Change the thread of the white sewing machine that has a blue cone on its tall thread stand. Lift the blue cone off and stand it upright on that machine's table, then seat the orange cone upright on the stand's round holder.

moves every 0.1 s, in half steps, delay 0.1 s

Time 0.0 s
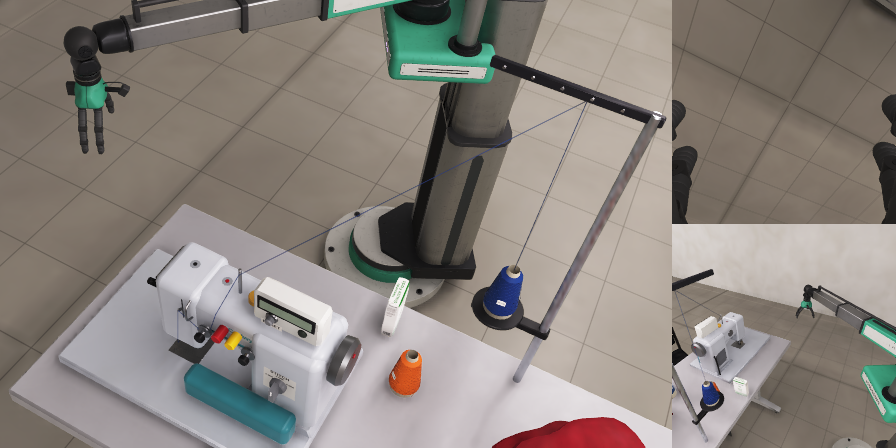C549 R377817591500600500503500400126t518426647i518574647m482574647r482426647e399755603

hold
R500494500
R500482500e500482500
R500464500e500468500
R500450500e500458500
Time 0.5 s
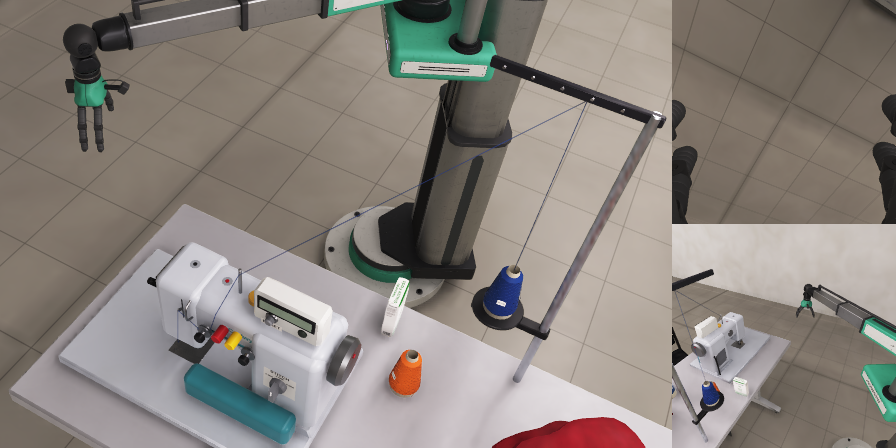C549 R377813591500600500503500400126t518426647i518574647m482574647r482426647e399751603

R500444500e500456500
R500444500e500456500
R500446500e500456500
R500458500e500458500
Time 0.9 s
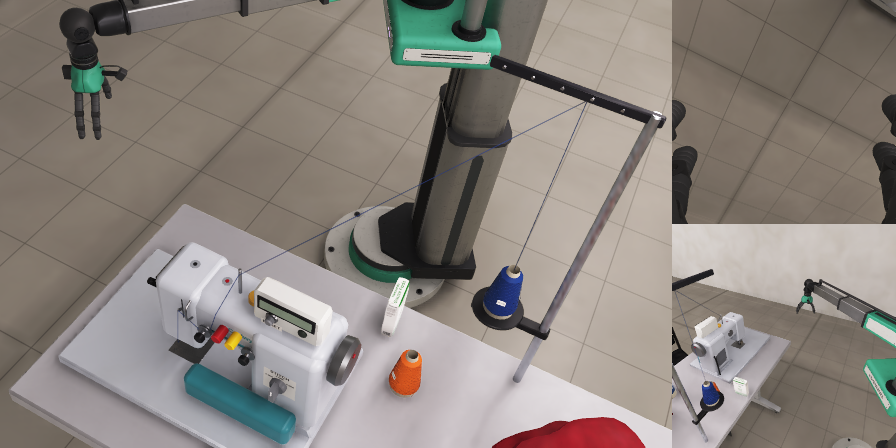C549 R377803591500600500503500400126t518426647i518574647m482574647r482426647e399741603

R500476500e500476500
hold
hold
hold
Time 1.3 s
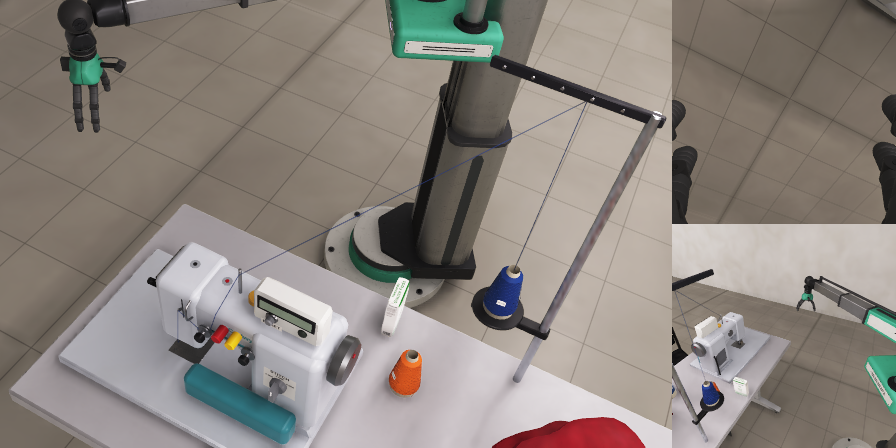C549 R377800591500600500503500400126t518426647i518574647m482574647r482426647e399738603

hold
R517500491500494500500t500503500i500497500m500497500r500503500
R535500481500488500500t500512500i500489500m500489500r500511500
R558498473500480503500i500488500m500488500r500512500
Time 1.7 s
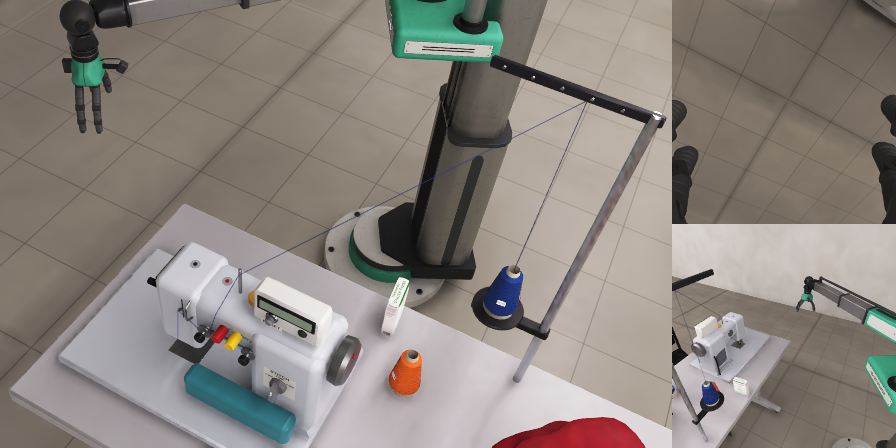C549 R380800590500600500506500400126t518428647i518572647m482572647r482428647e401738602

R572500464499474504500t500510499i500489499m500489499r500511499
R587500457499470507500t500506499i500490499m500490499r500510499
R594500452497468509500t500505500i500489500m500489500r500511500
R597498452496466510500t500505500i500490500m500490500r500511500
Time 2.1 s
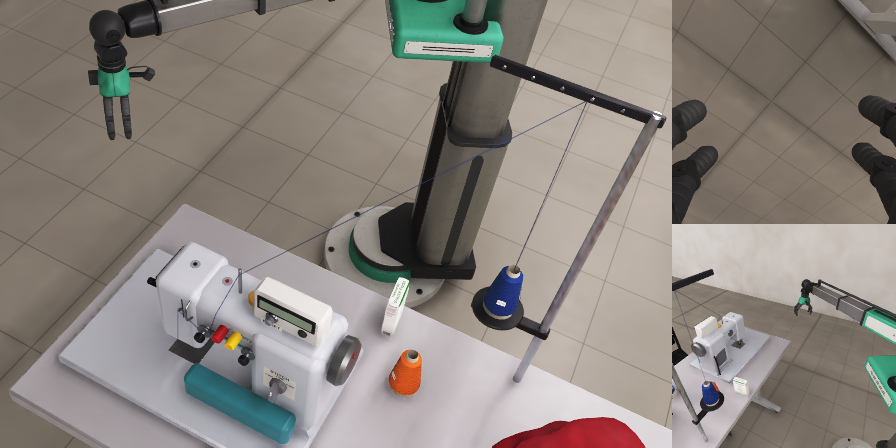C549 R399799580495600498529500404096t518442646i518555646m482555646r482445646e423738594

R598496454494466511500t500506500i500494500m500494500r500506500
R597496452493466513500t500508500i500496500m500496500r500504500
R596496454492466514500t500500501i500494500m500494500r500506500
R591496455490468516500t500512501i500476498m500476498r500524498
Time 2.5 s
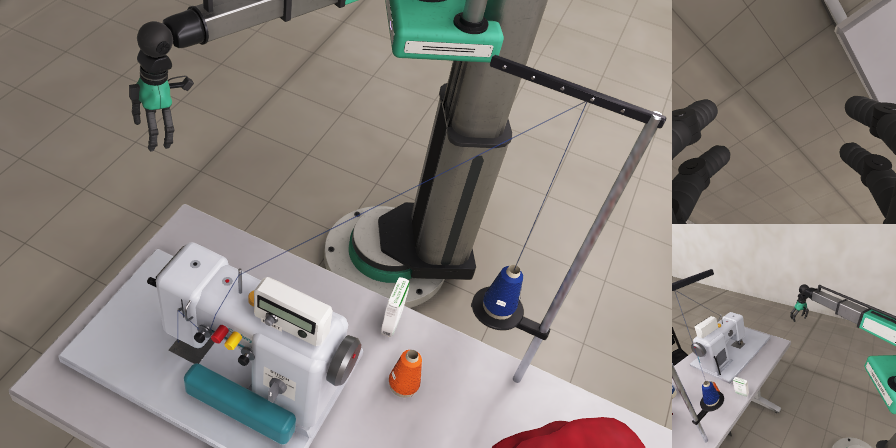C549 R420799569486599492553500415082t518449647i518547647m482547647r482453647e448738590

R590492457489468514500t500503500i500500501m500500501r500499500
R590490457486468514500t500503499i500506500m500506500r500494500
R590490457485468513500
R590488457485468513500
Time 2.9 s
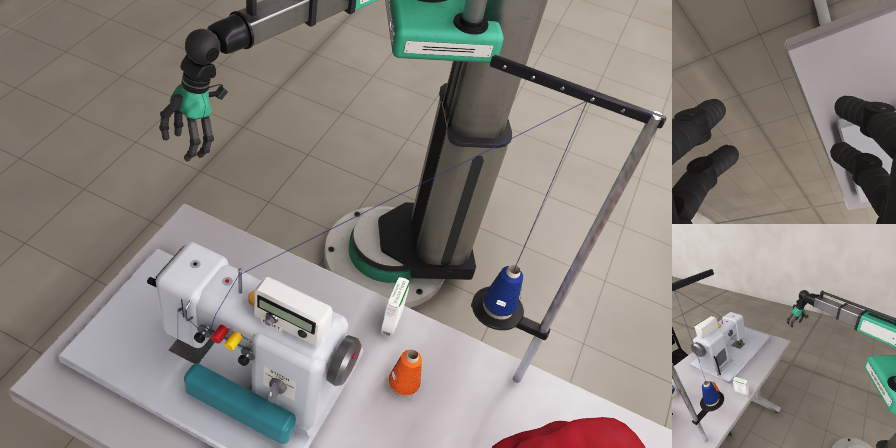C549 R439797558479595478572500431076t518453647i518545647m482545647r482455647e470738589

R589486458485470513500
R589484458483470511500
R589482458482468510500
R586482458482468507500
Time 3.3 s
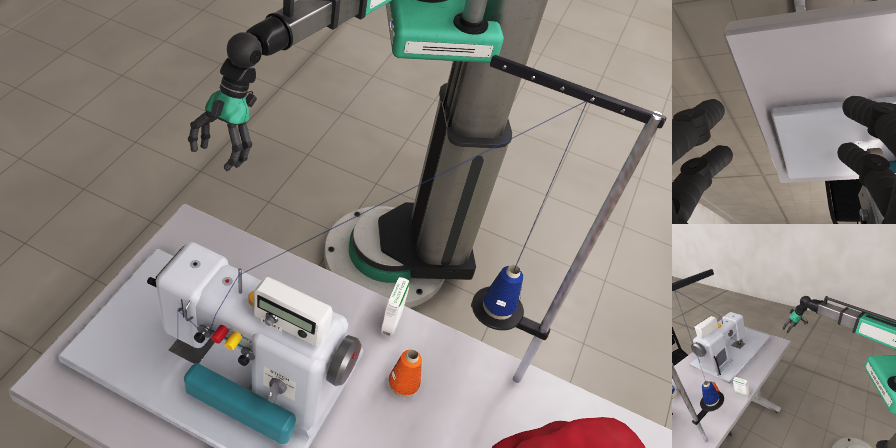C549 R459793548477589462586501450078t518453646i518547646m482547646r482453646e489738591

R587480457482468507500
R590480457482468507500
R590480457482468504500
R590480457483466503500
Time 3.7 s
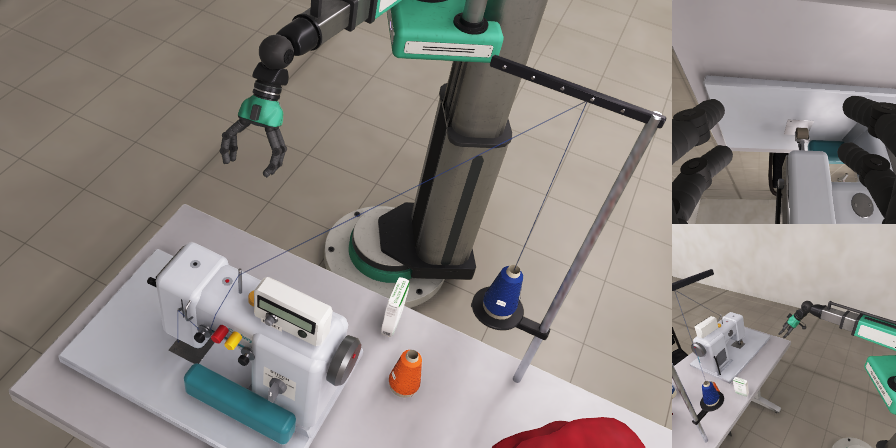C549 R479789538484582445596500472078t518453646i518547646m482547646r482453646e503738591

R591480455484466502500
R593482454486466500500
R593482451486466500500
R593486451489466500500
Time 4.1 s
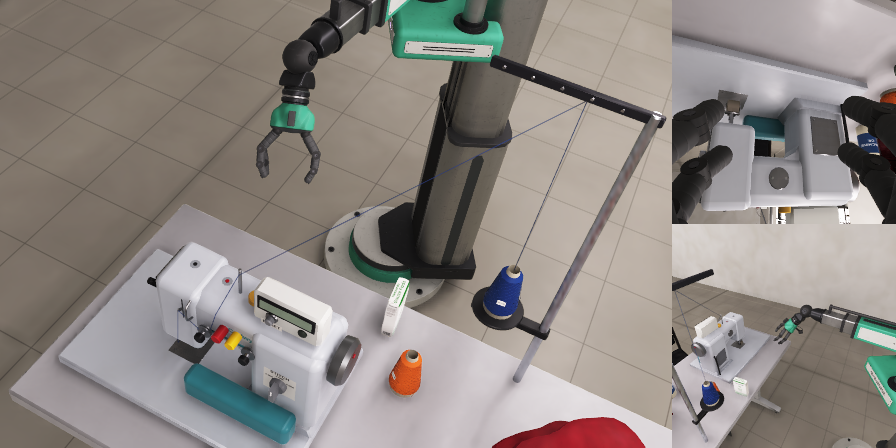C549 R497785528496576436600500494078t518453646i518547646m482547646r482453646e511738590

R594488452493466499500
R594492452494464497500
R593496451496464499500
R593498451499466499500
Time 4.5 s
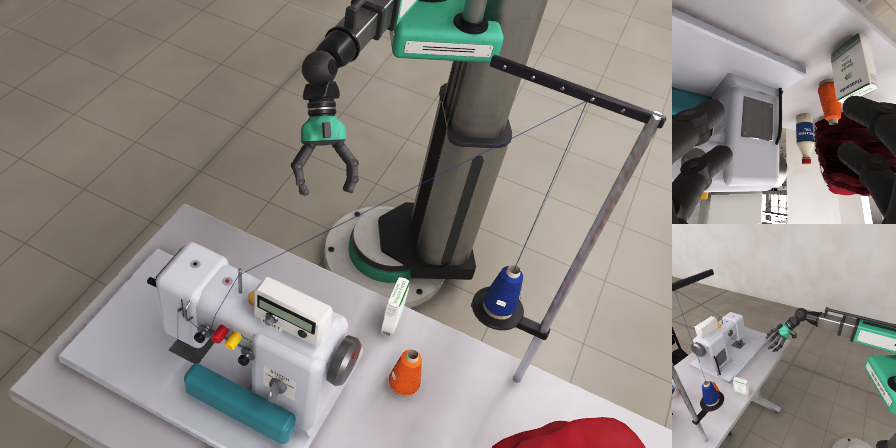C549 R520783516516573433597500523078t518453646i518547646m482547646r482453646e522738579

R594498449500466500500
R594500449500464500500
R594500449501466499500
R594498449501472499500
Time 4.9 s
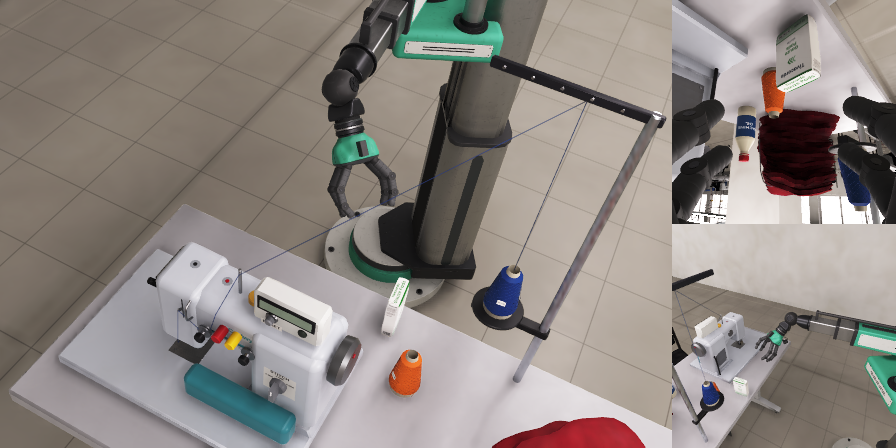C549 R542783504533573440588500548078t518453646i518547646m482547646r482453646e531738565

R594498452500478500500
R597498452499488499500
R594500452
R587500457
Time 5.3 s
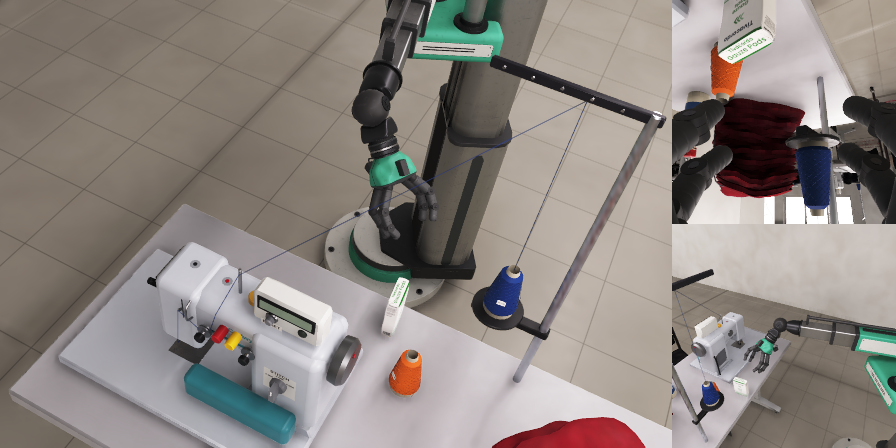C549 R563783493539573443583500556078t518453646i518547646m482547646r482453646e545738553

R577500461
R562498468
R548498474
R534500483
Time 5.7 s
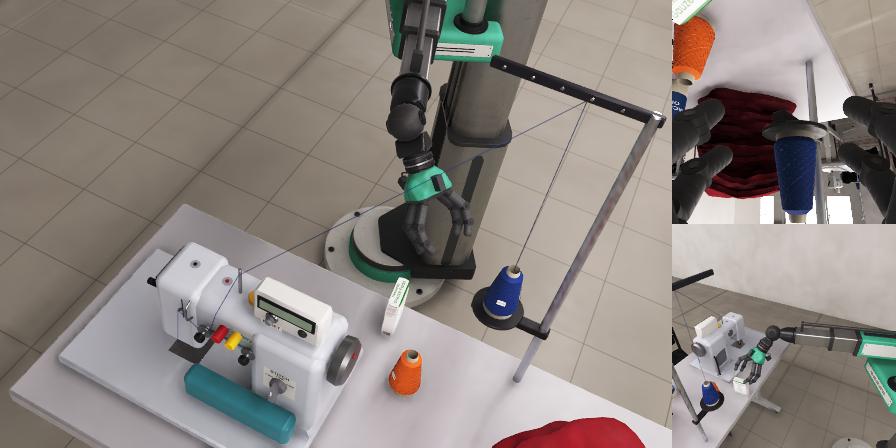C549 R577783486539573443583500556078t518453646i518547646m482547646r482453646e557738546

R523500488
hold
hold
R500500500
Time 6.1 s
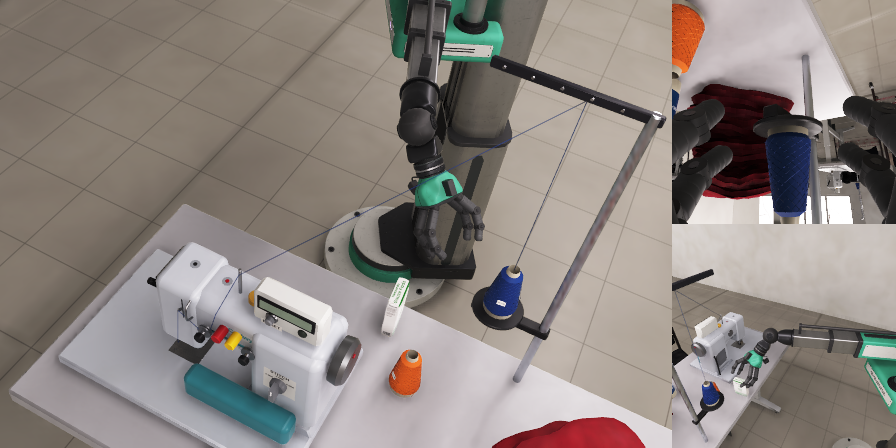C549 R580783484539572443583500556078t518453646i518547646m482547646r482453646e559738544

hold
R503500497
R511500486
R522498471
R536498452499498499500
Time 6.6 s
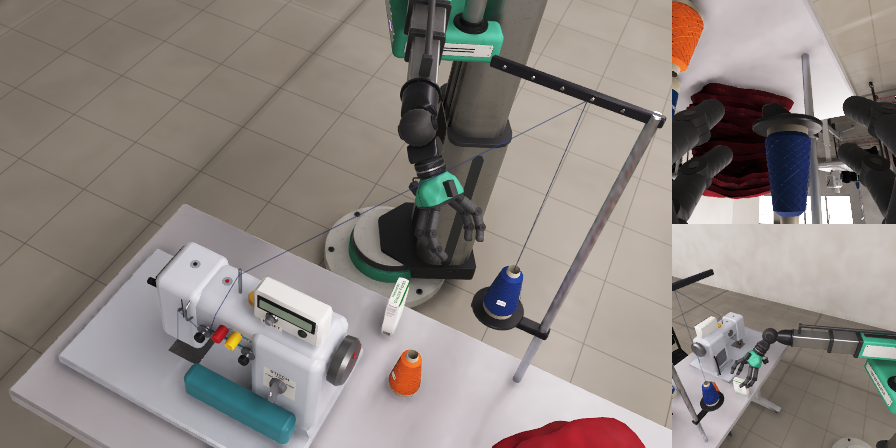C549 R581782482539572443583500556078t518453646i518547646m482547646r482453646e561738541

R545496437
R547496432499500499500
R549496436499500499500
R542496443497500500500
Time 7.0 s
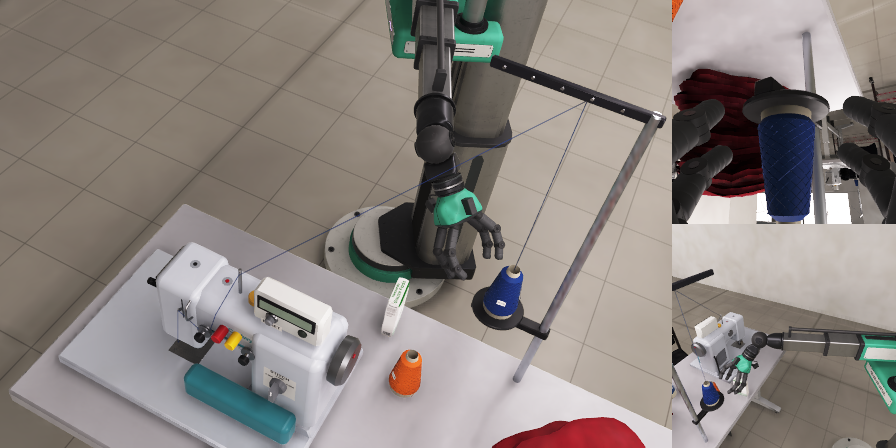C549 R591782468540571442582500557078t518453646i518547646m482547646r482453646e569738527

R538496450497500500500t500505500i500496500m500496500r500505500
R528496460499500499500t500506500i500495500m500495500
R522498469i500495500m500495500r500505500
R515498479t500505500i500495500m500495500r500505500
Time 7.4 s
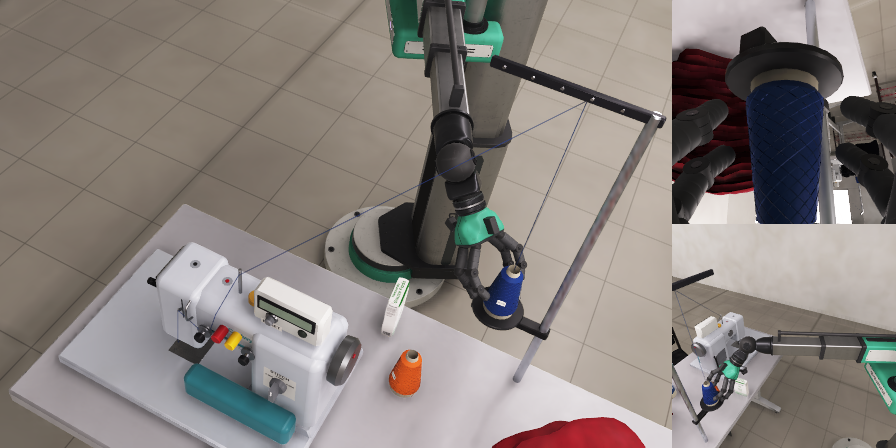C549 R598781459540570441582500557072t518457646i518545646m482545646r482456646e574738520

R510500487t500504500i500495500m500495500r500505500
R504500496t500502500
R501500499t500507499i500489499m500489499r500510499
Rt500502500i500497500m500497500r500503500
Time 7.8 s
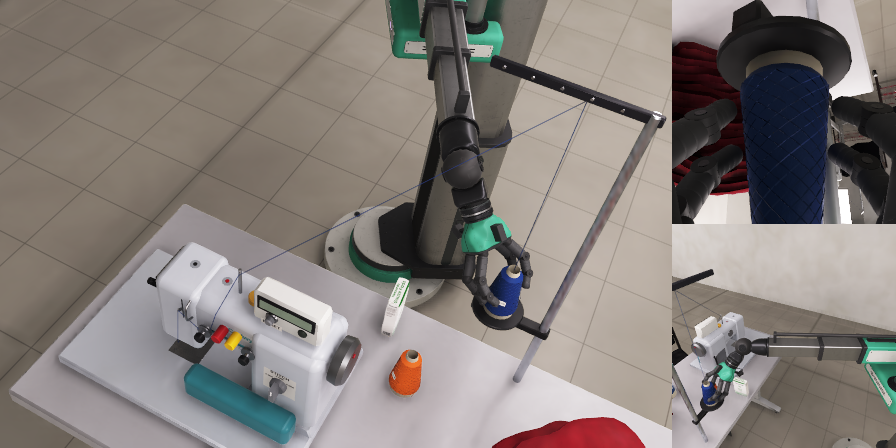C549 R600781456540570442582500557061t518462646i518539646m482539646r482462646e576738517

Rt500507499i500491499m500491499r500509499
Rt500504501i500496501m500496501r500504501
Ri500496501m500496501r500504501
Rt500499501i500501501m500496501r500504501
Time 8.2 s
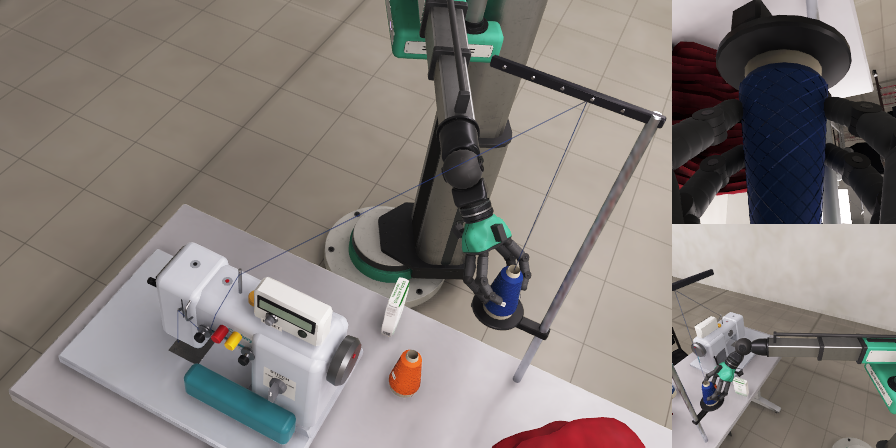C549 R600781456540570442582500557048t518468646i518532646m482531646r482470646e576738517

Ri500501500m500495500r500505500
Rm500494500r500506500
Rt500504499i500494499m500495499r500505499
Rt500510498i500486497m500487496r500512496
Rt500515496i500479494m500480493r500520493
Rt500515496i500479494m500479493r500521493
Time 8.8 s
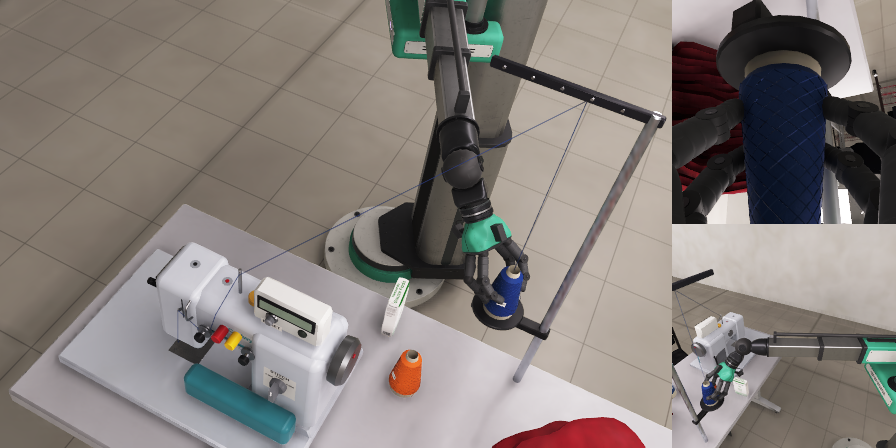C549 R600781456540570442582500557045t518469646i518530647m482527647r482473647e576738517

hold
Rt500513497m500481494
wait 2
R500496500
R500486500e500488500
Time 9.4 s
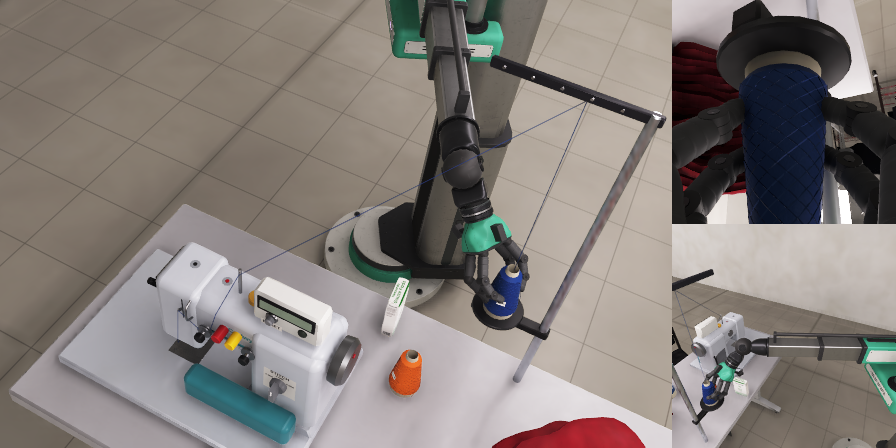C549 R600781456540571442582500557043t519470646i518529646m482526646r482474646e576738517

R500478500e500480500
R500480500e500482500
hold
hold
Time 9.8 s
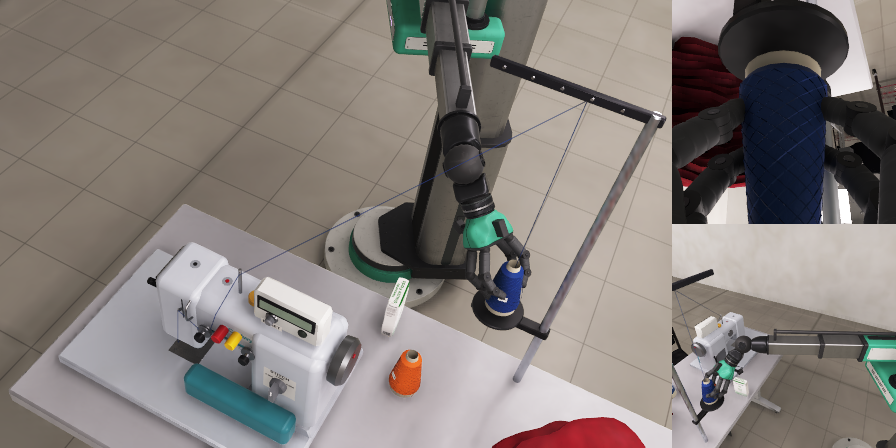C549 R600778456540570442582500557043t519470646i518529646m482526646r482474646e576734516

hold
hold
R482500507500498500500
R459500513500496500500
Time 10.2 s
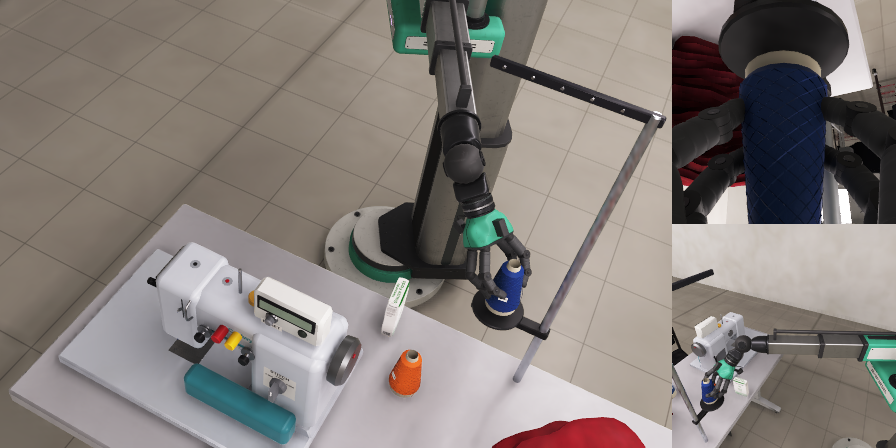C549 R600778456541570442582500557043t519470646i518529646m482526646r482474646e576734517

R435498521500494500500
R421498526500494500500
R407500532500492500500
R397500534500492500500
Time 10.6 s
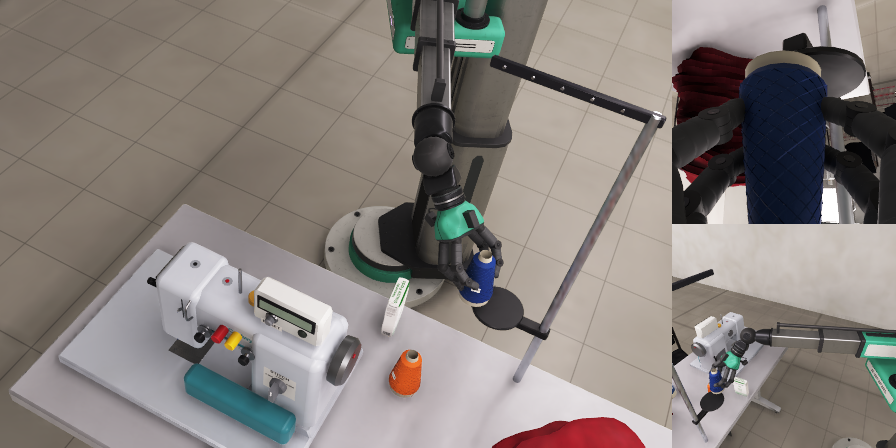C549 R585778461543570443580500561043t519470646i518529646m482526646r482474646e563734520

R394500534500492500500
R396500535500492500500
R396500535500492500500
R397500534500490500500
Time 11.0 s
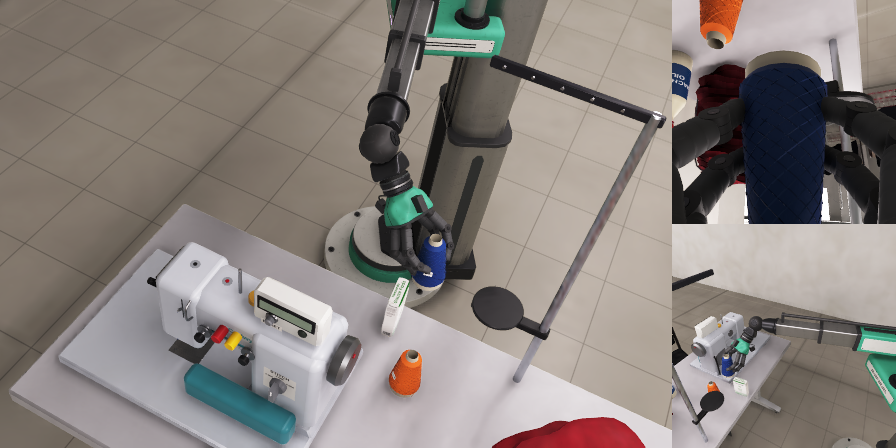C549 R562777469547570446576500566043t519470646i518529646m482526646r482474646e542734526

R406502531501492501500
R417502525501494501500
R432500521500494500500
R446500518500496500500
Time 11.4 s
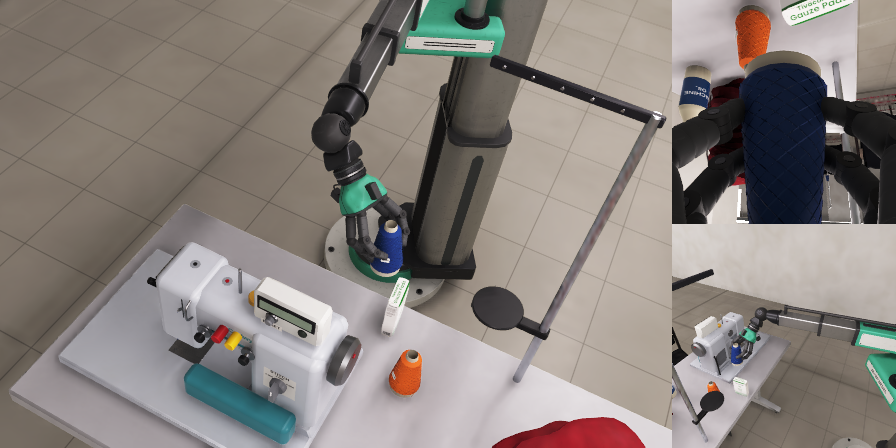C549 R542778476550570449572500570043t519470646i518529646m482526646r482474646e522734530

R465500513500498500500
R477500509500498500500
R489500503
hold
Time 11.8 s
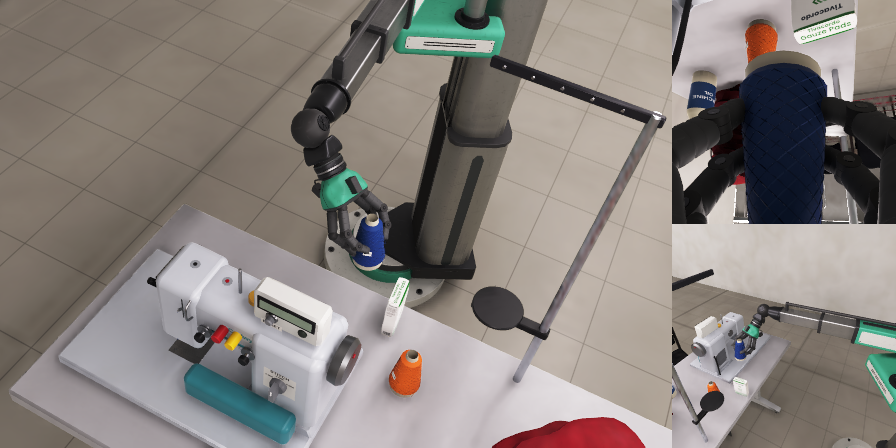C549 R535777479551570450570500571043t519470646i518529646m482526646r482474646e513734532

hold
R500502500
R500506500
R501516499e501516499
R500526500e500526500
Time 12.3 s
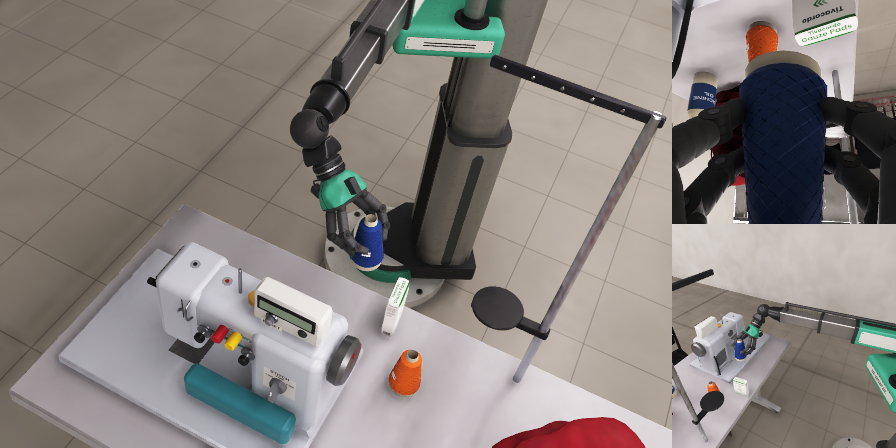C549 R535779478551570450570500571043t519470646i518529646m482526646r482474646e513736532

R500536500e500534500
R500544500e501540499
R500552500e504544496
R500558500e504544496
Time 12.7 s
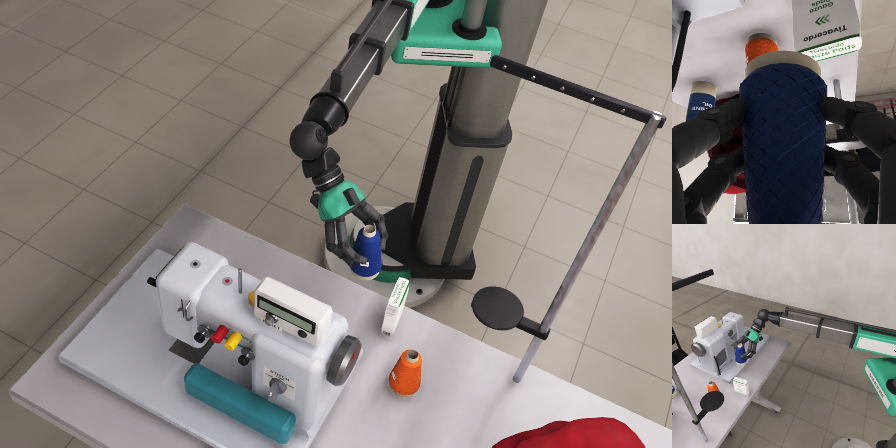C549 R535787478551570450570500571043t519470646i518529646m482526646r482474646e513742532

R500556500e504544496
R500552500e501544499
R500552500e501544499
R500552500e501544499
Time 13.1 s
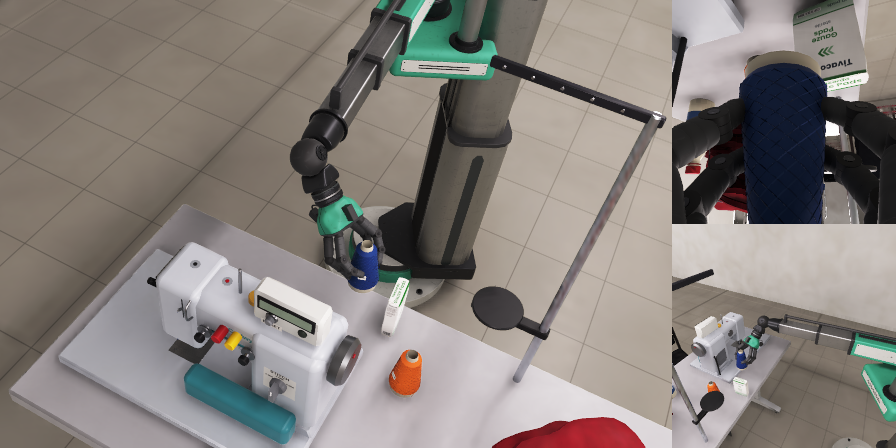C549 R535798478550571451570500571043t519470646i518529646m482526646r482474646e514752532

R500550500e500544500
R500550500e500544500
R500552500497500497500e501544499
R500550500e500544500
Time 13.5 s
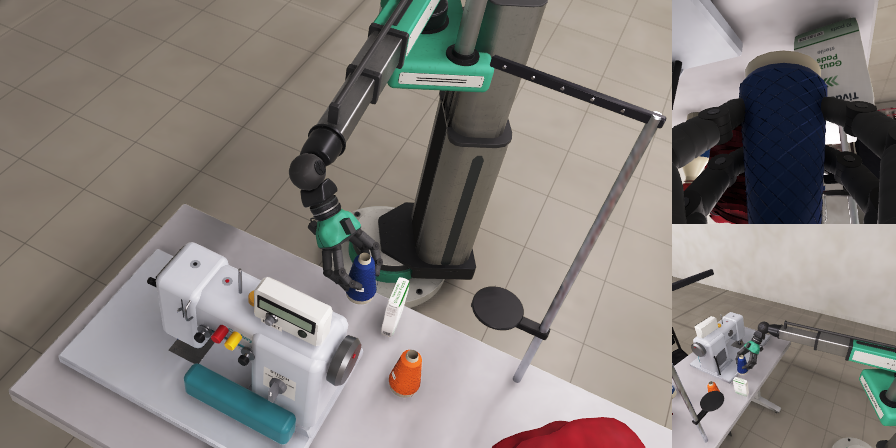C549 R535809478550572451570500571043t519470646i518529646m482526646r482474646e514765532

R500552500t500514496i501480494m501482495r501519494e500544500
R499552501e500544500
R500550500e500544500
R500548500e500544500
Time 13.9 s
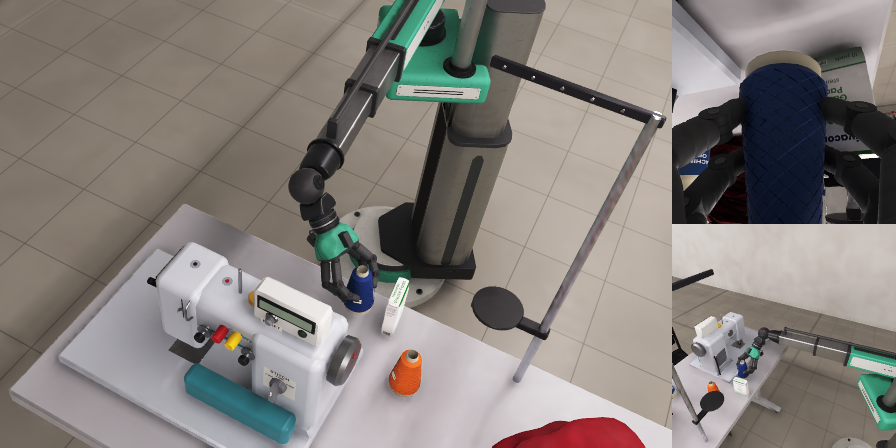C549 R535818478550572451570500571043t519470646i518529646m482526646r482474646e514772532

R500550500e500544500
R500548500e500544500
R500542500e497544503
R499532501e496538504
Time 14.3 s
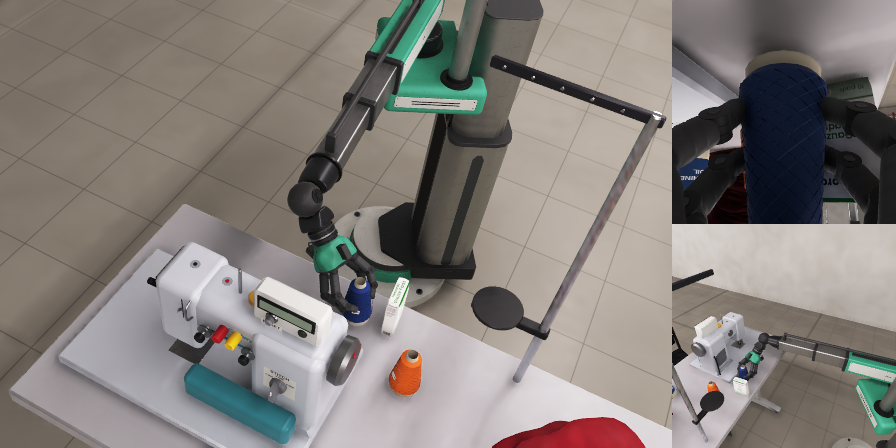C549 R535827478550571451570500571043t519470646i518529646m482526646r482474646e514782532

R499520501e497522503
hold
hold
R500500500
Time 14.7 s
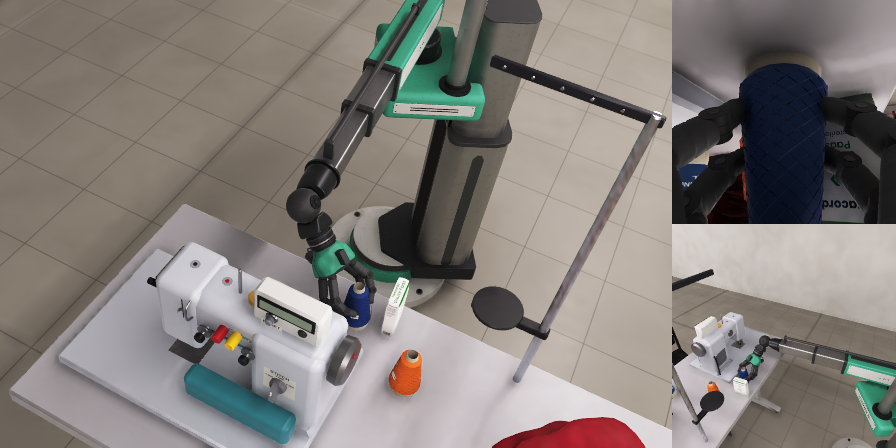C549 R535831478551570450570500571043t519470646i518529646m482526646r482474646e513788532

hold
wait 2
R500504500
R500506500
R500506500
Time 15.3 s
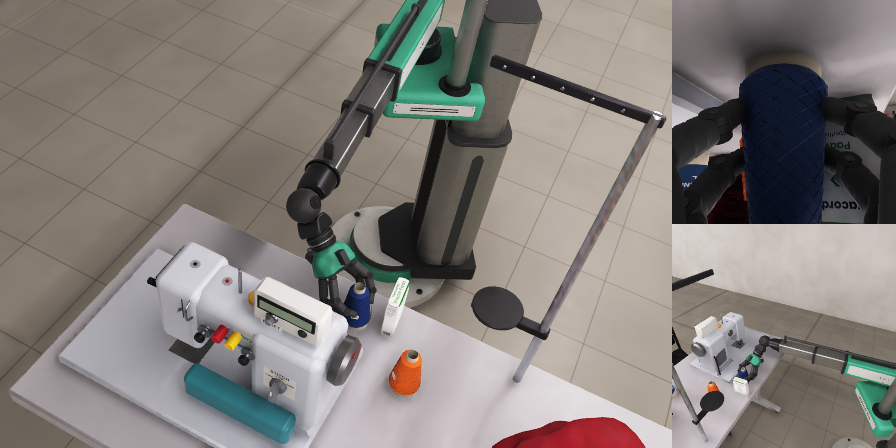C549 R535831478551570450570500571043t519470646i518529646m482526646r482474646e513788532

hold
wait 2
Rt499512497i501482495m501483495r501517495
Rt500505499i500492498m500492498r500508498
Rt500499500i500500501m500501500r500499500
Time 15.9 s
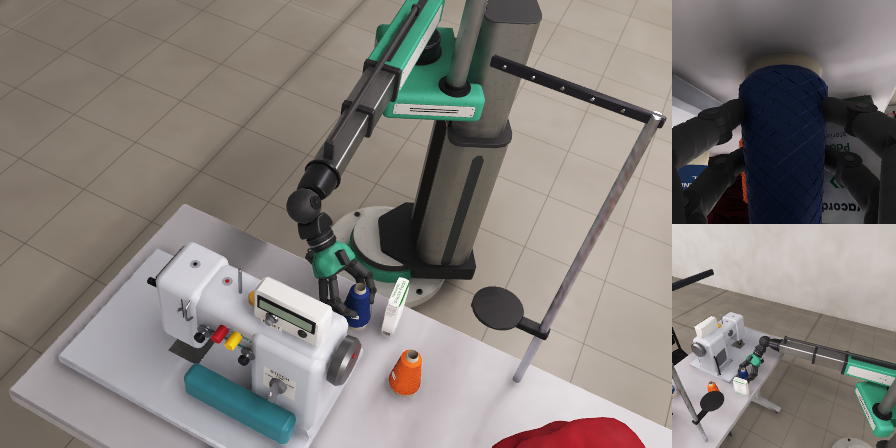C549 R535831479551570450570500571043t518470646i518529646m482527646r482474646e513789532

Rt500498500i500502500m500502500r500498500
Rt500497500i500503500m500503500r500497500
Rt500496500i500504500m500503500r500497500
Rt500491501i500508501m500511500r500489500
Rt500493501i500508501m500511500
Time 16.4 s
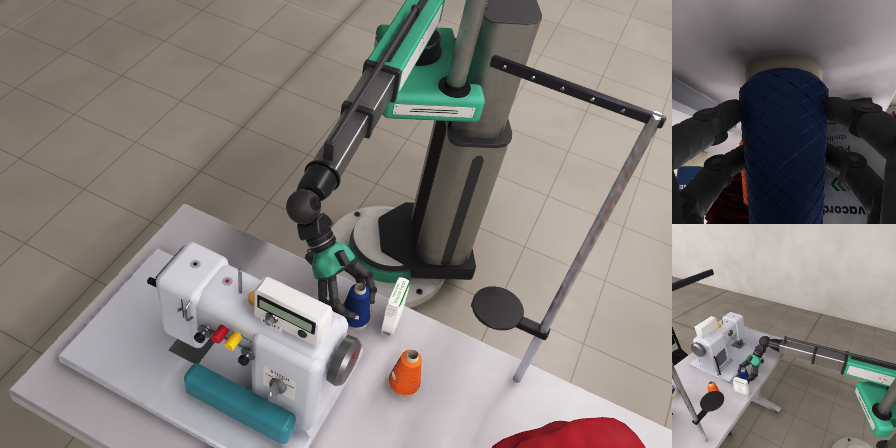C549 R535832478551570450570500571052t518466646i518533646m482531646r482470646e513789532

Rt500497500i500505500m500507500
Rr500497500
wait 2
R500498500
R500490500e500490500
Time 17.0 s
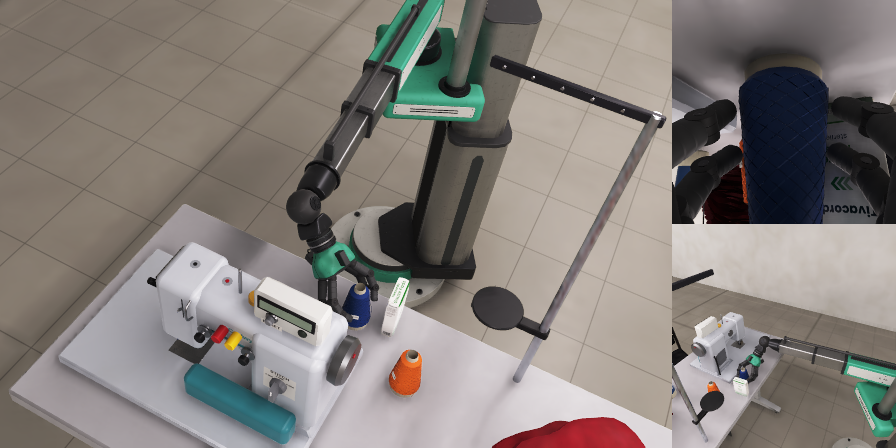C549 R535832478551570450570500571062t518461646i518540646m482539646r482461646e513789532

R500476500e500476500
R500462500e500464500
R500450500e497458503
R500442500e494456506
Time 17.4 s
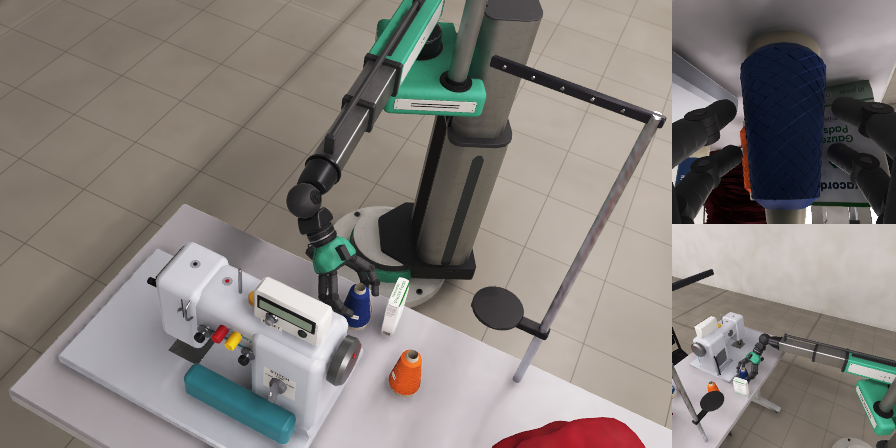C549 R535826478551570450570500571063t518461646i518540646m482539646r482461646e513784532

R500444500e496456504
R500450500e499456501
R500452500e500456500
R500448500e499456501
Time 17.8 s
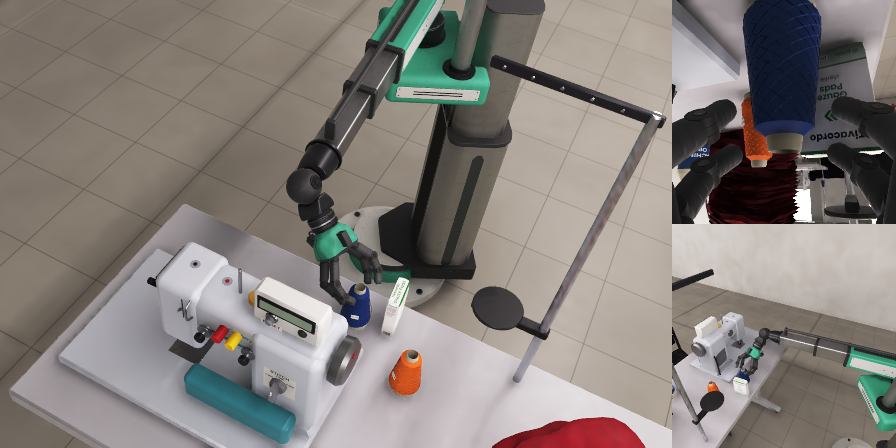C549 R535814478552569449570500571063t518461646i518540646m482539646r482461646e513771533

R500450500e499456501
R500450500e500456500
R500452500e500456500
R500460500e503456497
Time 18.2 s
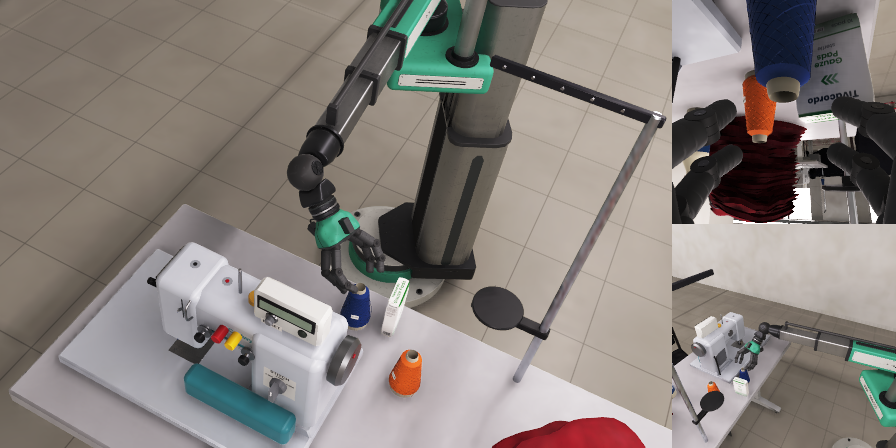C549 R535805478552569449570500571063t518461646i518540646m482539646r482461646e513764533

R500474500e503470497
hold
hold
hold
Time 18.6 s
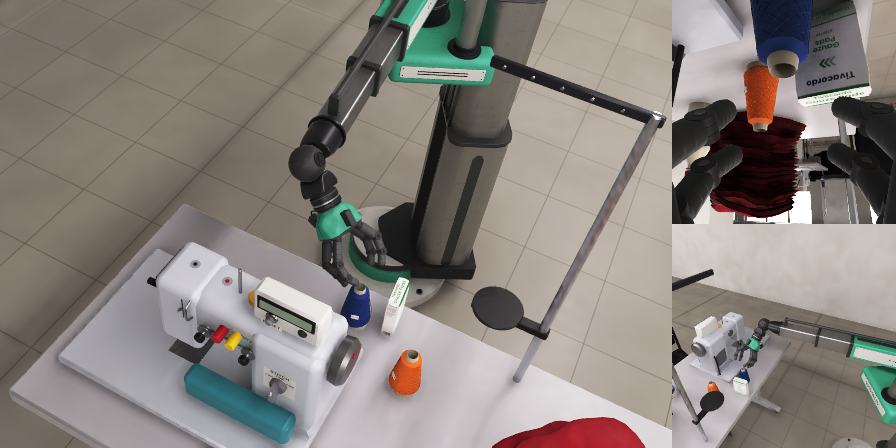C549 R535801478551570450570500571063t518461646i518540646m482539646r482461646e513757532

hold
R508500486500498500500t500498500i500501500m500502500r500498500
R519500469500496500500t500495500i500504500m500505500r500495500
R532500450500494500500
R540500439500492500500m500503500
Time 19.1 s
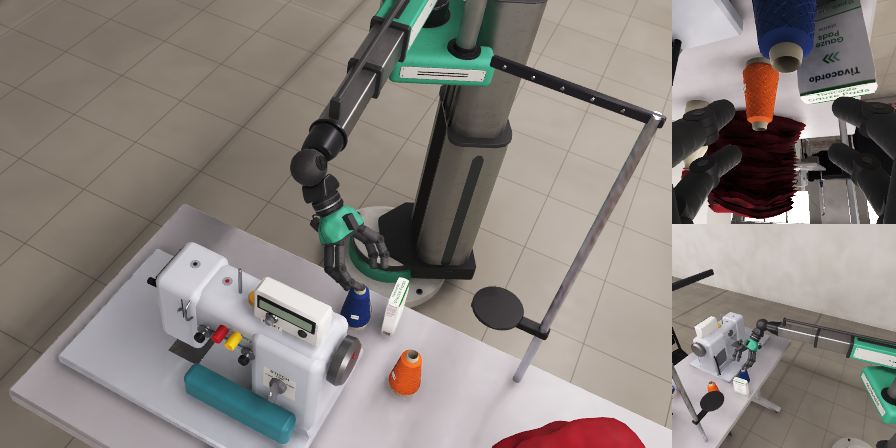C549 R538801474552570451569500573067t518458646i518542646m482542646r482458646e516757525

R543500430500490500500
R547500426500490500500
R546500425500492500500
R547500426500492500500
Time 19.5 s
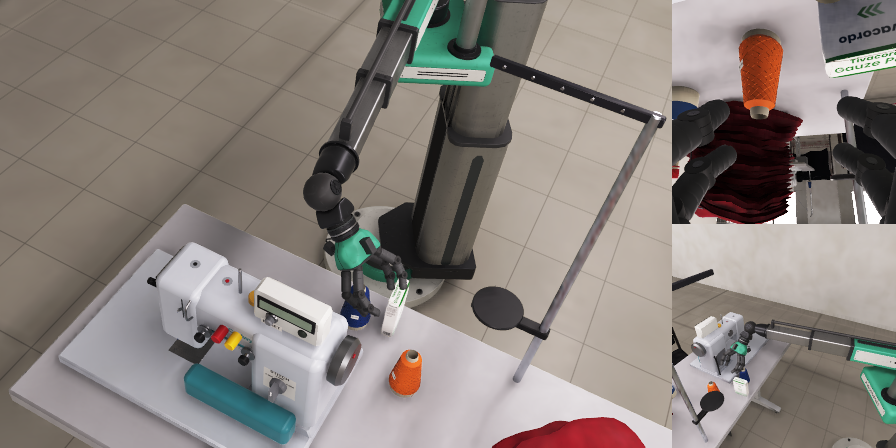C549 R548801458555570455563500577071t518456646i518543646m482544646r482456646e522757507

R543500433500492500500
R539498440499492499500
R531498452499494499500
R524500462500494500500
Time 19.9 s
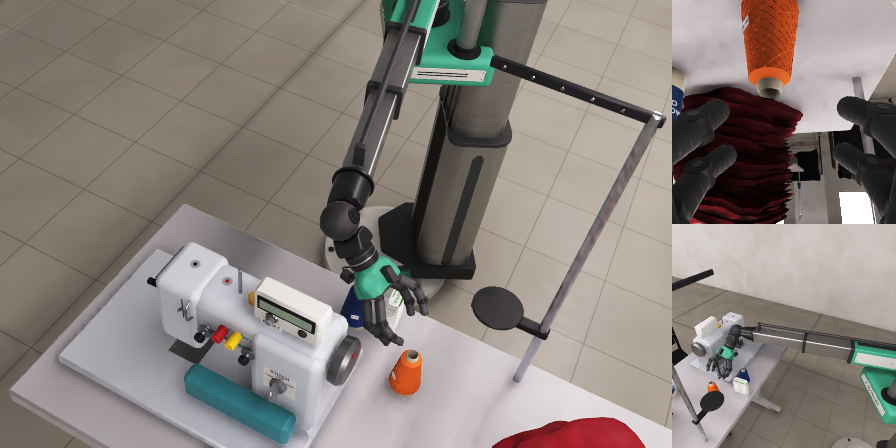C549 R556801444558570458558500581071t518456646i518543646m482544646r482456646e528757492

R517500474
R510500484
R504498493
hold
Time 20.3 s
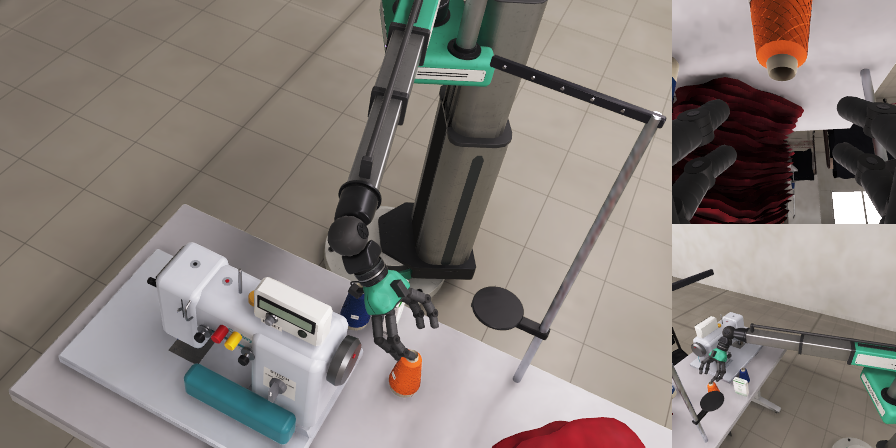C549 R560801439559570460557500582071t518456646i518543646m482544646r482456646e530757488

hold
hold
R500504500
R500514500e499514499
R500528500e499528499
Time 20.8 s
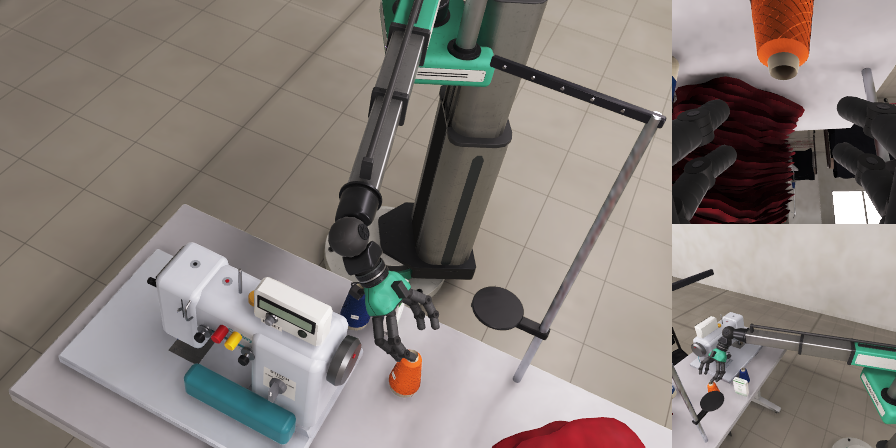C549 R560801439558570460557500582071t518456646i518543646m482544646r482456646e530758488

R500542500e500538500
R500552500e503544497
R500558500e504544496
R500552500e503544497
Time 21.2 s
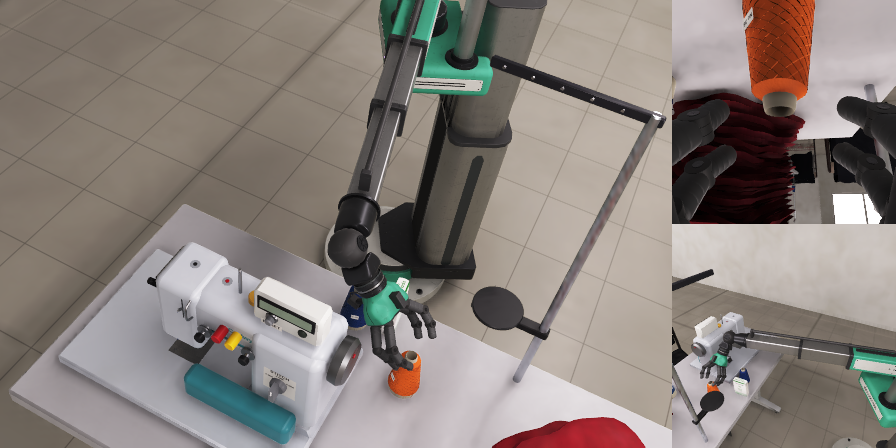C549 R560812439558571460557500582071t518456646i518543646m482544646r482456646e530768487

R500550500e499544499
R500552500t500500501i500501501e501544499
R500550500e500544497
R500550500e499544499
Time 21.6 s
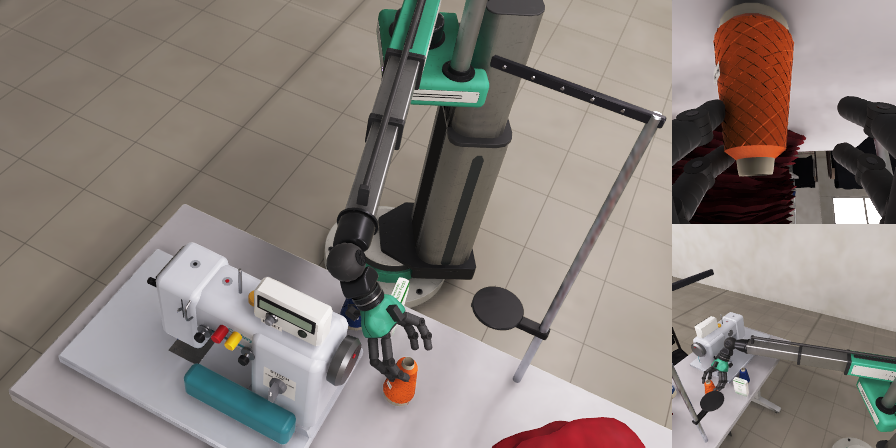C549 R560822439557572460557500582074t518455647i518544647m482544646r482456646e530778487

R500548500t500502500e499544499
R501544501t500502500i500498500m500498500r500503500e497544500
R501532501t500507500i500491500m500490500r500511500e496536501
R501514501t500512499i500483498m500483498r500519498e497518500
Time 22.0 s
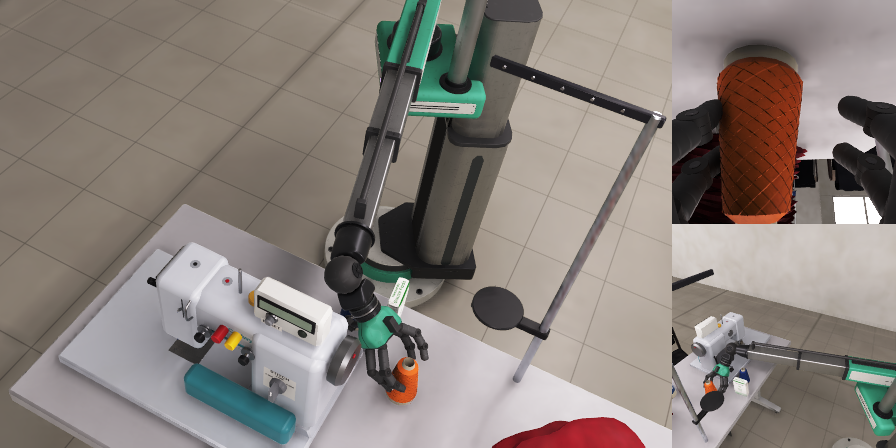C549 R559830439558571459557500582073t518455647i518544647m482543646r482454646e530786488

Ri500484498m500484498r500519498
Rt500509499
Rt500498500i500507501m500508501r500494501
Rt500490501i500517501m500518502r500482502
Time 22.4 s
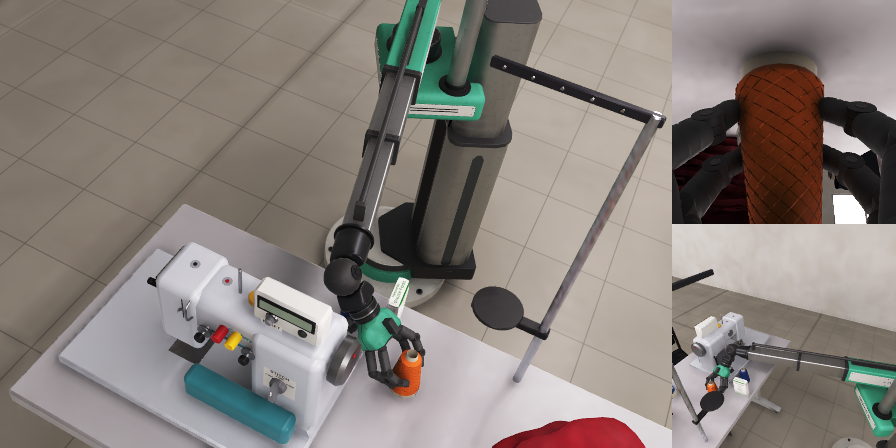C549 R560831439558570460557500582047t518466646i518530646m482528645r482470645e530788488

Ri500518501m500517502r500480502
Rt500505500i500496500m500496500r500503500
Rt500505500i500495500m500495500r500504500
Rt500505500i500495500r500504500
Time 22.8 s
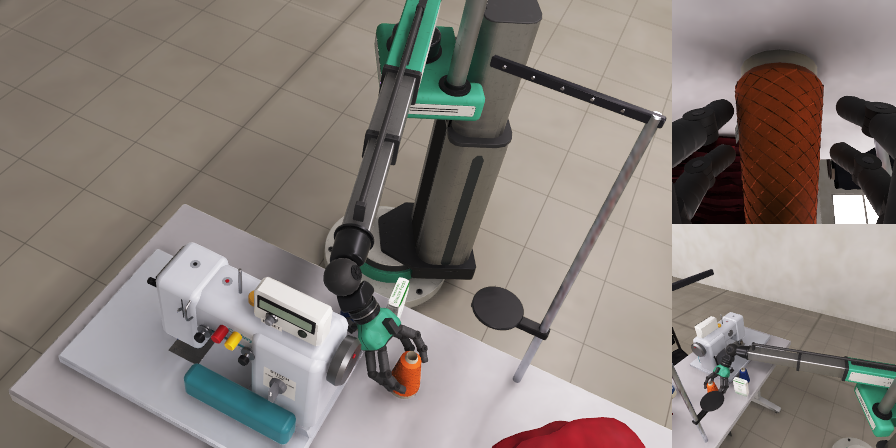C549 R560831439559570460557500582061t518462647i518540647m482538647r482459647e530788488

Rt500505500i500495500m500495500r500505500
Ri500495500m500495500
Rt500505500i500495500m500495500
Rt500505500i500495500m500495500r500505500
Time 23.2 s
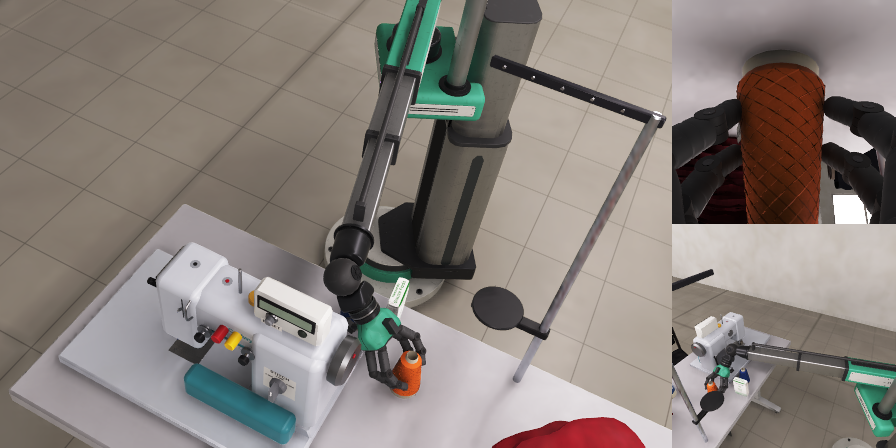C549 R560831439559570460557500582049t518468647i518533647m482532647r482465647e530788488

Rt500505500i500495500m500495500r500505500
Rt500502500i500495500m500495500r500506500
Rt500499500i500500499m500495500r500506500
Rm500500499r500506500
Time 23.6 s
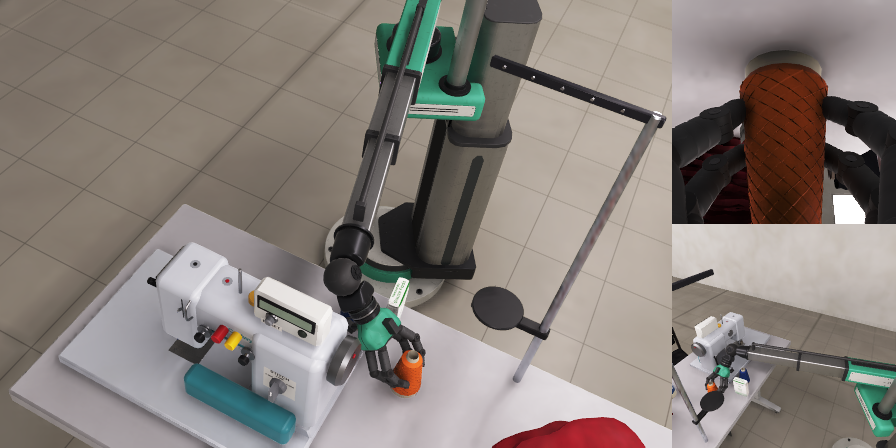C549 R560831439559570460557500582045t518469647i518531647m482528647r482471647e530788488

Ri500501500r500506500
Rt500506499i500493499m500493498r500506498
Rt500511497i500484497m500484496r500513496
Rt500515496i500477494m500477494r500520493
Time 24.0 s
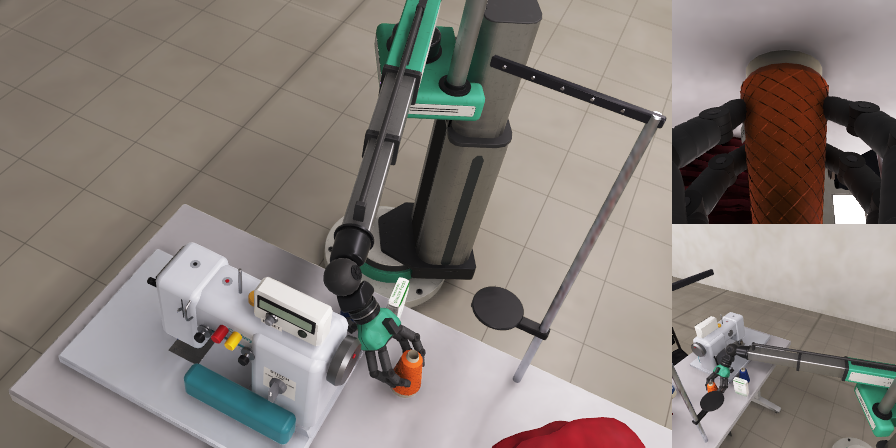C549 R560831439559570460557500582043t518471647i518530646m482527646r482473647e530788488

Rr500521493
Rt500514496
Ri500480494
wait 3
R500494500
R500484500e499484499
R500472500e499474499
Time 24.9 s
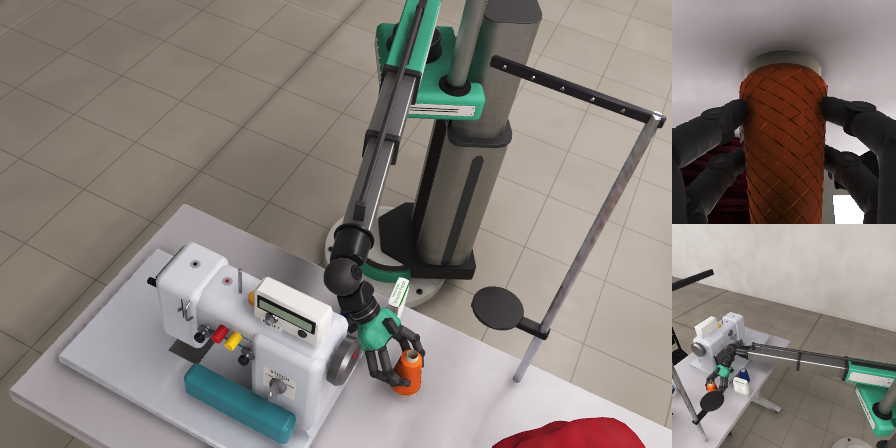C549 R560830439558570460557500582042t518471646i518529646m482526646r482474647e530786488

R500462500e499464499
R500454500e497458500
R500446500e494456503
R500440500e493456504
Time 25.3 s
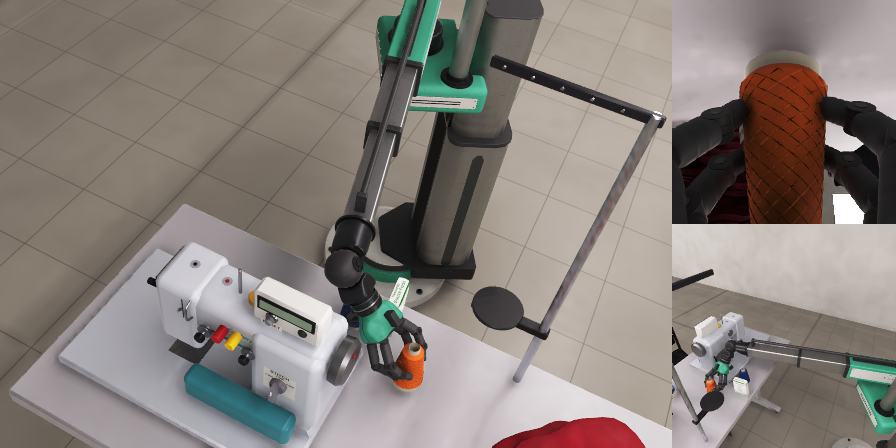C549 R560821439559570459557500582042t518471646i518529646m482526646r482474647e529777488

R500446500e496456501
R500448500e499456501
R500450500e500456500
R500450500e500456500
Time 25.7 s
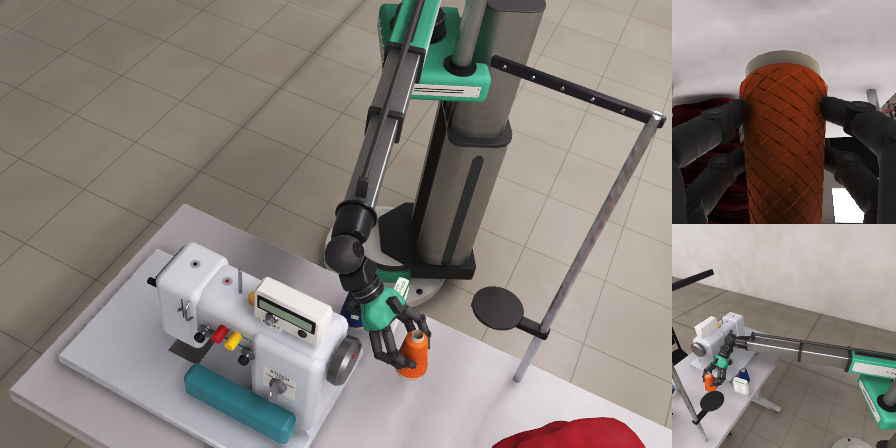C549 R560811439560569459557500582042t518471646i518529646m482526646r482474647e529767488

R500448500e499456501
R500448500e499456501
R500450500e499456501
R500448500e499456501
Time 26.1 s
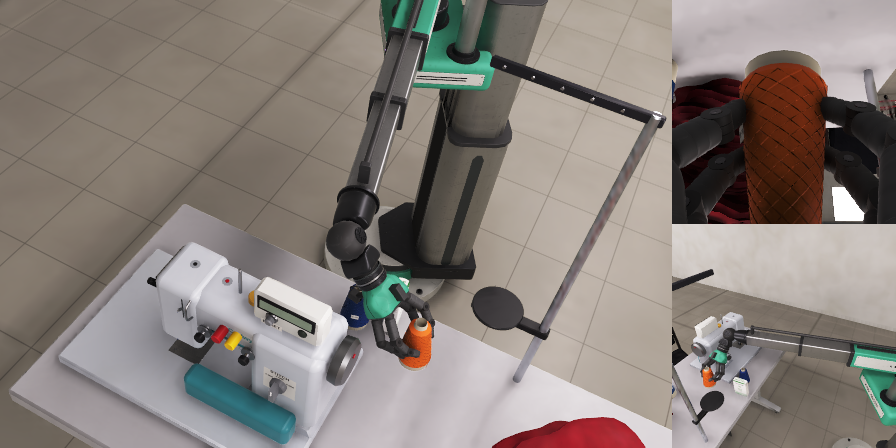C549 R560801439560569459557500582042t518471646i518529646m482526646r482474647e529757488

R500450500e499456501
R500450500e499456501
R501448501e499456501
R501448501e499456501
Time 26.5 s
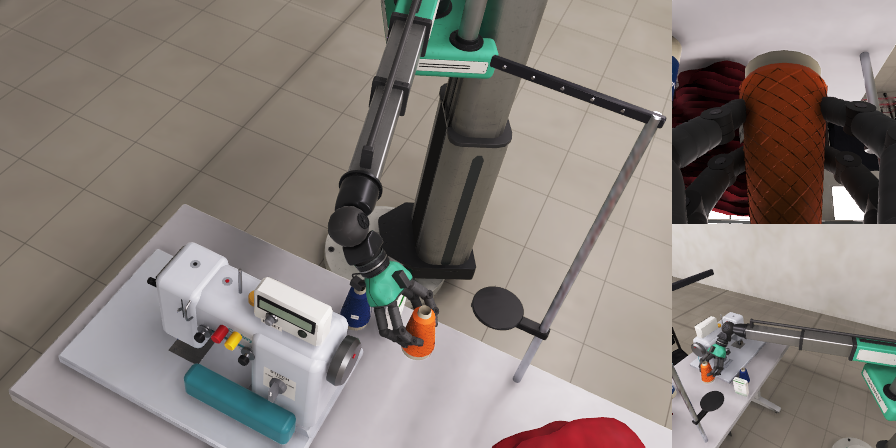C549 R560792439560569459557500582042t518471646i518529646m482526646r482474647e529750488

R500450500e497456500
R500452500e499456499
R500458500e501456499
R500468500e503462497
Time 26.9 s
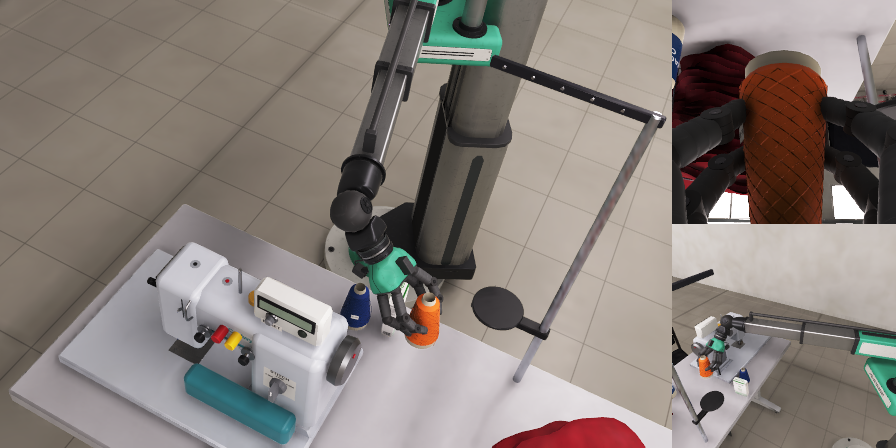C549 R560782439560569459557500582042t518471646i518529646m482526646r482474647e529740488

R500480500e500478497
hold
hold
R503502500
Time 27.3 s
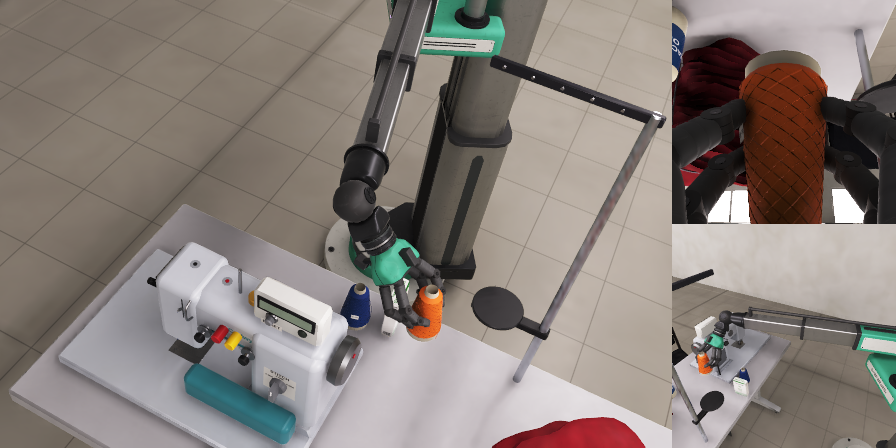C549 R560778439558570460557500582042t518471646i518529646m482526646r482474647e530734488

R517500508
R537500517
R560498525
R578500532
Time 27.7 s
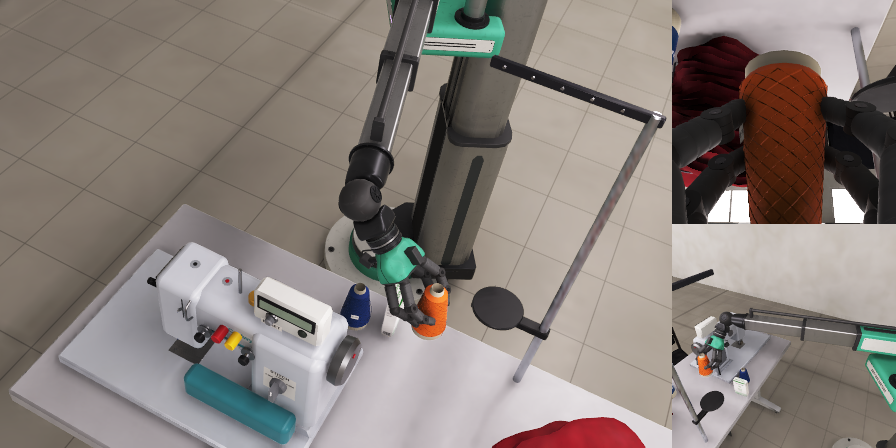C549 R565778441558570460557500582042t518471646i518529646m482526646r482474647e537734491

R588500539500498500500
R594500541
R588500539
R580500533
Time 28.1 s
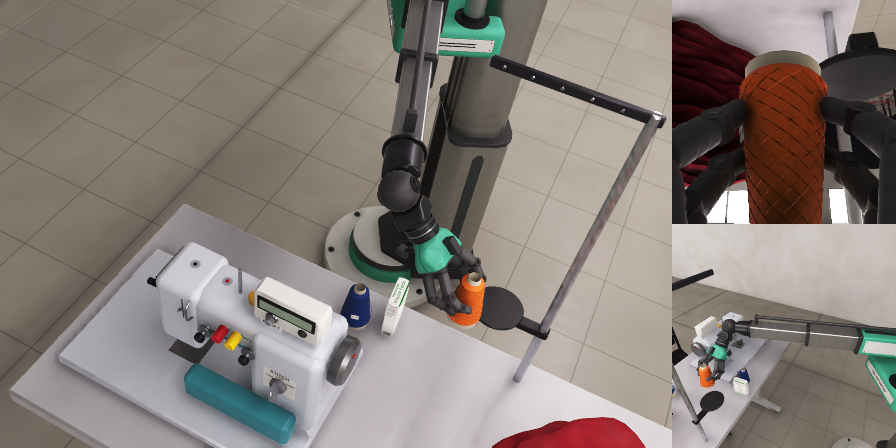C549 R585778449559570460556500583042t518472646i518529646m482526646r482474647e554734499

R565500528
R551500522
R536500515m500479493r500520494
R521500510
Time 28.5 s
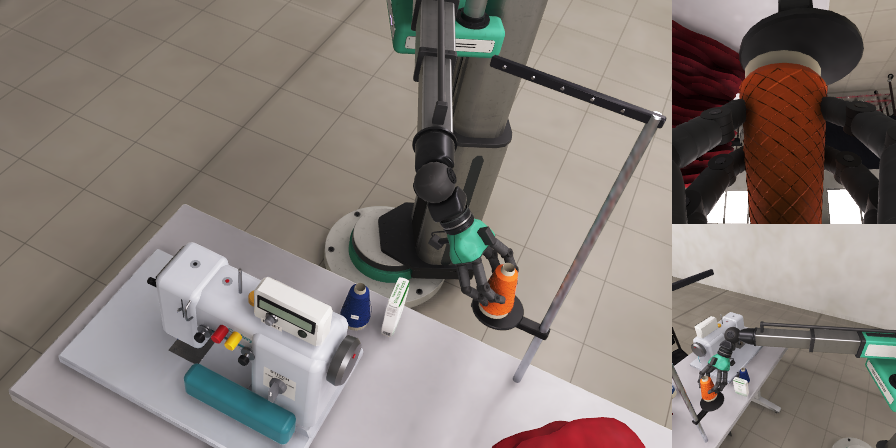C549 R597778454559571460556500583042t518471646i518529646m482526646r482474647e564734503

hold
R501500501
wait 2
R500504500
R500514500e499516501
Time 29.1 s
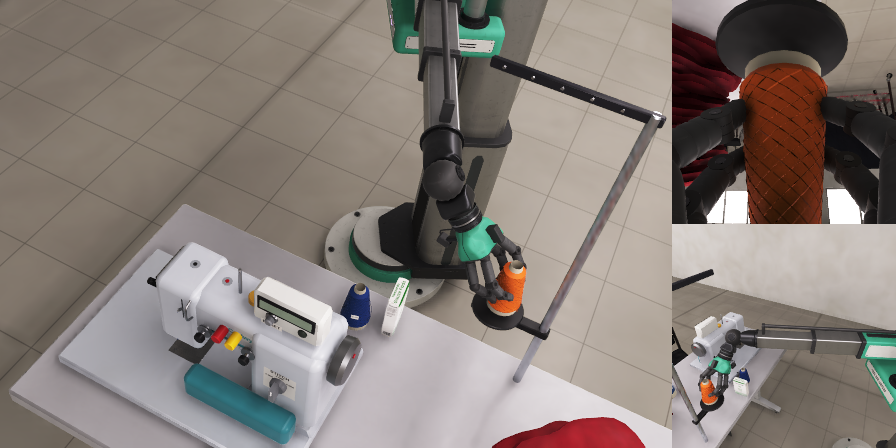C549 R600778455559570460556500583042t518471646i518529646m482526646r482474647e566735505

R500522500e500524500
R500522500e500522500
hold
hold
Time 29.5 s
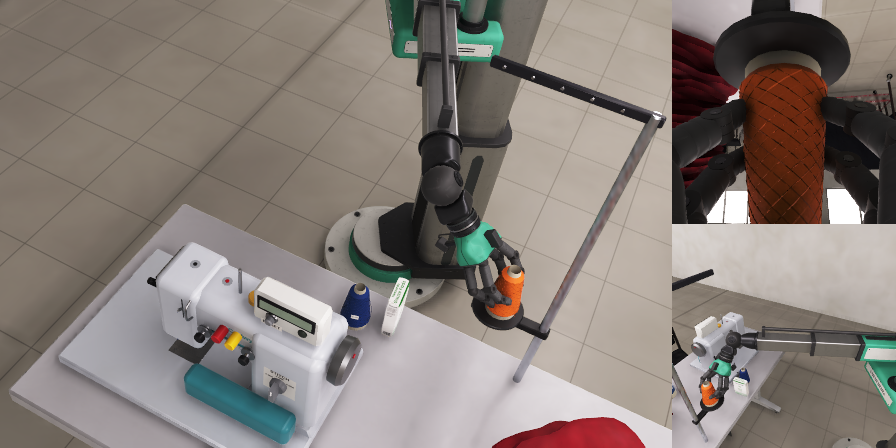C549 R601781455559570460556500583042t518471646i518529646m482526646r482474647e566738505

Rr500519494
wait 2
Rt500510498i500486497m500485496r500514496
Rt500503499i500496499m500496499r500504499
Rt500499500i500501500m500501500r500499500
Rt500498500i500502500m500502500r500498500
Rt500497500i500503500m500503500r500497500
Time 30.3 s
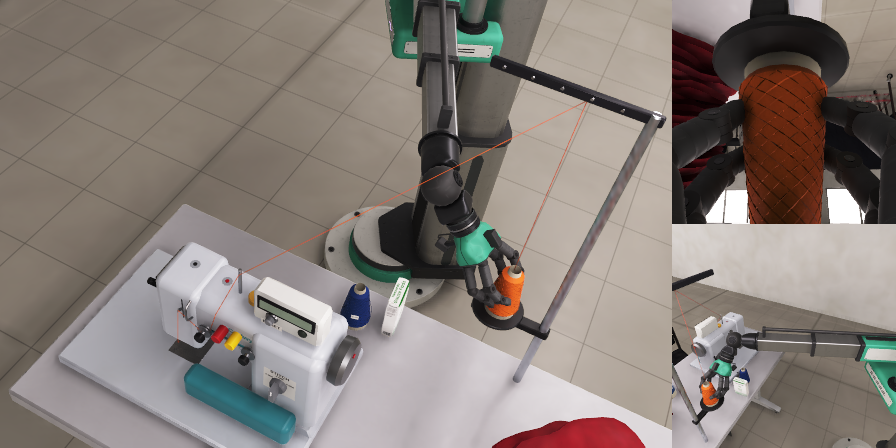C549 R600781456559570460556500583045t518470646i518530646m482528646r482472647e566738505

Rt500496500i500504500m500505500r500495500
Rt500488500i500513500m500515500r500486500
Rt500490500i500510500m500513500r500488500
Rm500509500
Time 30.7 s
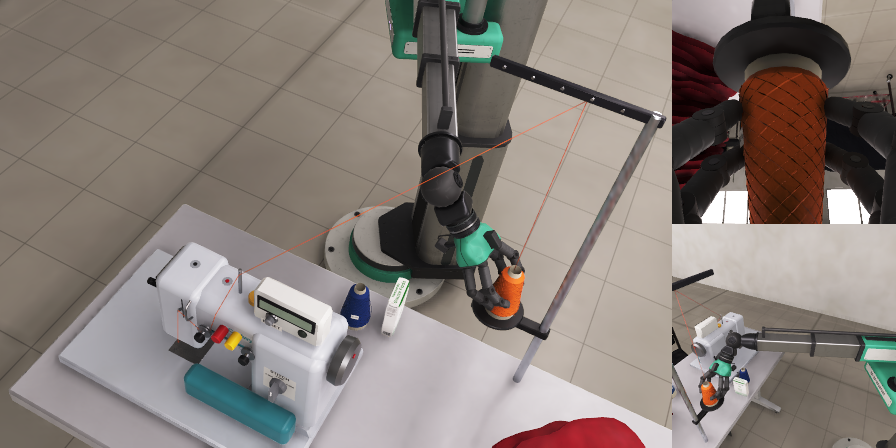C549 R600782455559570460556500583061t518461646i518538646m482537647r482463647e566738505

Ri500502500
R499500501t500496500i500504500m500505500r500495499
R492500506t500495500i500505500m500505500r500494499
R483500511r500495500
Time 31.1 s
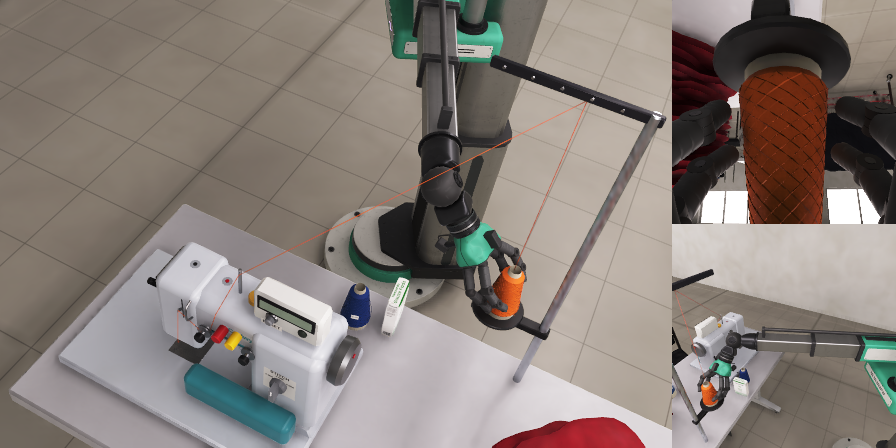C549 R600782455559570460556500583070t518457646i518543646m482543647r482457647e566738505

R473500516
R465500522
R455500529
R448500536
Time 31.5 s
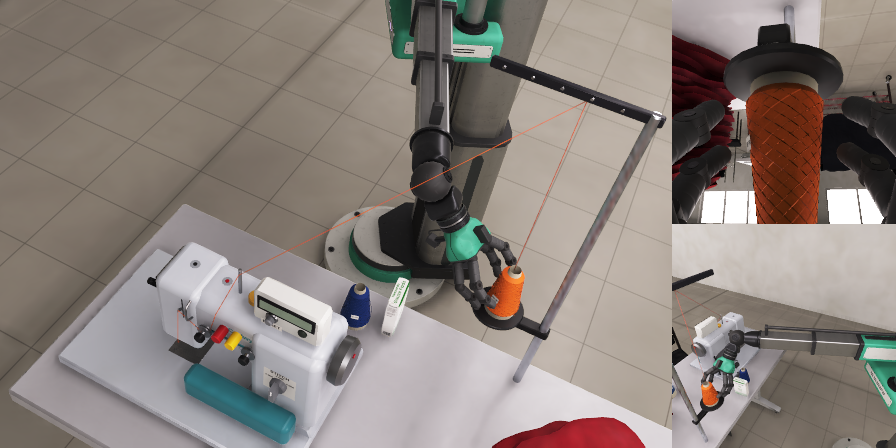C549 R595782459559570460556500583078t518453646i518547646m482547647r482452647e561738508

R440500539
R440500539
R447500535
R459500527
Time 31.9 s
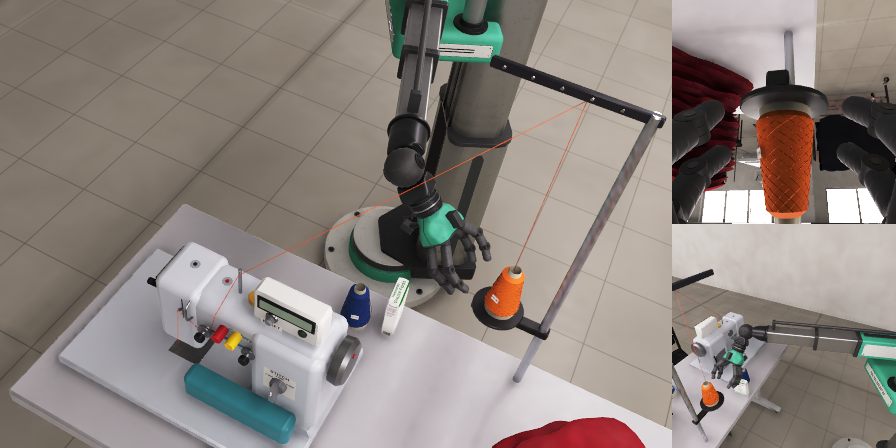C549 R582782467559570460556500583078t518453646i518547646m482547646r482452647e550738517

R472502517
R483502511
hold
R499500501
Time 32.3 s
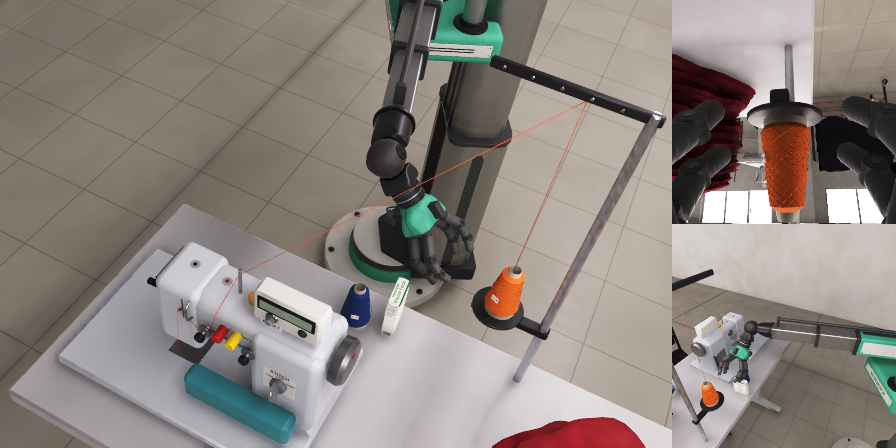C549 R576782472559570460556500583078t518453646i518547646m482547646r482452647e545738521

hold
hold
hold
hold
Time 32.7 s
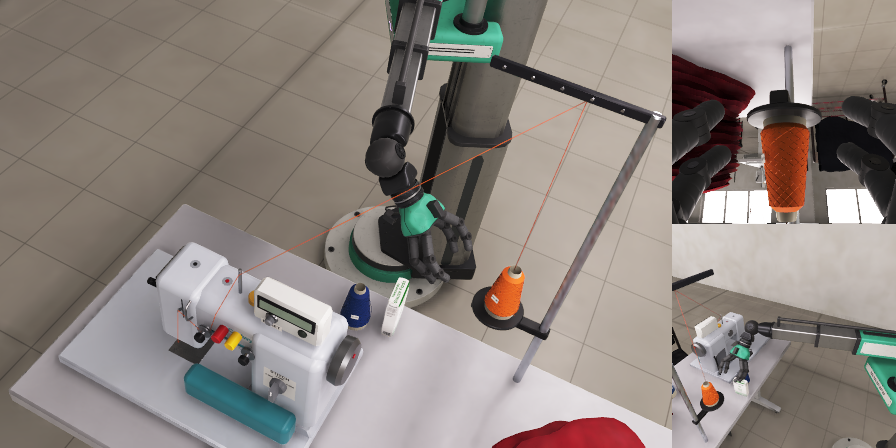C549 R576782472559570460556500583078t518453646i518547646m482547646r482452647e544738521

hold
hold
hold
hold
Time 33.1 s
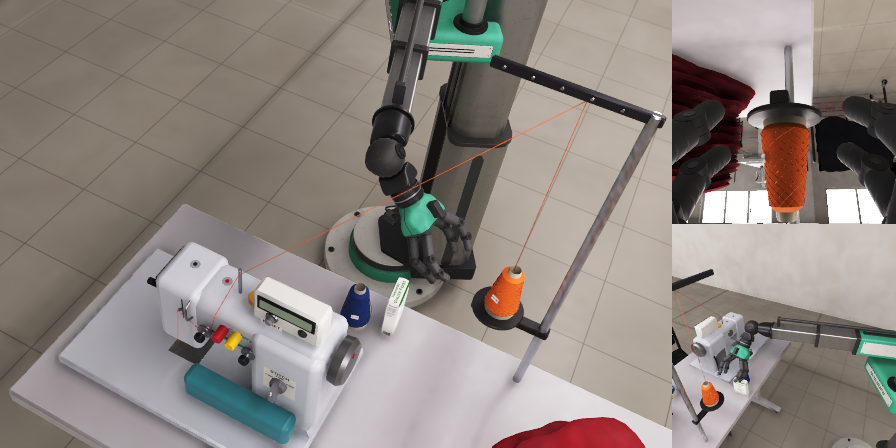C549 R576782472559570460556500583078t518453646i518547646m482547646r482452647e544738521

done
